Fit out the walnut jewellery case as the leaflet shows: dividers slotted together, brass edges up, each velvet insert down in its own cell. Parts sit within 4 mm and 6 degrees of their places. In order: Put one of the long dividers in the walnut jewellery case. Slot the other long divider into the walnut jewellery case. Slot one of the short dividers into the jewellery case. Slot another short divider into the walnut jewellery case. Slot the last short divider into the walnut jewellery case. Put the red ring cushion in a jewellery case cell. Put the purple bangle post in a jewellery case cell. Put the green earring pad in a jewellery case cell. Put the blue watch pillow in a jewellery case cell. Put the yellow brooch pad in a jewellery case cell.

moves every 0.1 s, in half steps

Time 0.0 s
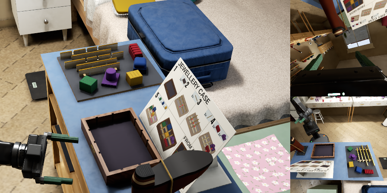C541 R469735452600507500502469595110e404662395

hold
B501502499
B502507496
B504513493
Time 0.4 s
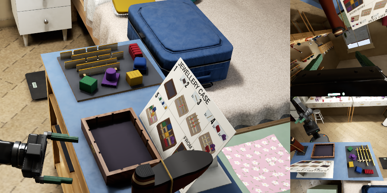C541 R469735453600507499503468595110e404662396

B506520489
B508526486
B510533482
B513538479
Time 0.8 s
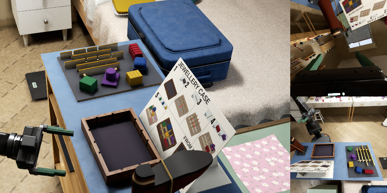C541 R463735460600507495507468595110e397662405

B515543476
B516548473
B517553471
B518557469
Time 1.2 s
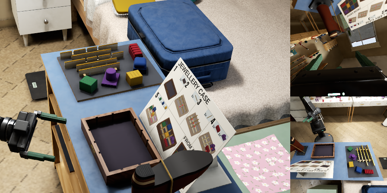C541 R455735473599507486515468594110e385662423

B520560467
B522563465
B522566464
B522567463
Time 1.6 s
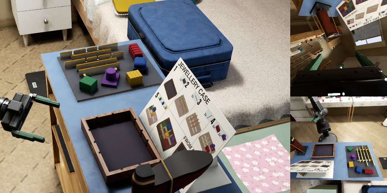C541 R446735490597507476525469592110e371662447

B523568462
B524568462
B523568462
B523566463
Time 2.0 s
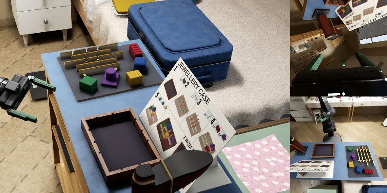C541 R439735510593507465536469588110e359662476

B522565464
B521563465
B520560466
B519557469
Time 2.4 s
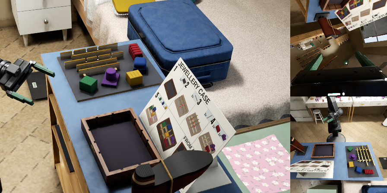C541 R434735528589507455545469584110e351662503

B518553471
B516548473
B514543476
B512538479
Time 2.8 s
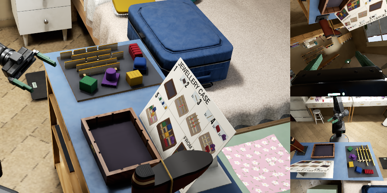C541 R432735543585507448551469580110e347662525

R501500498 B510532482
B508526486
B506520489
B504513493
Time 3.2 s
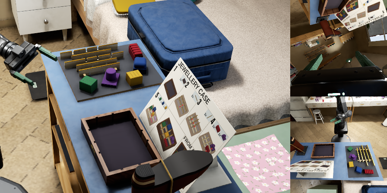C541 R431735550583507445554469578110e346662537

B502507496
hold
hold
R501498503503500499460
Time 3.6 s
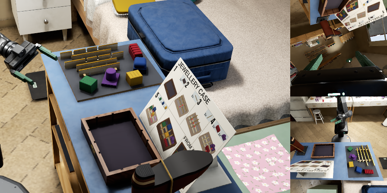C541 R431735550583507444555468578110e346662539

R501494529510500498460
R500492559520500494460
R510500587536502494500
R520512605549506498500
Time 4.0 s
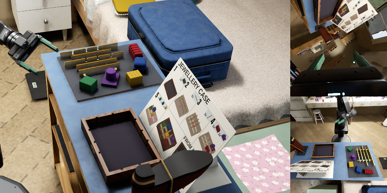C541 R432735565582515446554451568085e350662542

R523524611556508503460
R523532611557510503460
R524536609557512503467
R523540611557514505500
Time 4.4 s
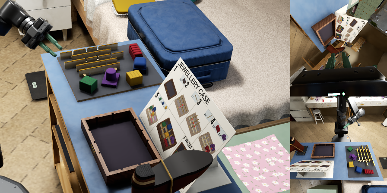C541 R437741586578537449559431541022e357662555

R520542609556514507500
R520544609554516506500
R521544607552518505500
R520546609552518505500
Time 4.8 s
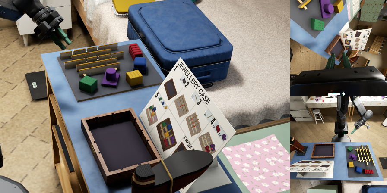C541 R442752614569561461566425498022e363664570

R518546608551518507500
R519546607551520507500
R519544607551522509500
R519544607551522509500
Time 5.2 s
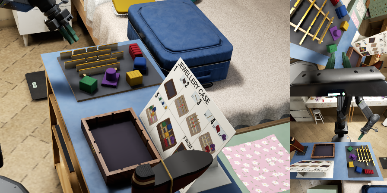C541 R445762638559577477567437460022e369669584

R521546606549522508500
R521548606548524510500
R521550606547526512500
R521552601547526512500
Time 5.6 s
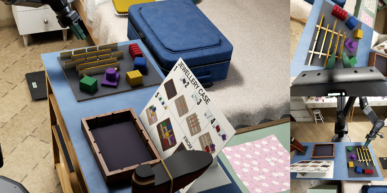C541 R450774662550587496560462429022e375676597

R521556597545528511500
R519556591543528512500
R516554579536524512500
R513548560530520511500
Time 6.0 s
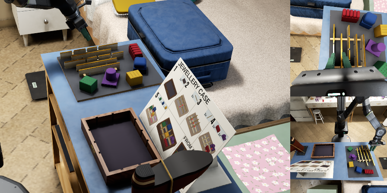C541 R453786682543590512546490412022e382686609

R507536538523514508500
R503524523513508506500
R500512509505504502500
hold
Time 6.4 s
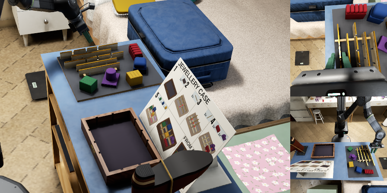C541 R454791686540590517540500408022e384690613

hold
R499496497
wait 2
R499496497
hold
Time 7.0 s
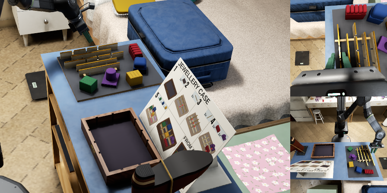C541 R454791686540590518541500409022e384690613

R497496497
hold
hold
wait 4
R502518495
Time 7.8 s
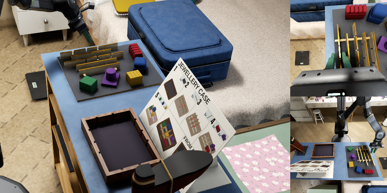C541 R454791686540590517541500409022e384689613

R505538493502500501500
R509550495
R509548500
R508540501
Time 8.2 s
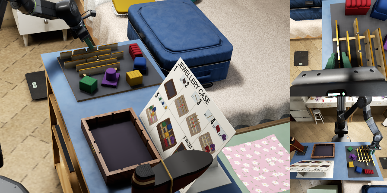C541 R456801686540590518541500409022e387694616

R506528501500500500478
R503514499
hold
hold
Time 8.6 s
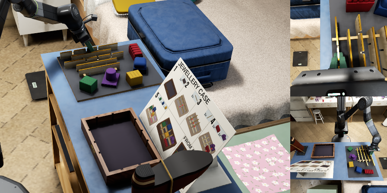C541 R457805686540590518541500409004e389696618

hold
hold
R501492498
R500466496
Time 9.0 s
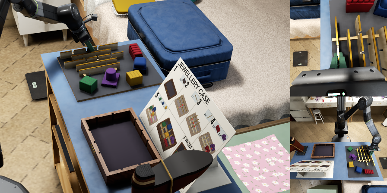C541 R457804686540590518540500409004e388696618

R501436487500504500500
R508418462500512500500
R515422432500520500500
R521448402501528498500
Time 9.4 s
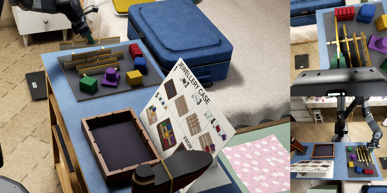C541 R459788676542590514530501405004e386687609

R525478384501532498500
R525494378498534499500
R523498377498536499500
R523500377498536499500
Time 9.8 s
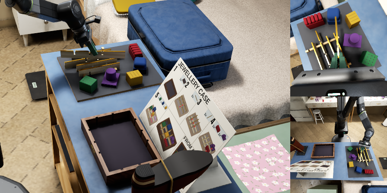C541 R465787650544590502504500400004e387680598

R526498376500536500500
R524498375500536500500
R524498375498536499500
R523498377499536497500
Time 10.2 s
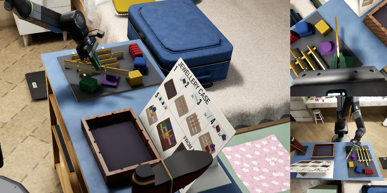C541 R471787623544589490477500403004e389676588

R523498377499536497500
R523498377498536499500
R523500377498536499500
R523500379498534499500
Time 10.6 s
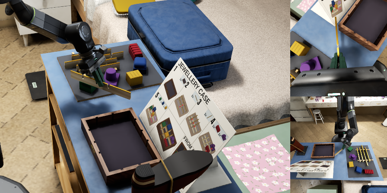C541 R477787596540589478452500412004e392674579

R521498378498534499500
R521496378498536499500
R522498376498536499500
R523498379498536499500
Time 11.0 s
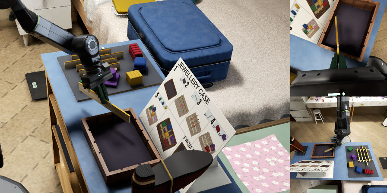C541 R482787569533589468430500428004e397673571

R523498379498536499500
R522498381499534497500
R521500383499534497500
R520502391498532499500
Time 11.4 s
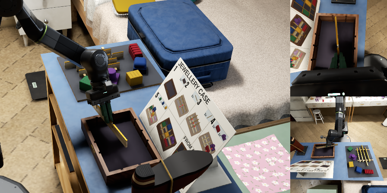C541 R487787543524589461414500449004e403675562

R518506405498528499500
R510516437498520499500
R506524467500510500500
R503516488
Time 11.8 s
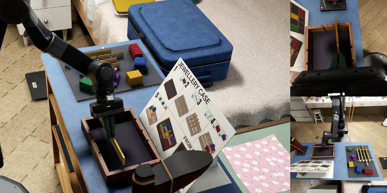C541 R489791531518589458408500460004e410678557

R499504497
hold
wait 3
R499498502
R498500504
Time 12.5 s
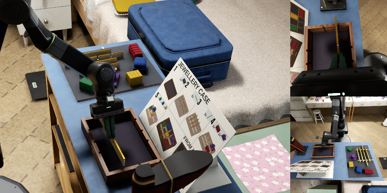C541 R489791531519589458408500460004e410678557

R497500503
hold
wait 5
R496498498
R495498496498500499500
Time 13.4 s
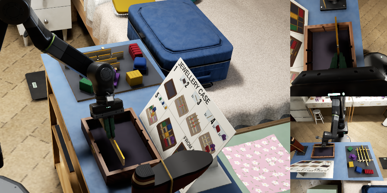C541 R489791531519589458408500460004e410678557

R493500495
R493502495500502500500
R495504496
R496506498
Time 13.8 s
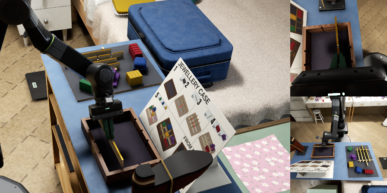C541 R488792530518588457408500460004e410678557

R496506498
R498504499
R499504502
R498504505
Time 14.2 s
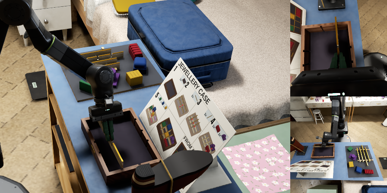C541 R488794530518588457408500460004e411679557

R496504505
R497506501502500501500
R498510499504500502500
R498510499504500502500
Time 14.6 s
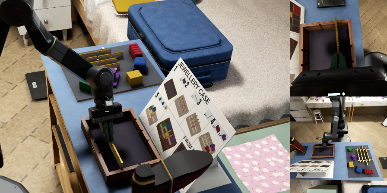C541 R488796531518589459408500460004e412680557

R498508499504500502500
R498506499
R498508499
R498510499
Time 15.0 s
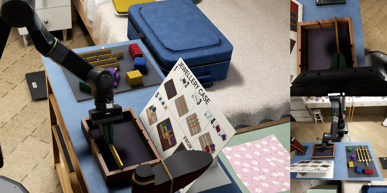C541 R488798530517590460408500460004e413680557

R498510499
R497510501
R497510501
R497508501
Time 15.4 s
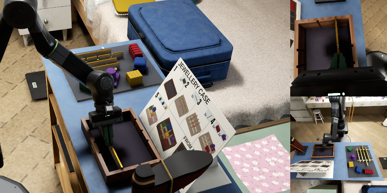C541 R488801531517590460408500460004e415682557

R498510499
R498510499
R499510502
R499510502
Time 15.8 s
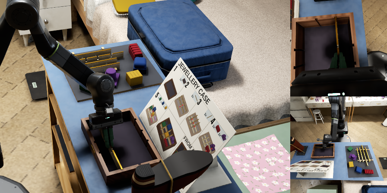C541 R488803531517590460408500460004e416683557

R497510501
hold
hold
R498498499
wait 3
R497498501500500500513
R497500501
hold
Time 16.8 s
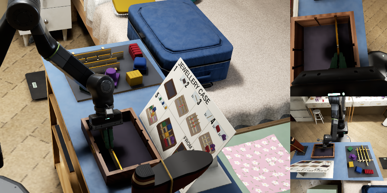C541 R488804531517590460408500460004e417683558

hold
hold
hold
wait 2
R498470505500498500500
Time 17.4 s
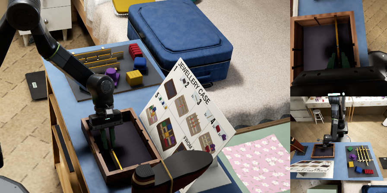C541 R488804531517590460408500460017e417683558

R496442518500494500500
R489436550503484499500
R483446582502474501500
R481466603502466501500
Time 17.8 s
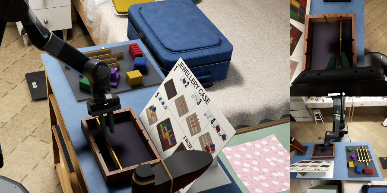C541 R486792541521590463413500450017e407677560

R480488611504462502505
R478498615503462503500
R476500614503462503500
R478500615504462502500
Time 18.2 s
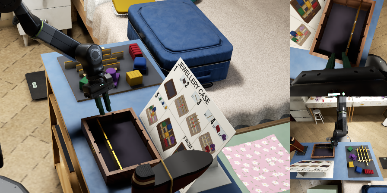C541 R482791566529591471431499427022e399674568

R478500615504462502500
R476500614503462503500
R476500614503462503500
R478500615503462503500
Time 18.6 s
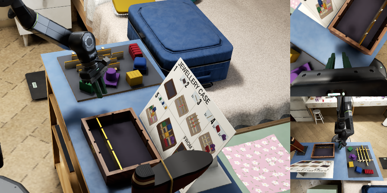C541 R477791591534592482455499411022e395674576

R477500617503462503500
R476500614503462503500
R476500614503462503500
R476500614502462505500
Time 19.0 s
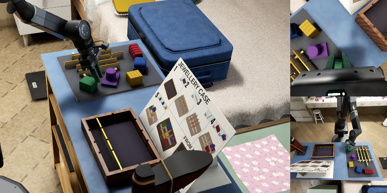C541 R471791616536593493482499402022e392676584

R474498613502462505500
R474498613501462503500
R474498613501462503500
R474500613500462504500
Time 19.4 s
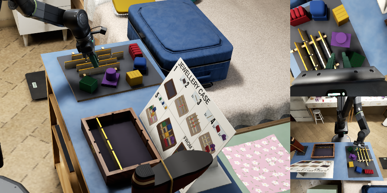C541 R466791642533594503511499401022e390679594

R476500610500462504500
R478506600501466503500
R481512583501472503500
R486520553501482503500
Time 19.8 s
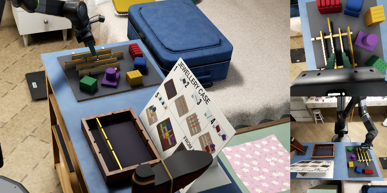C541 R461793664529595510536499407022e390685604

R494522524502490501500
R498514505
hold
R498498499
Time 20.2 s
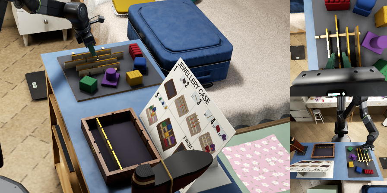C541 R460796667528595512540500408022e391687606

hold
hold
hold
R500498496
R501496494
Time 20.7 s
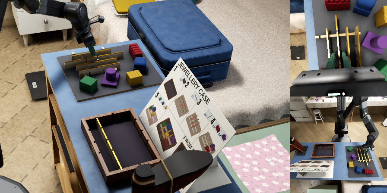C541 R460796667528595512540500408022e391687606

hold
hold
hold
R504520500
R511540500
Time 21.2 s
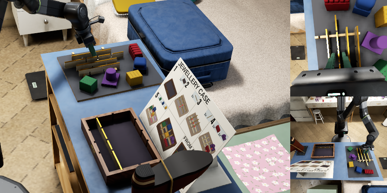C541 R461797667528595512540500408022e391688607

R513542501
R508532501500500500478
R503518499
hold
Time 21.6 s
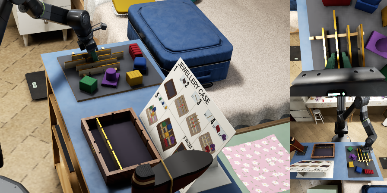C541 R463805668528595512540500408022e394692610

hold
hold
hold
R499494497
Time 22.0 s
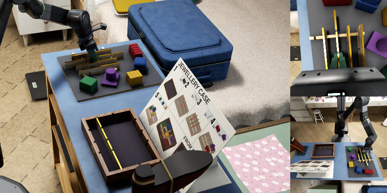C541 R463805668528595512540500408004e394692610

R499468497
R501438492501498498500
R507420468501488498500
R516422439500478500500
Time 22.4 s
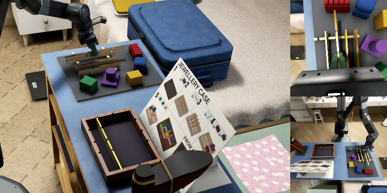C541 R463794665528595514544500410004e392686604

R525446413500472500500
R532476398500466500500
R534492393500462500500
R533496390500460500500
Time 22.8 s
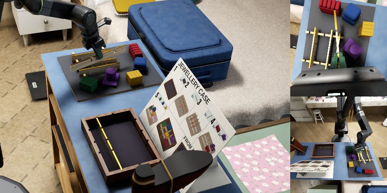C541 R470787645524595521565500424004e393679590

R531498389500462500500
R529498388498462499500
R531498389499460497500
R531498389500460500500
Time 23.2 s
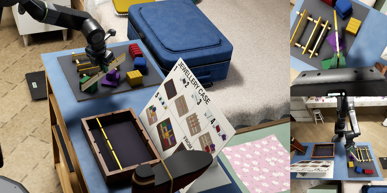C541 R478787621518595527584500446004e398676577

R531498389500462500500
R531498389500462500500
R531498389500460500500
R531500389500460500500
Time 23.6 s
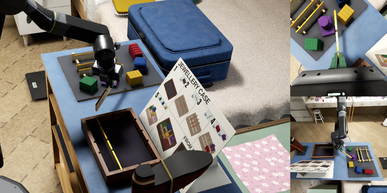C541 R485787596508594532596501473004e405677567

R531500389501462498500
R531498389501462498500
R531498389500460500500
R531498389500460500500
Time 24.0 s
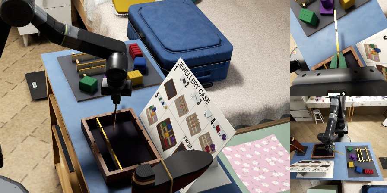C541 R492787572499594534600500502004e414681556

R529500388500462500500
R529500390500462500500
R526502400500466500500
R522508416500470500500
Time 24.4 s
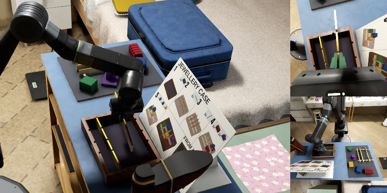C541 R499787548489594533595500530004e424688546

R514518443498480499500
R508522471498490499500
R501514492
R498504499
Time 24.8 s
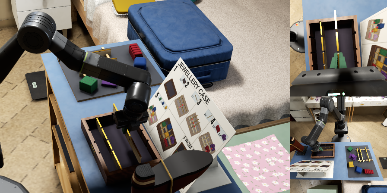C541 R502791540486594531592501539004e429693542

hold
hold
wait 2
R496498505
hold
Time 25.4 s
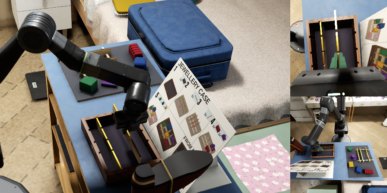C541 R502791540486594531592500539004e429693543

hold
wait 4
R497500503
R498504504501498498500
R498506504
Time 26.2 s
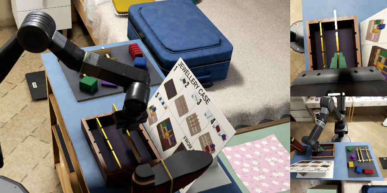C541 R501792541487594531592500540004e429693543

R497508503
R497506501
R497506501
R498506499
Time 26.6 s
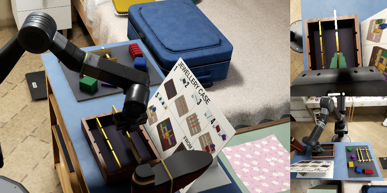C541 R501794541487594531592500540004e430694543

R499504497
R499502497498500499500
R498504499496500498500
R497508501496500498500
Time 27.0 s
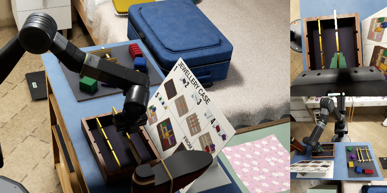C541 R501795540487594530592500540004e430694543

R497508501496500498500
R499508502496500498500
R497506501
R497508501
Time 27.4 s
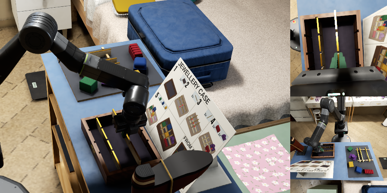C541 R501797541488595528592500540004e430694544

R497510501
R497510501
R497510501
R497510501
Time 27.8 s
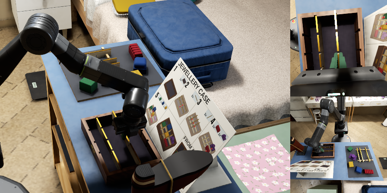C541 R501800540488595528592500540004e431695543

R497510501
R499508502
R499508502
R497510501
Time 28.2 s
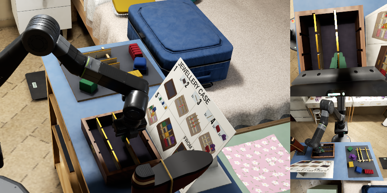C541 R501802541488595528592500540004e432696543

R497510501
R497508501
R497504501
hold
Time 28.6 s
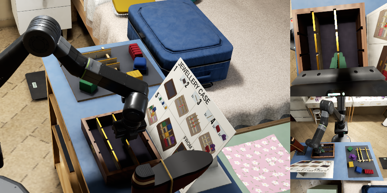C541 R501804541488595528592500540004e433697543

hold
R497500501500500500513
hold
R497498501
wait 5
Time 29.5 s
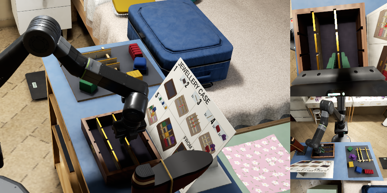C541 R501804541488595528592500540017e433697543

R496470509500504500500
R493440521500508500500
R483434554500520500500
R471448586502534501500
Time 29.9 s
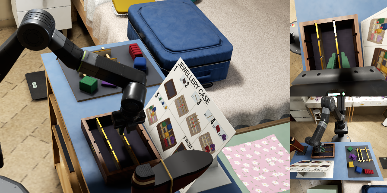C541 R500795546490595529595500533017e427691546

R467468606502542501500
R464486611502544501505
R463496613502546501500
R463498613503546499500
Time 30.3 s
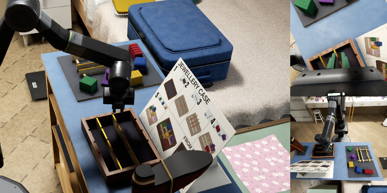C541 R492791570500595532600500500017e416682556

R464498611503546499500
R464498611503546499500
R464498611503546499500
R465498609503546499500
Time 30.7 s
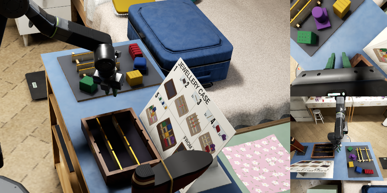C541 R485791595512594531594500465022e405677566

R465498609503546499500
R465498609503546499500
R465498609503546499500
R465498609503546497500
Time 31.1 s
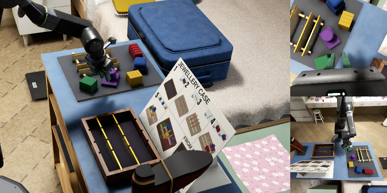C541 R478791616522594527579500439022e397676578

R463500608503546497500
R464500607503546499500
R468504597503542499500
R473510582503536499500
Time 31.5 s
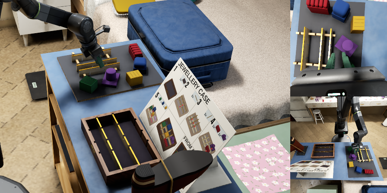C541 R470791642532593518551499414022e392679590

R481520553503524499500
R489524526503512499500
R495516507
hold
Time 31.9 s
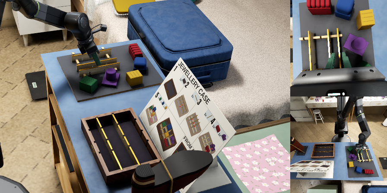C541 R467796650534593515540500409022e392682597

hold
hold
hold
R500498496500502500500
hold
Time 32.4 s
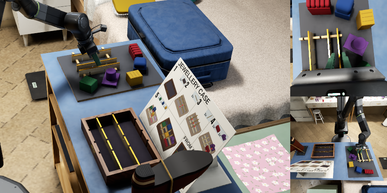C541 R467796650534593515540500408022e392682597

R500498496
hold
hold
hold
R504520500
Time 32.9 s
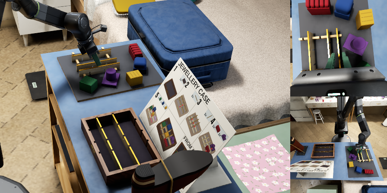C541 R467796649534593515540500408022e392682597

R510540502
R510544502
R506532501501498498478
R503516499
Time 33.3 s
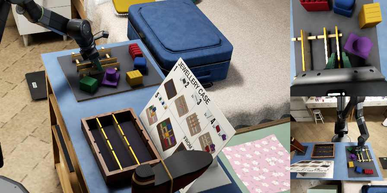C541 R469804650534593515540500408022e396686601

R501504498500500500500
hold
hold
hold
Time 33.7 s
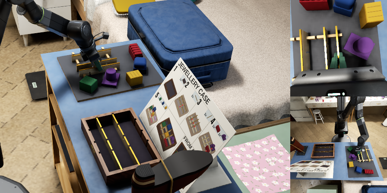C541 R469805650534593515540500408004e397687601

R498494499
R499468497
R500438489
R507420464
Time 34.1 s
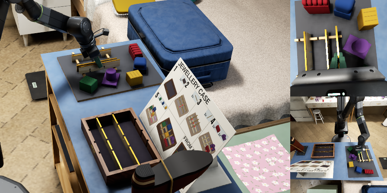C541 R470798650535593515540500409004e394684598

R513420436
R521448409501500498500
R526478391
R527494383
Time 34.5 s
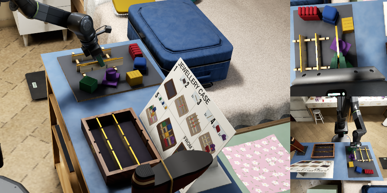C541 R474787632535592516541500409004e392676585

R526496382
R527498383
R527498383499502497500
R526498382
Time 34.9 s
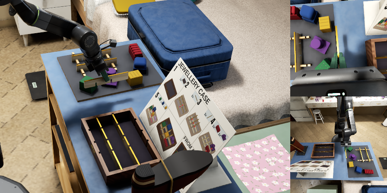C541 R481787606536592516540500408004e393673573

R525498384501500498500
R527498385501500498500
R527498385
R527498385
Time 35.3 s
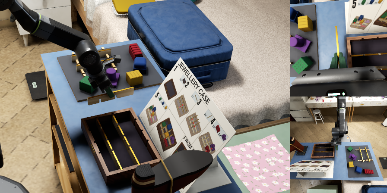C541 R487787581537591517540501408004e396672563

R527498385499500497500
R527498385
R527500385
R524504395501502498500
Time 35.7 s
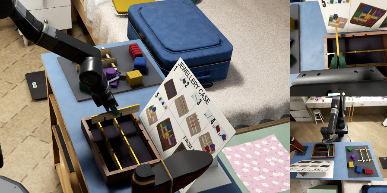C541 R493787556538591517540500409004e401673553

R520508410
R513516440
R505522469
R500516489
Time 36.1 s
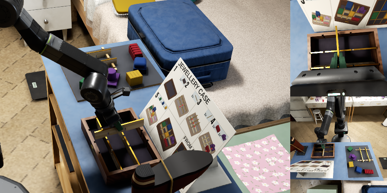C541 R497791542538591517540500408004e406675547

hold
hold
hold
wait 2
R497498503
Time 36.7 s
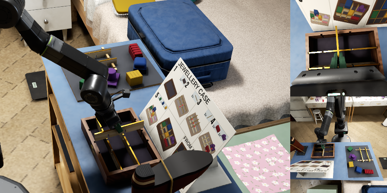C541 R497791541539591517540500408004e406676547

R496498505
hold
hold
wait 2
R498502499
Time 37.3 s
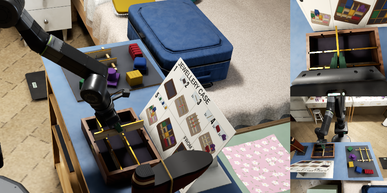C541 R496791542539591517540500408004e406676547

R498506499
R498508499
R498506499
R498506499
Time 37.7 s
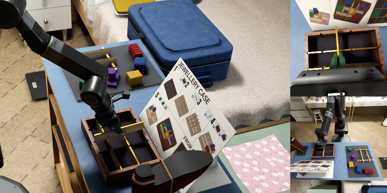C541 R497793541539591517540500408004e407676547

R496506500
R494504499
R494504499
R496506498498500504500
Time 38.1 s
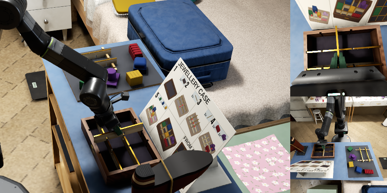C541 R496795541538591517540500408004e408677547

R498508499497500507500
R499508502495500507500
R499508502
R499506502
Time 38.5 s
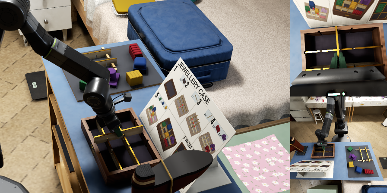C541 R496797541535593514540499408004e410678548

R500508500
R497508501
R497508501
R497508501
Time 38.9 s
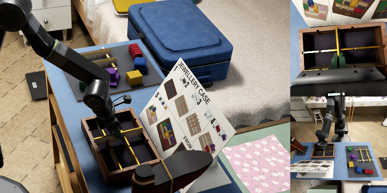C541 R496799541535593514540499408004e411679548

R498510499
R498510499
R497508501
R497508501
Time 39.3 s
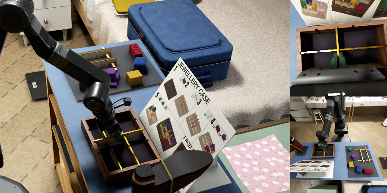C541 R496801541535593514540499408004e413680548

R497510501
R498510499
R498508499
R497506501
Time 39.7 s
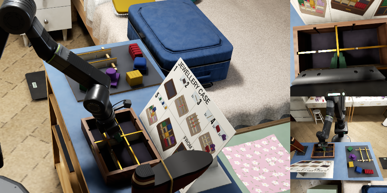C541 R496804541535593514540499408004e414681548

R497502501
hold
hold
R497500501502500501513
hold
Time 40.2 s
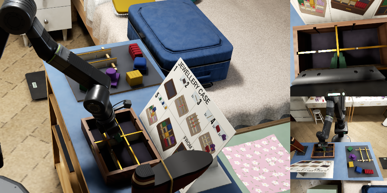C541 R496804541534593515540500408004e415681548

R497498501500500500500
hold
hold
hold
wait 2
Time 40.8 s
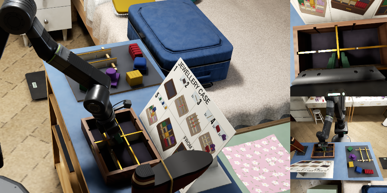C541 R496804541534593515540500408017e415681548

R497468503
R495438511
R485432544
R476448579
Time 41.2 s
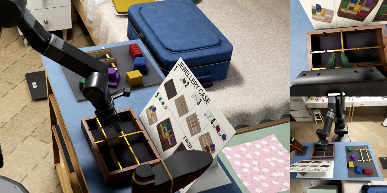C541 R494793548535593515540500408017e408676550

R468470602501500498500
R464488611501500498505
R463498615501498498500
R465500614
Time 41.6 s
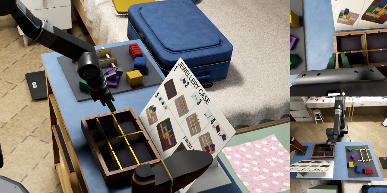C541 R487790572536592515540499408017e399673559

R465500614501500498500
R465498614
R463498613503500499500
R464498611503500497500
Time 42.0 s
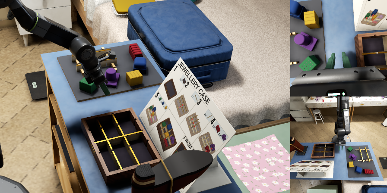C541 R479790597537592515539500408022e394672569

R464500611
R463500613
R465498614501498498500
R464498611
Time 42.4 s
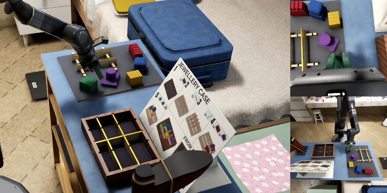C541 R472791622538591515540499408022e391674580

R464498611503500499500
R465498614503500497500
R464500611
R464500611
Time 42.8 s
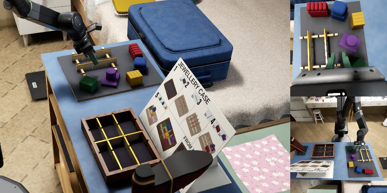C541 R464791647539591516540499408022e388677591

R466498612503498499500
R465500609
R467504599
R474510585501500498500
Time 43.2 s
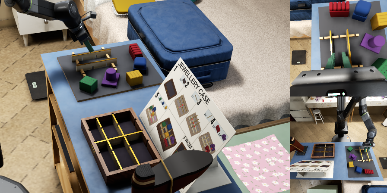C541 R457792670540590517540499408022e385683603

R483518554
R490526522
R498516504
R498504499
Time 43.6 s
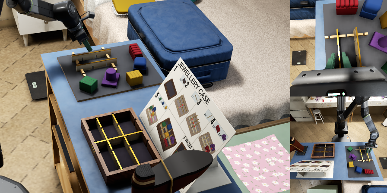C541 R455796676540590517540499408022e385687609

hold
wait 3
R500498496
R501498494
hold
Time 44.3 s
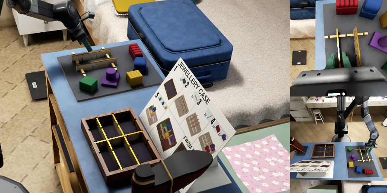C541 R455796675540590517540499408022e385687609

hold
hold
R504518500
R510538502
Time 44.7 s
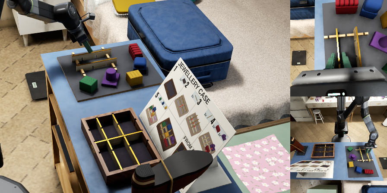C541 R456797675540590517540500408022e386688610

R512542503
R510532502503500499478
R504518500
R499506497500500500500
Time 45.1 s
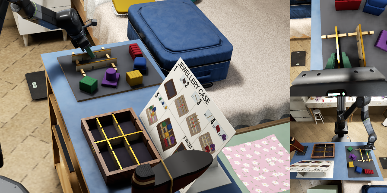C541 R458805676540590518540500408022e389692613

R499498497
hold
hold
R499492497
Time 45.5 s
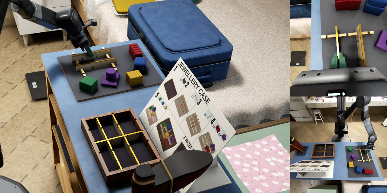C541 R458805676540590517540500408004e389692613

R500466496
R500438489
R506420466
R514420438
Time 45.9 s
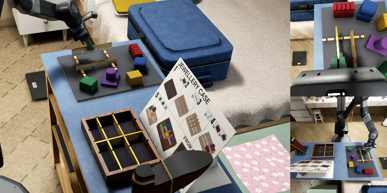C541 R459791671540590518540500408004e387686607

R522446411501500498500
R528478392
R531494385
R529496384
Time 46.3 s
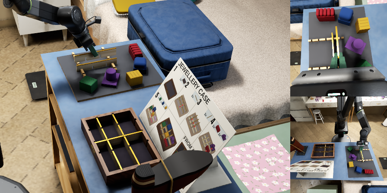C541 R465787651541589518540500409004e387677593

R527498383501500498500
R529498384
R529498384
R528498386499502497500
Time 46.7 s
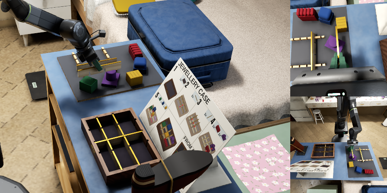C541 R472787623542589519541501409004e388673580

R528498386
R528498386
R529498384
R529498384501502498500
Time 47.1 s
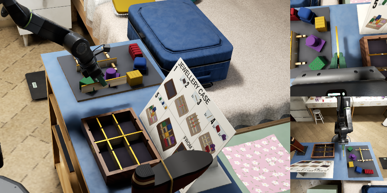C541 R479787598543588519540500408004e390671570

R528498386
R528498386
R528498386498500499500
R528500388499500497500
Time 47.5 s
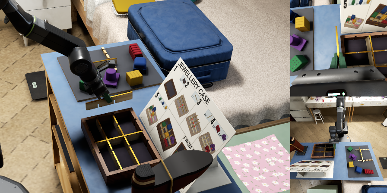C541 R485787573544588519540500408004e393670560

R526504396
R522508411
R512518442
R507524470
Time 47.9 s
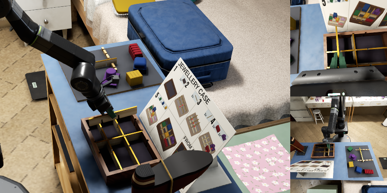C541 R490790557544588519540500408004e398672553

R503516488
hold
R497498501
hold
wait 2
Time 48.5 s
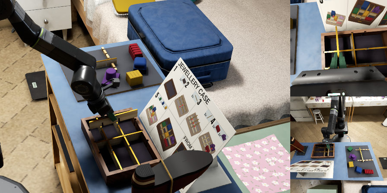C541 R490791556544588519540500408004e400672553

R497498503
hold
hold
hold
R497500501
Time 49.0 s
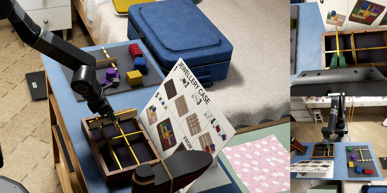C541 R490791556544588519540500408004e400672553

R496504500
R496506500
R496506498
R498506499
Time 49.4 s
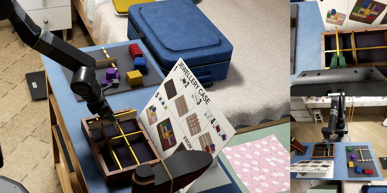C541 R490792556544588519540500408004e401673553

R498508499
R497506501
R494504499
R494504499
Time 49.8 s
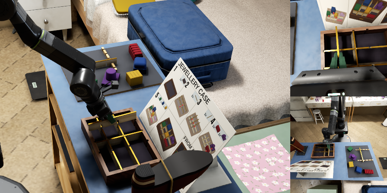C541 R489794556544588519540500408004e401673553

R498506499499500502500
R500508500498500505500
R500508500497500507500
R499508502
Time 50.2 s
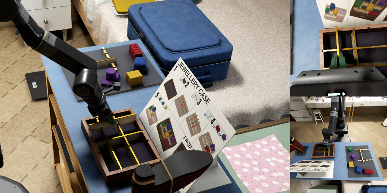C541 R489796556541590518540500408004e403674554

R499508502
R498508499
R498510499
R498510499
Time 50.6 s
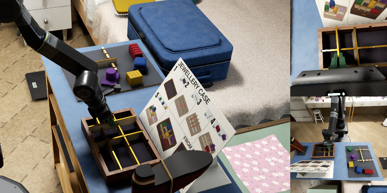C541 R490799556541590518540500408004e405675554

R497510501
R497508501
R498510499
R498510499
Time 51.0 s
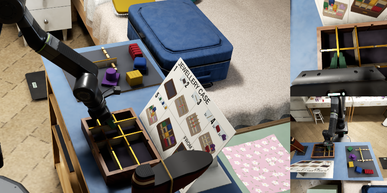C541 R490801556541590518540500408004e407676554

R498510499
R497510501
R497510501
R497508501
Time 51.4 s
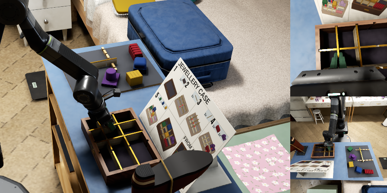C541 R489804556541590517540500408004e409677554

R498504499
hold
hold
R498498499500500500500
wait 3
R497498501500500500513
R497500501
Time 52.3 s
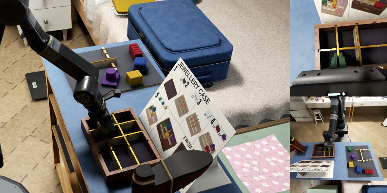C541 R489804556540590517540500408004e409678554

hold
hold
hold
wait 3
R498466504
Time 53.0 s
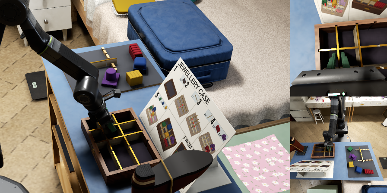C541 R489804556540590517540500408017e409678554

R496436514
R485432548
R478448584498500504500
R476470610
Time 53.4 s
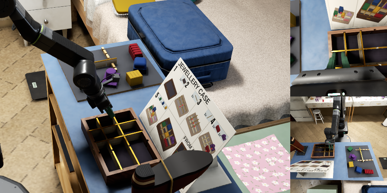C541 R487792566539590517539500408017e399672558

R474490618498500504505
R472500619498500504500
R472500619498498504500
R471498621500498504500
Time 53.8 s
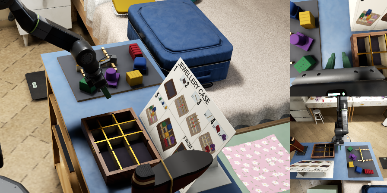C541 R481791592537592515540499408022e395672569

R473498621500500504500
R474500620500500504500
R472500619498500504500
R472498619498500504500
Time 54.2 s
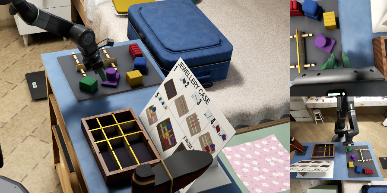C541 R475791619534593514540499408022e393675580

R472500619500500504500
R474500618500498504500
R473500615500498504500
R475502607500500504500
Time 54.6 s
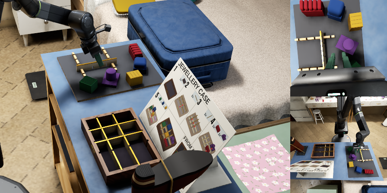C541 R469791645531594513540500408022e392680593

R477508592500500504500
R485520559
R492526527
R497518507
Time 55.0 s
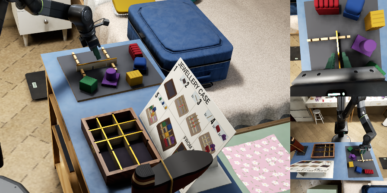C541 R466795659529595512540500408022e393686602

hold
R499498497500500500500
hold
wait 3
R502498496
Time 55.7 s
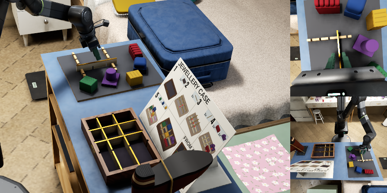C541 R466796660529595512540500408022e393686603

R502498495
R500498496
hold
hold
hold
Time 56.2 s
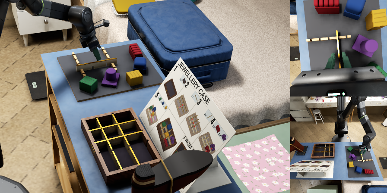C541 R466796659529595512540500408022e393686603

R503520499
R504540502
R505542502
R504532500500498500478
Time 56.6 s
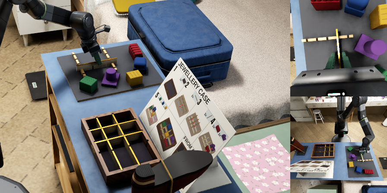C541 R467804660528595512540500408022e396689606

R503518499
R501504498
hold
hold
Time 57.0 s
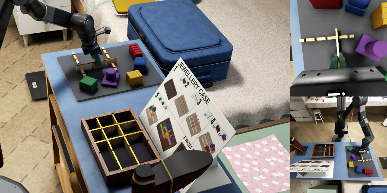C541 R468805660528595512541500409004e397691606

hold
R499492497
R499466497500502500500
R500436491500506500500
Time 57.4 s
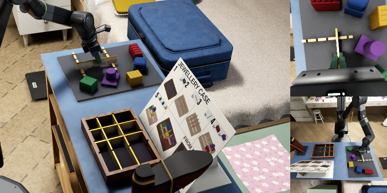C541 R468800660528595512540500408004e396689605

R505418469500518500500
R513420445500534500500
R520448426501546498500
R521480417501554498500
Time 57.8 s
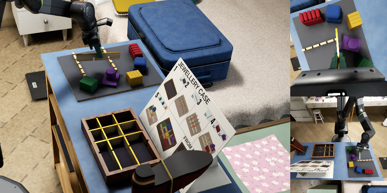C541 R470787650531595506518500402004e393682597

R520496415500556500500
R521498413498556499500
R519498412498556499500
R519498412499556497500
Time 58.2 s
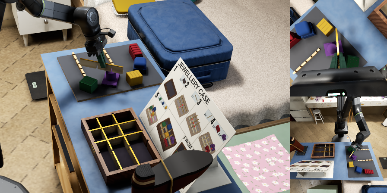C541 R476787629530595491470500405004e395680592

R519498412499556497500
R516498413500554500500
R516498415500554500500
R518498414498556499500
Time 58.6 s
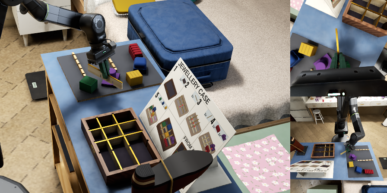C541 R480787610524595479434500425004e398680587

R518500414498556499500
R516500415498556499500
R515498417498556499500
R515498417498556499500
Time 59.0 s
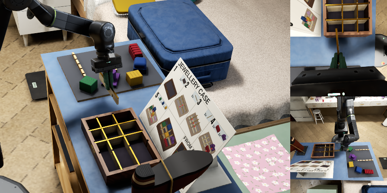C541 R484787592513594470409500460004e404681582

R516498415500554500500
R515498417500554500500
R515498417498556499500
R516498420498556499500
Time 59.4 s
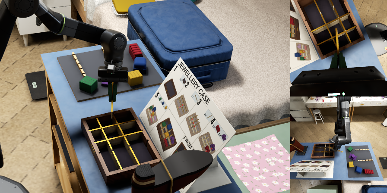C541 R488787573500594467400500501004e411683576

R516498420498554499500
R514500419497554501500
R515500421497556501500
R515498421500556500500
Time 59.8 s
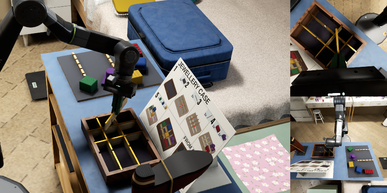C541 R492787556485594469409500542004e419687568

R515498421500556500500
R515498421498554499500
R514500423497554501500
R515498426499554502500
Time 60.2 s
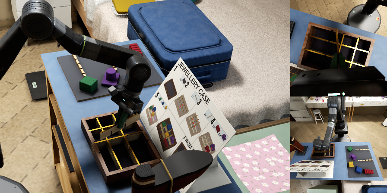C541 R495787539473594477435500576004e427691559

R515502430500550500500
R512506438500544500500
R508516458498530499500
R503524477498516499500
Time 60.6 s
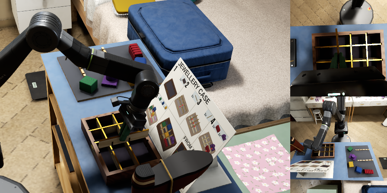C541 R498790527468594485459500591004e433697550

R499514493500508500500
R498504499500502500500
hold
hold
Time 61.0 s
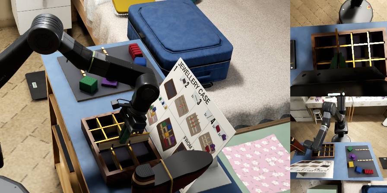C541 R498791527467593486460500592004e434698549

hold
hold
R497498503
R496498505
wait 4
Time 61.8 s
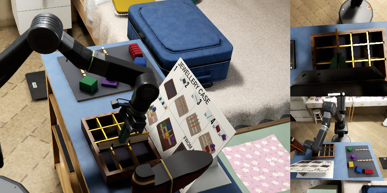C541 R498791527467593486460500592004e434698550

R500502500
R500506500
R497508501
R497506501
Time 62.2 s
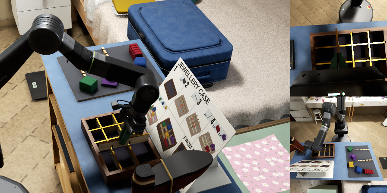C541 R498793527467593486460500592004e435699549

R497506501
R499504502
R501504503
R501504503
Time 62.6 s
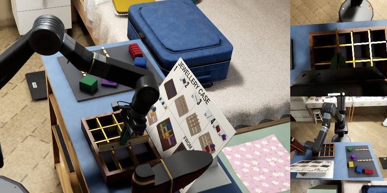C541 R499794527467593486460500592004e435700550

R499506502502500496500
R497508501502500495500
R497508501503500493500
R496508500
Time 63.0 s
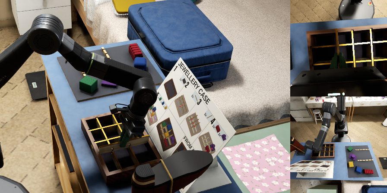C541 R498797527471595488460500592004e435699549

R496508498
R498508499
R497508501
R497508501
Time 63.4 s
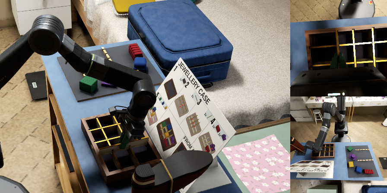C541 R498799527471595488460500592004e435699549

R497510501
R497510501
R497510501
R497508501
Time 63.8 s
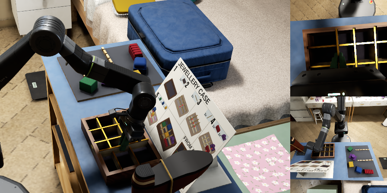C541 R498801527471595488460500592004e436700549

R497508501
R499510502
R499510502
R499508502
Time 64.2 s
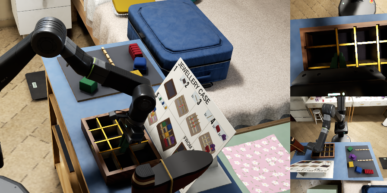C541 R498804527471595488460500592004e437701549

R497506501
hold
R498500499500500500500
hold
hold
R497500501500500500513
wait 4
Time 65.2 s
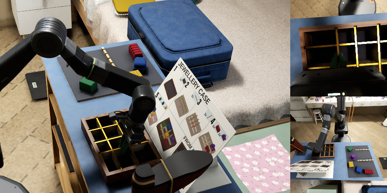C541 R498804527471595488460500592004e437701549

hold
hold
hold
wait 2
R499466508500496500500
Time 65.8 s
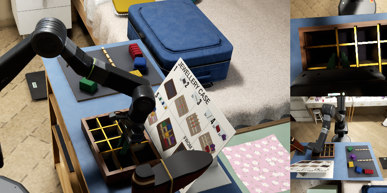C541 R498805527471595488460499592017e437702549

R498436519498488499500
R501432548498472499500
R503448578499456502500
R505470594498446504500
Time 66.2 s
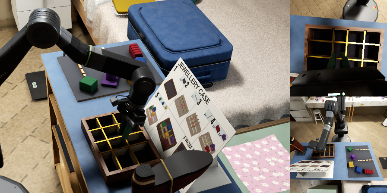C541 R499792537474595482442500582017e431696556

R503488597497444503540
R505498598497444503540
R505498598497444503540
R506500596497444501540
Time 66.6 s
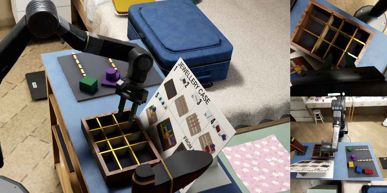C541 R500791559482594470414500550049e428695569

R508498597497444501540
R508498597497444501540
R507498599497444501540
R509498600498444499528
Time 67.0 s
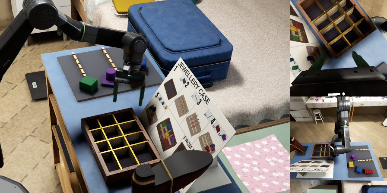C541 R502790581496593463400500509097e424696581

R509498600498444499500
R509498600498444499500
R509498600496444498500
R509498600496444498500
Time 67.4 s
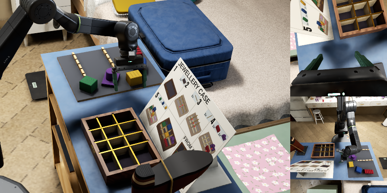C541 R504790603513592462406500467106e420697592

R508500602498444499500
R508498602499444497500
R508498602499444497500
R508498602499444497500
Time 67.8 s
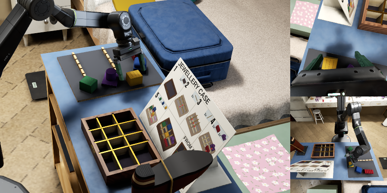C541 R506790626529591470428500430106e416700601

R508500602499442497500
R509498604500442496500
R506496605500444496500
R506498605500444496500
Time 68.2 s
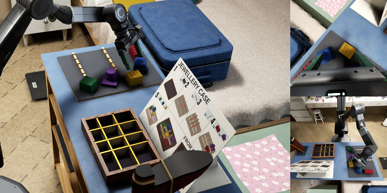C541 R508790649541590484464499407106e414704609

R506498605500444496500
R504498605502444496500
R505496603502444496500
R504496596502448496500
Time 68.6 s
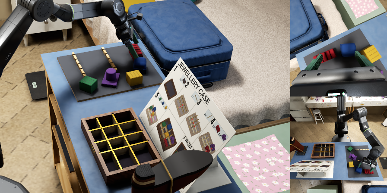C541 R509790673547588503506499400106e413711616

R502498584502454496500
R502506560503466499500
R499512537503480499500
R500508515
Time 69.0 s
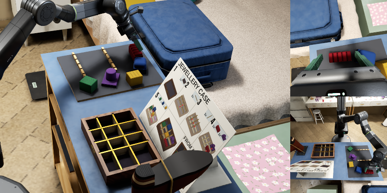C541 R509792687546588515532500405106e414718620

R498500504500498500500
hold
hold
hold
hold
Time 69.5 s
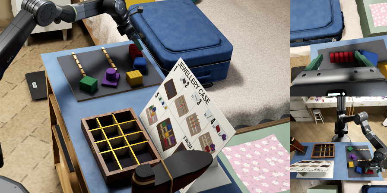C541 R509792688546588516533500406106e414719621

R501498494
hold
hold
R497496497
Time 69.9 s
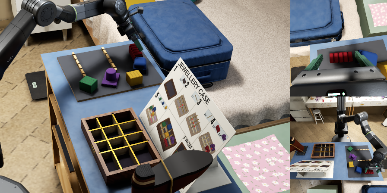C541 R509792687546588516533500406106e414718620

hold
R499498497
R498504495
R493514486
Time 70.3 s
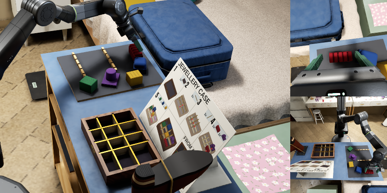C541 R509793687546588516533500406106e414718620

R492522483
R498528490
R503526497500500500470
R504514500
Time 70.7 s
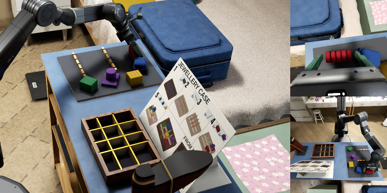C541 R509799685546588515533500406106e415718620

hold
hold
hold
hold
R498484499
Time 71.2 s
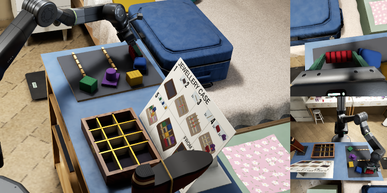C541 R509799685546588516533500406088e415719620

R499454497
R497424488
R494406464
R492412438
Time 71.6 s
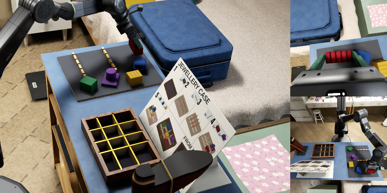C541 R509785682546587516533500406088e412711616

R490440408500498500500
R488470388
R486488378
R486496378500498500500
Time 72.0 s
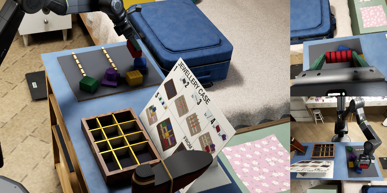C541 R507777660546587517534500406088e408694601

R486498378
R487498376
R487498376
R486498378
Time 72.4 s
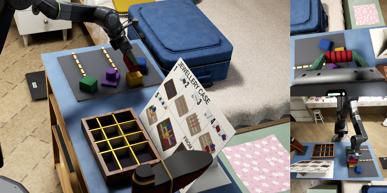C541 R504777633546587517535500406088e404683587

R486498378500498500500
R486500378
R486500378
R485498380
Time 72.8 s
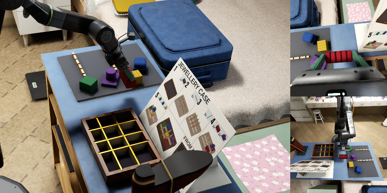C541 R501777607546587518536501407088e400676573

R485498380499498502500
R486498378
R486498378
R485498380498500499500
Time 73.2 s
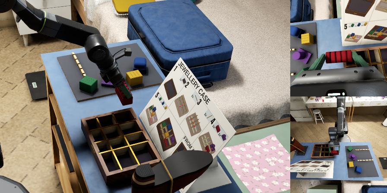C541 R499777580545587519537501407088e397672562

R485500380
R485500380
R485498380499498502500
R485498380
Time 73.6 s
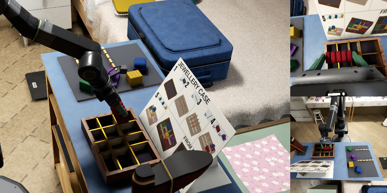C541 R496777554545587519538501407088e395670551

R487498381
R485500380498498499500
R485500380
R486506387
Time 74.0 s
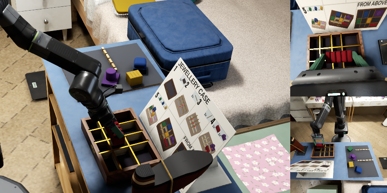C541 R493777527545587519539500408088e396671541

R488524403500500500500
R492540429
R495542463
R497532488
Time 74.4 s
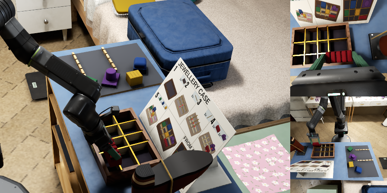C541 R492785511545587520540501408088e401674533

R496514500
hold
R497498501
hold
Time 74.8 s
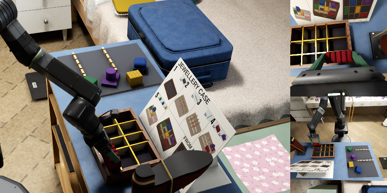C541 R492787511545587519539500408088e403675533

hold
hold
R498498505
hold
hold
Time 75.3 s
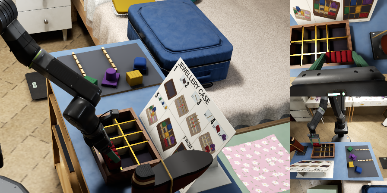C541 R492787511545587519539500408088e403675533

hold
hold
R497502503
R497504503499498502500
R497508503
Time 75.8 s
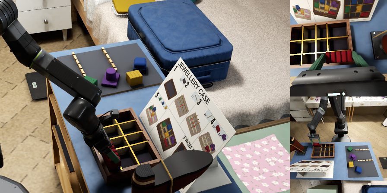C541 R492788511544588519540500408088e403675533

R497508501
R497508501
R497508501
R499510502
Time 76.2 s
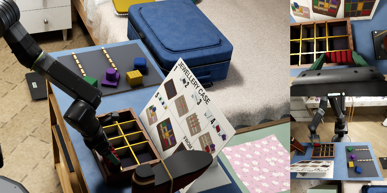C541 R491790511544588520540500408088e404676533

R499510502
R497510501
R497508501
R497508501
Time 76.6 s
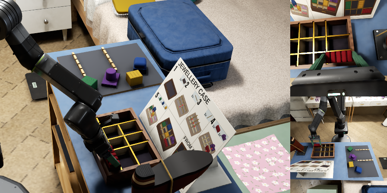C541 R492793511544588519540500408088e406677532

R497510501
R497510501
R497508501
R497508501
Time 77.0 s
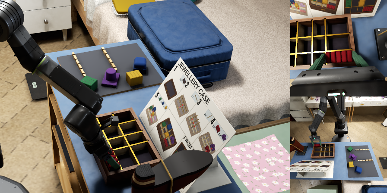C541 R491795511544588520540500408088e407677532

R497510501
R499510502
R499508502
R497504501
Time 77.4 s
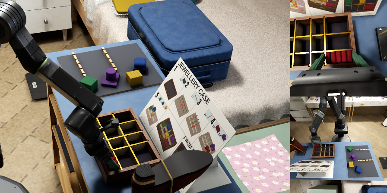C541 R492798511544588519540500408088e409678531

hold
hold
R497498501500502500510
R497498501500502500509
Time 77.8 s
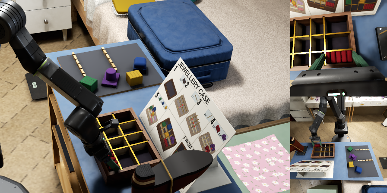C541 R492798511544588519539500408088e409678531

hold
hold
hold
hold
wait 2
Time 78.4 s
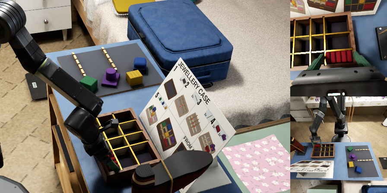C541 R492798511544588519539500408097e409678531

R498470514
R497448531
R492460568
R489486604
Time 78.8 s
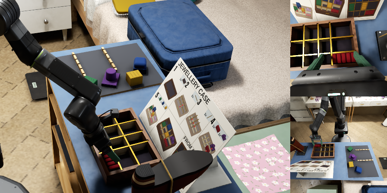C541 R491791519544588519539500408097e403675536

R490498622499500502500
R489498624499500502465
R489498624
R488498621
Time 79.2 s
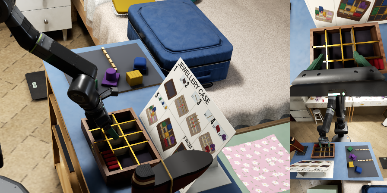C541 R489791546543588518539500408097e400672549

R488498621
R488498621499500502500
R490498622
R489500624
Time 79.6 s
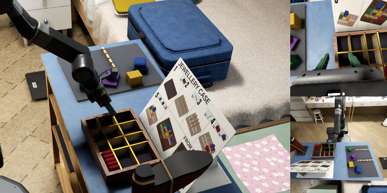C541 R487790572542589517539499408062e397672560

R488500621502500501500
R488498621
R490498622
R488500621500500500500
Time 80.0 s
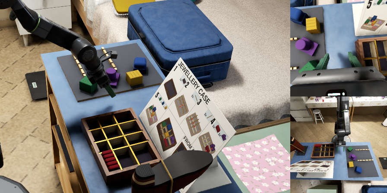C541 R484791600542589517539500408062e396674572

R489500620499500502500
R490498618
R490498612502500501500
R490498598
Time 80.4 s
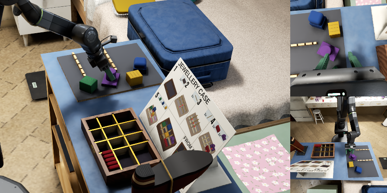C541 R482791625541590516539499408062e396678584

R494502569
R495508541
R496506518
R498500504
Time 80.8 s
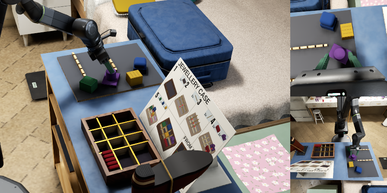C541 R481792637541590517539500408062e397680590

hold
hold
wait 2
R500498496
hold
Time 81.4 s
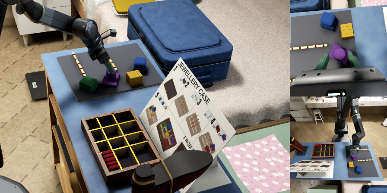C541 R481792636541590517539500408062e397680590

R500500496
hold
hold
hold
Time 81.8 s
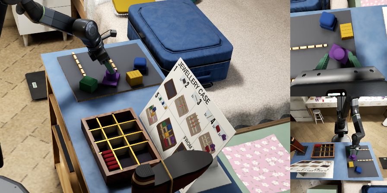C541 R481792636541590517539500408062e397680589

R504516500
R510536502
R510540502
R506530501500500500470
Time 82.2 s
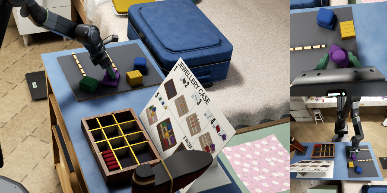C541 R483799637541590517539500408062e400684592

R503514499
hold
hold
hold
hold
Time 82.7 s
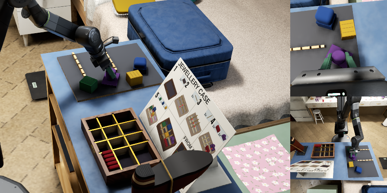C541 R483800637541590517539500408041e402685593

R499494497
R500470496
R503442488500498500500
R510424463500494500500
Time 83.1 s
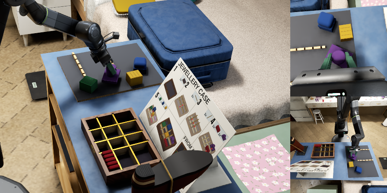C541 R484792635541590518540500408041e399682590

R518420438500492500500
R526440415500490500500
R531468400500486500500
R534488393499486502500
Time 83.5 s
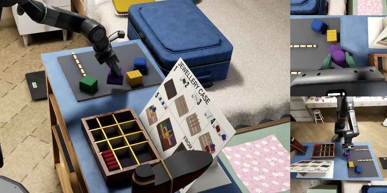C541 R490782616538590521548500412041e397676578

R534494393499486502500
R532496392500486500500
R532498392499486497500
R532498392498486499500
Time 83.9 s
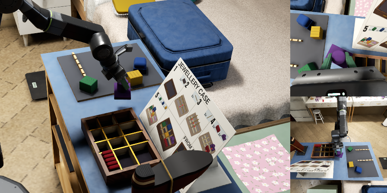C541 R498782592536590525557500418041e401675567

R532500392500484500500
R532498392500484500500
R532498392498486499500
R532498392498486499500
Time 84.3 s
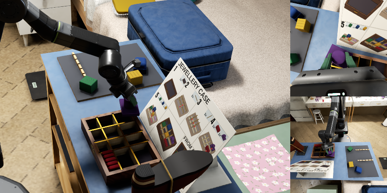C541 R506782569533590529566500425041e408677557

R532500392500486500500
R532498392500486500500
R531498394500486500500
R531498394498486499500
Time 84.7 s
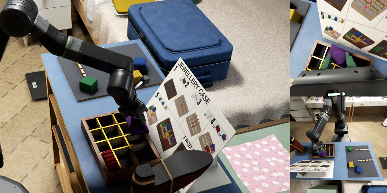C541 R513781545529590533574500433041e416682546

R531502396498486499500
R528510405500488500500
R523520423500490500500
R513526451
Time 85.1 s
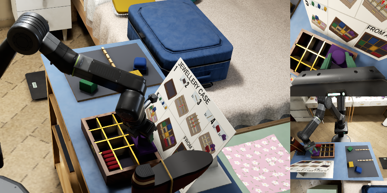C541 R520785526526590535580500440041e425690535

R505526478498496499500
R501514494
R498504499500500500500
hold
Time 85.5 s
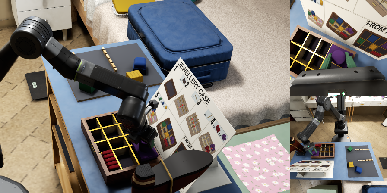C541 R520788524526590535581500441041e427692533

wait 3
R497496503
R496496505
hold
hold
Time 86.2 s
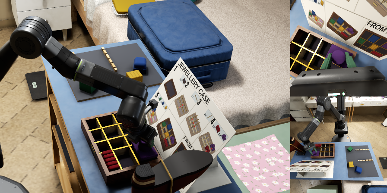C541 R520788524526590535581500441041e427692533

hold
R497500501
R497504501501500498500
R498508499
R496508498
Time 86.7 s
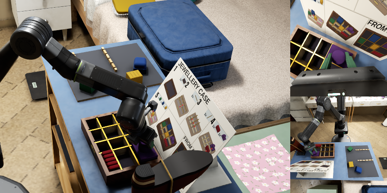C541 R520790524526590536581500441041e427692533

R497508501
R497508501
R497510501
R497510501
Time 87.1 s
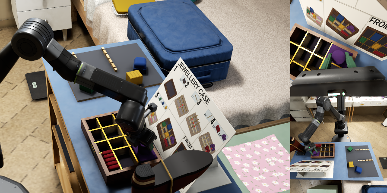C541 R520792524526590536581500441041e428693533

R497508501
R497508501
R497508501
R497508501
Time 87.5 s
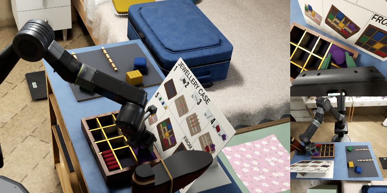C541 R520794524526590536580500441041e429694533

R497508501
R499508502
R499508502
R497508501
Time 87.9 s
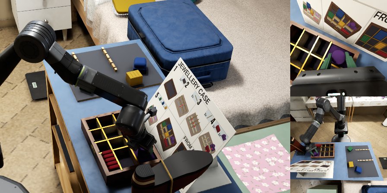C541 R520797524526590536581500441041e430695533

R497510501
R497510501
R497508501
R497508501
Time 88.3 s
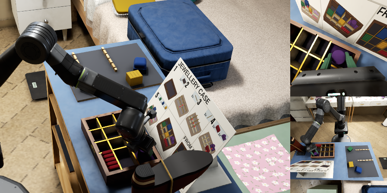C541 R520799524526590536581500441041e431696532

R497506501
hold
hold
R499500502500500500511
R499498502
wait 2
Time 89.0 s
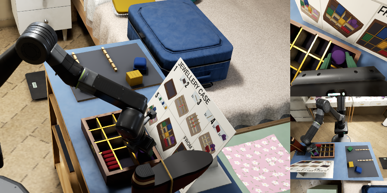C541 R520800524526590536580500441052e431696532

hold
hold
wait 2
R497466501
R493438506
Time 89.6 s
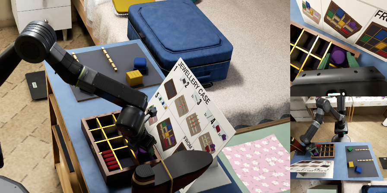C541 R520795524526590536580500441052e430695533

R473438536498498499500
R455458572497496501500
R444476593497494503500
R437492599497494503523
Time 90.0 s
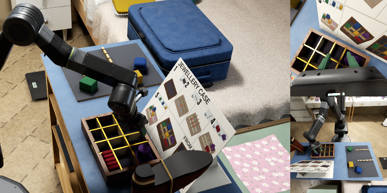C541 R510787540524591534582500443052e421686540

R436498601497496503500
R435498603497496503500
R435498603497494503500
R436498601497494503500
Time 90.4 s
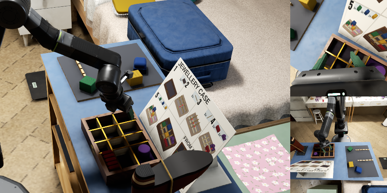C541 R496787562521592533584499446075e410678551

R436498601497494503500
R435500603497494503500
R435500603497494503500
R436498601497494503500
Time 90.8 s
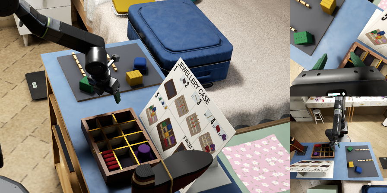C541 R482788585518593531586499450075e401674560

R436498601497494501500
R436500601497494501500
R436498601498496504500
R438498597498496504500
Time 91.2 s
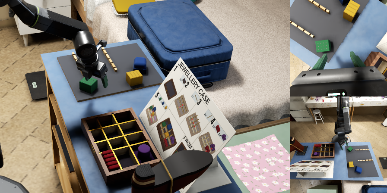C541 R468788607516594529588500453075e393671569

R443500591497494501500
R450506579497496501500
R468516549499498502500
R487526520
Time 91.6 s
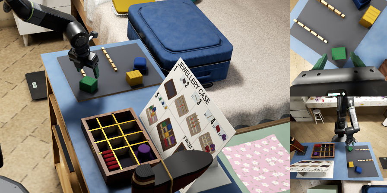C541 R459790621514595527589500455075e389671575

R497518503
R498506499
hold
hold
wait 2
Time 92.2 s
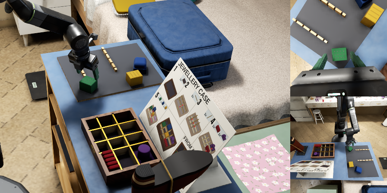C541 R459792621514595528589500455075e390672577

R500498496
hold
hold
hold
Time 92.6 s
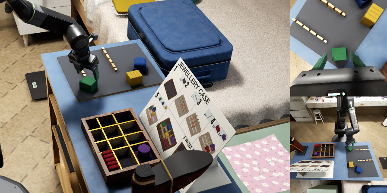C541 R460792621514595528589500455075e390672576

R502516501500498500500
R504534502
R503536503
R501526503500500500470
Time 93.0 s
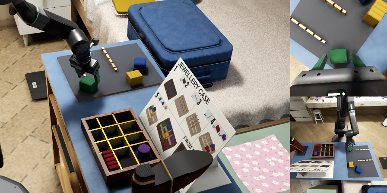C541 R460798622514595528590500456075e393675579

R499514502
hold
hold
hold
hold
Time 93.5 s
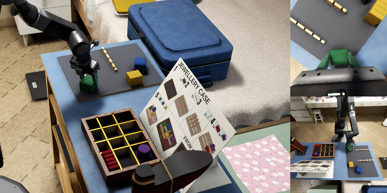C541 R460800622513595528590500456056e395675580

R499494497
R500472496
R502446490500496500500
R509428469500486500500
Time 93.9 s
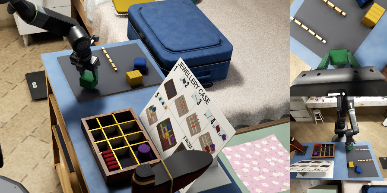C541 R461792620513595528591500458056e392673577

R519424447500478500500
R527440424500470500500
R533464410500462500500
R536484402500458500500
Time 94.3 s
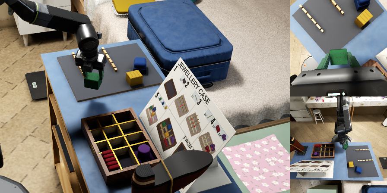C541 R468781603506595531598500482056e390670567

R535494400500458500500
R535498400500458500500
R535500400498458499500
R535502400498458499500
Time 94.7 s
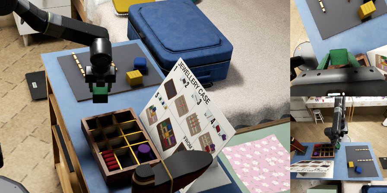C541 R476781581496595531599500514056e399673560

R534502403500460500500
R531512415500464500500
R523522432498472499500
R514528458498482499500
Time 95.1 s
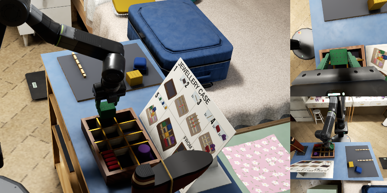C541 R482785564488595529593500538056e410678554

R504526480
R500516496
R498504499
hold
R497498501500498500500
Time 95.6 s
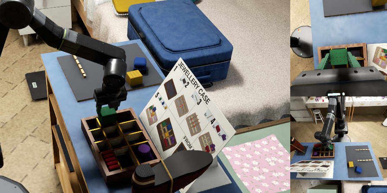C541 R483788563488595528592500539056e413680554

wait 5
R497498501
hold
hold
hold
R499500502
R499504502
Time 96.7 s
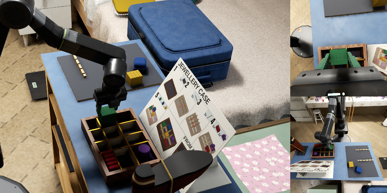C541 R483788563487595528592500540056e413680554

R499508502499500497500
R497510501
R498508499
R498508499
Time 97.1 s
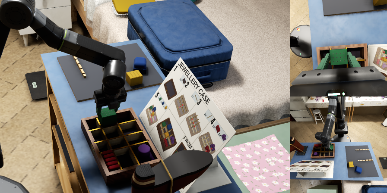C541 R483790563488595528592500540056e414680554

R498510499
R497510501
R497510501
R497508501
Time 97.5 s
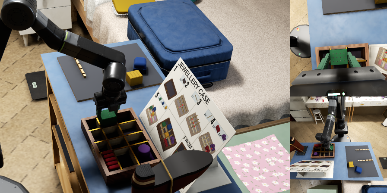C541 R483792563488595528592500540056e415681554

R498508499
R498510499
R498510499
R499510502
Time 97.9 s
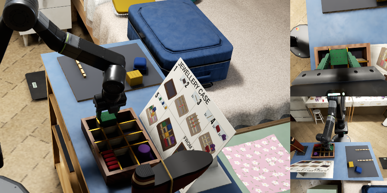C541 R483795563488595528592500540056e416682554

R499508502
R497508501
R498508499
R498510499
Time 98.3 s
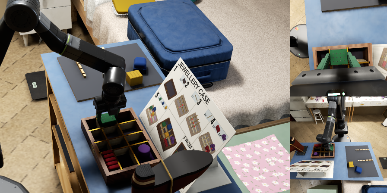C541 R483797563488595528592500540056e417683554

R498510499
R497510501
R497506501
hold
hold
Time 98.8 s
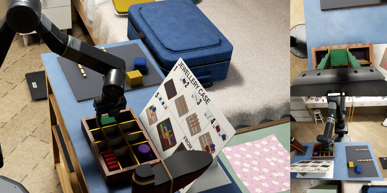C541 R483799563488595528592500540056e418684554

R497502501500500500510
R497500501
hold
hold
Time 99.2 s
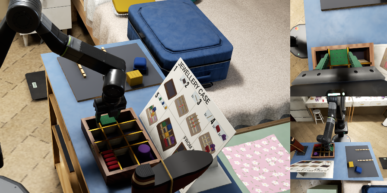C541 R483799563488595528592500540067e418684554

hold
R500498500
hold
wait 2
R500474509500502500500
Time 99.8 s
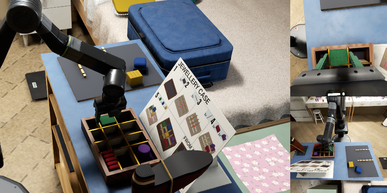C541 R483799563488595528592500540066e418684554

R505450524500504500500
R515456559502508501500
R526476590502510501500
R532492606502512501500
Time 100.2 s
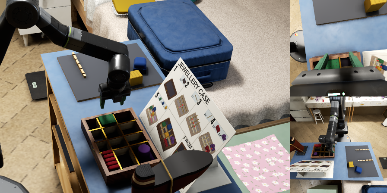C541 R488791578489595529594500534066e416683559

R533496609503514499505
R531498608503514499500
R531498608504512500500
R534498607504512500500
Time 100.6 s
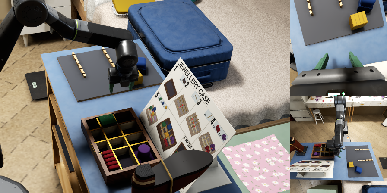C541 R495791602492594532597500524072e419687570

R534498607504514502500
R532498606502514501500
R532498606503514499500
R532498606505514498500
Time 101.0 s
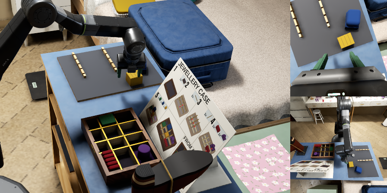C541 R502791626495594534599500514071e423695581

R532498606504514500500
R534498607503512499500
R533498604503512499500
R529498594504512500500
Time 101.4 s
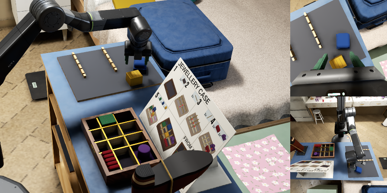C541 R510791649498593536600500504071e427706593

R526498581504510500500
R517504556503508499500
R510510533
R503506512501502498500
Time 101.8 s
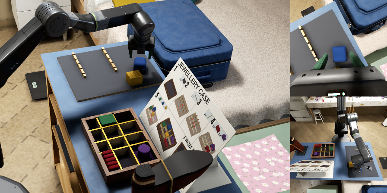C541 R513792660500593537600500500071e430715600

R501502503
hold
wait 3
R500496496
hold
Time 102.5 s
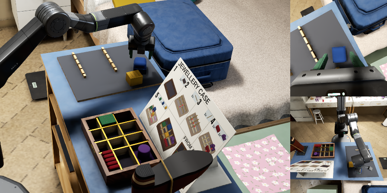C541 R513792660500593537600500499071e430715600

hold
R499498497
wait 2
R497516503
R497532507
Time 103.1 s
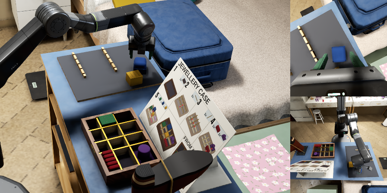C541 R513793660500593537600500499071e430716600

R499536508
R498526504
R497514501
hold
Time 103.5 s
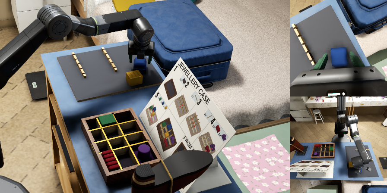C541 R513800661500593537600500499071e431719602

hold
R499498497502500501470
hold
hold
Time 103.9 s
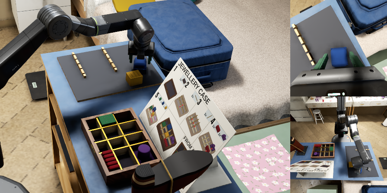C541 R513800661500593538600500499059e432719601

hold
hold
hold
R498492499
R498470495
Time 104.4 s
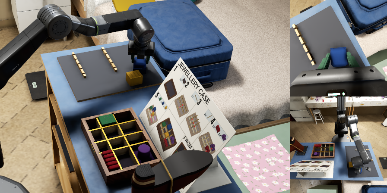C541 R513799661500593538600500499053e431719601

R499442487500504500500
R497422462500512500500
R495420437500518500500
R493440412500526500500
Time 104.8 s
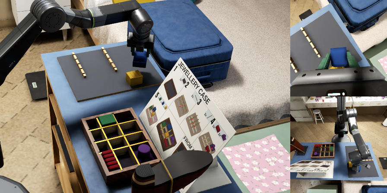C541 R513783651504592538599500489053e427708596

R491466396500532500500
R493486388500536500500
R492494385498536499500
R492498385497534501500
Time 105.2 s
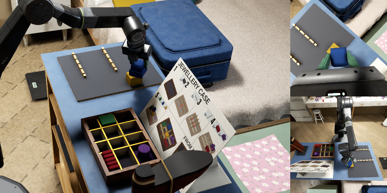C541 R511781627514592535593500463053e421693583

R492498385500534500500
R492498385500536500500
R492498385500536500500
R491498387497536501500
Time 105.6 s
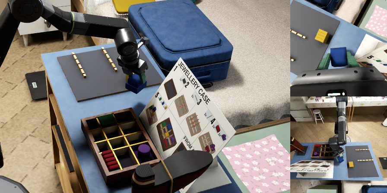C541 R510781602523592531579500439053e415685571

R492500385497536501500
R490498384500536500500
R490498384500536500500
R491498387498536499500
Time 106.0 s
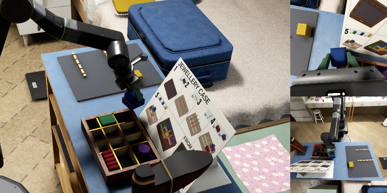C541 R508781576530593523560501420053e411680562

R490502389498534499500
R491510400500530500500
R492520418500526500500
R495528447499518502500
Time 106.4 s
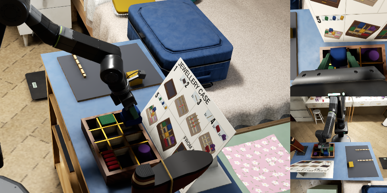C541 R507784556534593516541501409053e410678554

R496528474
R499516493498502499500
R498502499
hold
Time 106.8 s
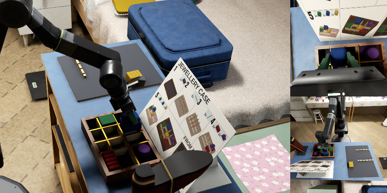C541 R507788554534593515540500408053e412679554

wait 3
R497498503
hold
R498498504
hold
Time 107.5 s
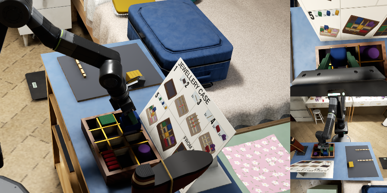C541 R507788555534593515540500408053e411679554

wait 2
R498498499
R498500499
R498502499500502500500
R498504499
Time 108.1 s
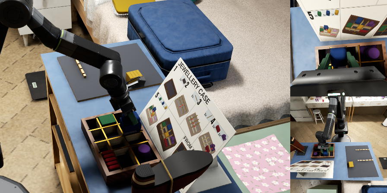C541 R507788555534593515539500408053e412679554

R500506500500502500500
R500508500
R497508501
R497510501
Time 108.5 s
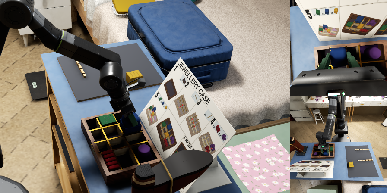C541 R507790555535593514538500408053e413680554

R497512501
R497510501
R497508501
R498508499
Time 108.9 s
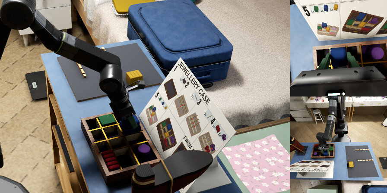C541 R507793555534593514538500408053e414681554

R500508500
R500508500
R497510501
R497510501
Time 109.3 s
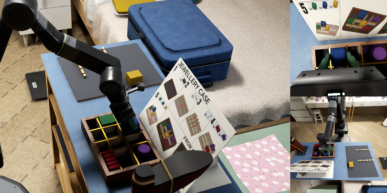C541 R507795555534593514538500408053e415682554

R499510502
R500508500
R500508500
R500508500
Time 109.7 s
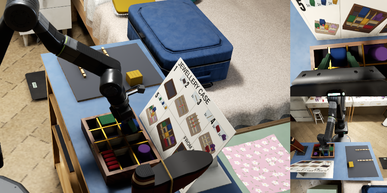C541 R507797555534593514538500408053e417682555

R500510500
R498510499
R497506501
R499504502
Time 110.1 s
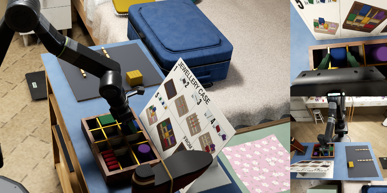C541 R507799555535593515538500408053e417683555

hold
hold
R500502500500500500510
R500500500
hold
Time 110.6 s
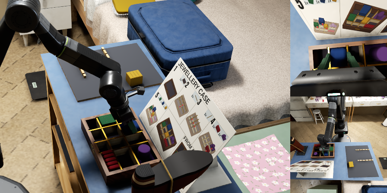C541 R507799555535593515539500408053e417683554

hold
hold
R496498500
hold
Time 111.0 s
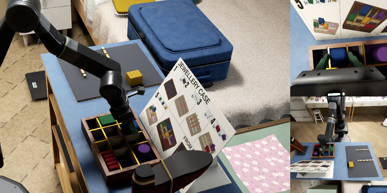C541 R507799555535593515538500408063e417683555

hold
hold
R498466505
R498438519
R497440556502498496500
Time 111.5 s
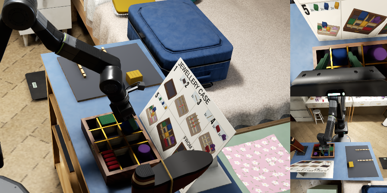C541 R507792556535593515538500408063e414681555

R498464595502498495500
R498484619502498495500
R497494626503496493503
R496496623504496491500
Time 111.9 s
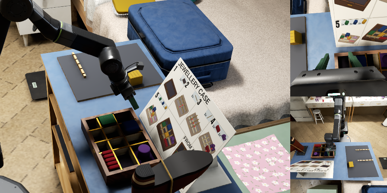C541 R507788580538591517540500408063e410679565

R496496623503498493500
R498498624503498493500
R498498624503496493500
R496498623503496493500
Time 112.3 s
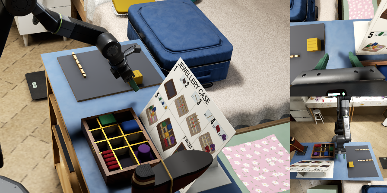C541 R507787607543588519542500409066e409682576

R497496621506496492500
R497500612506498492500
R497504597503498493500
R498518565
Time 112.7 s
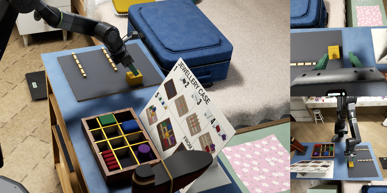C541 R506788632547585522544500410066e408686588

R498524530503498499500
R499518508
hold
hold
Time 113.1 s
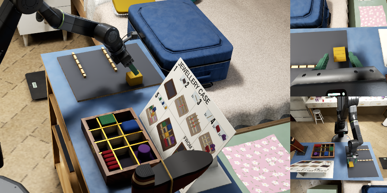C541 R506792636547585524544500410066e410688591

hold
hold
R499498497
R500498496
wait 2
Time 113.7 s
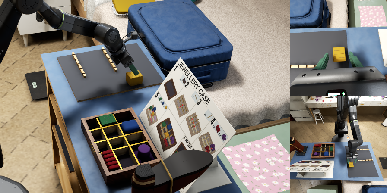C541 R506792636547585524544500410066e410688590

hold
R504516500
R510534502
R512536503
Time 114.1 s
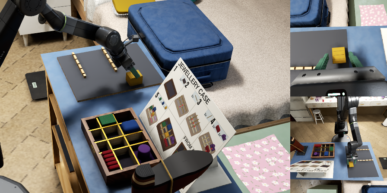C541 R508797637547585524544500410066e412691592

R510526502501500498470
R504512500
hold
R498498499500500500500
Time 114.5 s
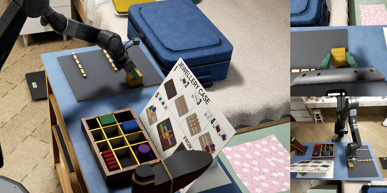C541 R509799637548585524544500410046e414693593

hold
hold
R498494499
R498470499
R498440495
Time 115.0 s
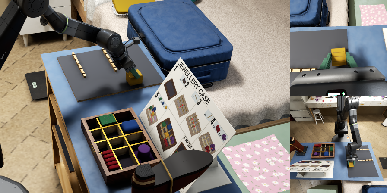C541 R509797637548585524544500410046e413692592

R496418474
R493416447
R489442416500502500500
R486472398
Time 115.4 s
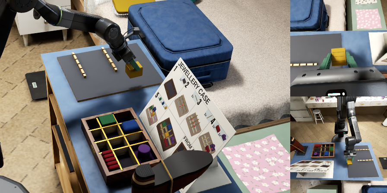C541 R507781626548584524544500410046e406683583

R486492387
R486496387500502500500
R485498386
R485498386497502501500
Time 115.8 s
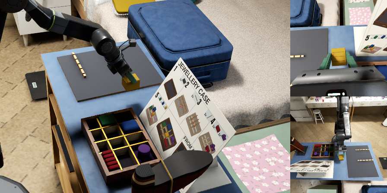C541 R505780602548584524543501410046e403677571

R486498387
R486500387500504500500
R485500386
R485498386
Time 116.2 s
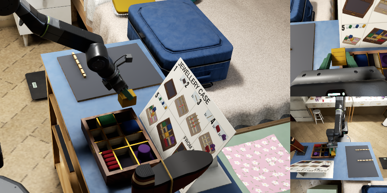C541 R502781577549584523541500409046e400673560

R485498386
R485500386499502502500
R484500388
R485500391498502499500
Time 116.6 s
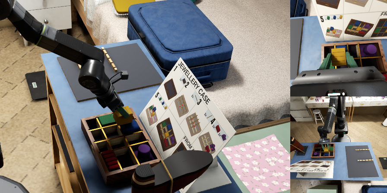C541 R499781552548585522541501409046e399672550

R486508402498504499500
R489518421
R493528451
R496528479
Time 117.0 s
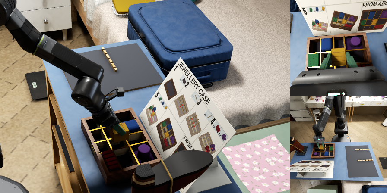C541 R497785535549585521539500408046e401673543

R498518495
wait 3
R497498501
hold
R497498503
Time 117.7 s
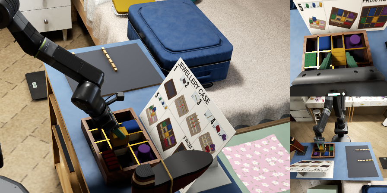C541 R497787534549585521539500408046e403674543

hold
R497498503
hold
hold
hold
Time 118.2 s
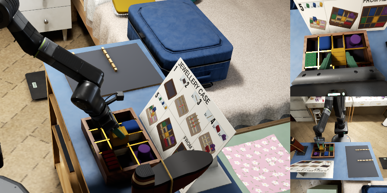C541 R497787534549585521539500408046e403674543

R498502499
R498506499
R497508501
R497508501
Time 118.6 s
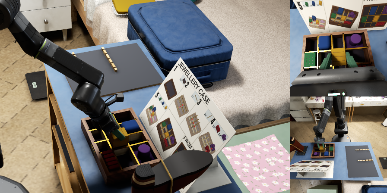C541 R497789534549585521539500408046e403674543

R497510501
R497510501
R497510501
R497508501
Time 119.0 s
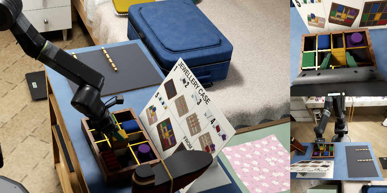C541 R497791534549585521539500408046e405675542

R498508499501500498500
R498508499
R499510502
R499510502
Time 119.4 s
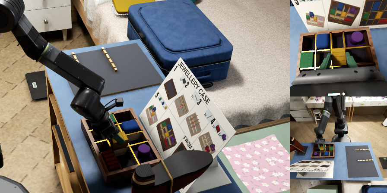C541 R497794534549584521539500408046e407676542

R497508501
R497508501
R497510501
R497510501
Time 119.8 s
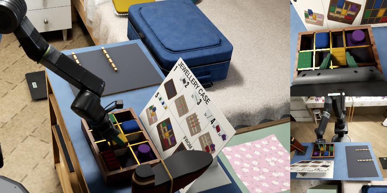C541 R497796534549584521539500408046e408677542

R497508501
R497508501
R497508501
R498508499
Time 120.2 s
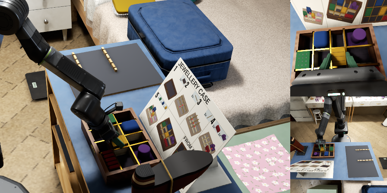C541 R497798534549584521539500408046e410678542

hold
R497504501
hold
hold
R497502501500500500510
R497500501
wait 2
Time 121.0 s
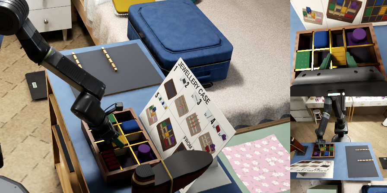C541 R497798534549584521539501408054e410678541

hold
hold
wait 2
R498470499
R492440499
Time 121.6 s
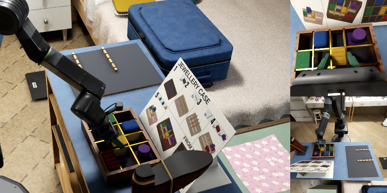C541 R497798534549584521539501408056e408677542

R467420494
R443418490
R424422484
R416430483500500500540
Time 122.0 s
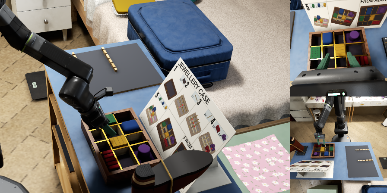C541 R486779532550584521539500408056e390668542

R421442485500500500540
R433452488499500502540
R452464490499498502540
R467476494500498500540
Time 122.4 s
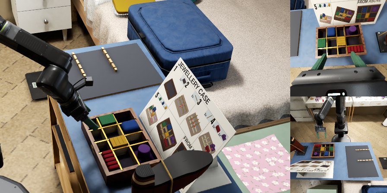C541 R472768529549584521540500408090e373663544

R484490497500500500520
hold
hold
hold
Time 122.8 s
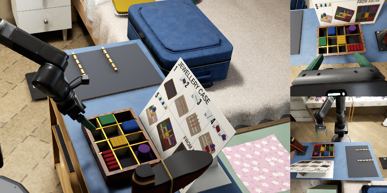C541 R470767528549584521539500408110e371663544

hold
hold
hold
hold
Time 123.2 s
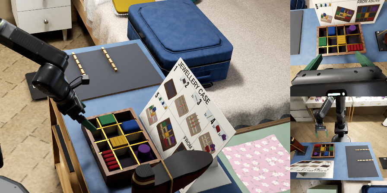C541 R470767528549584521540500408110e371663544

R500498500
hold
hold
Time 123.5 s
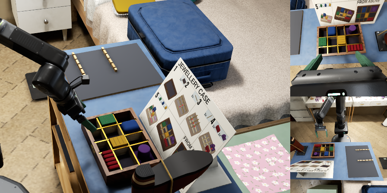C541 R470767528549584521540500408110e371663544

R499500502
hold
hold
hold
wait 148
done
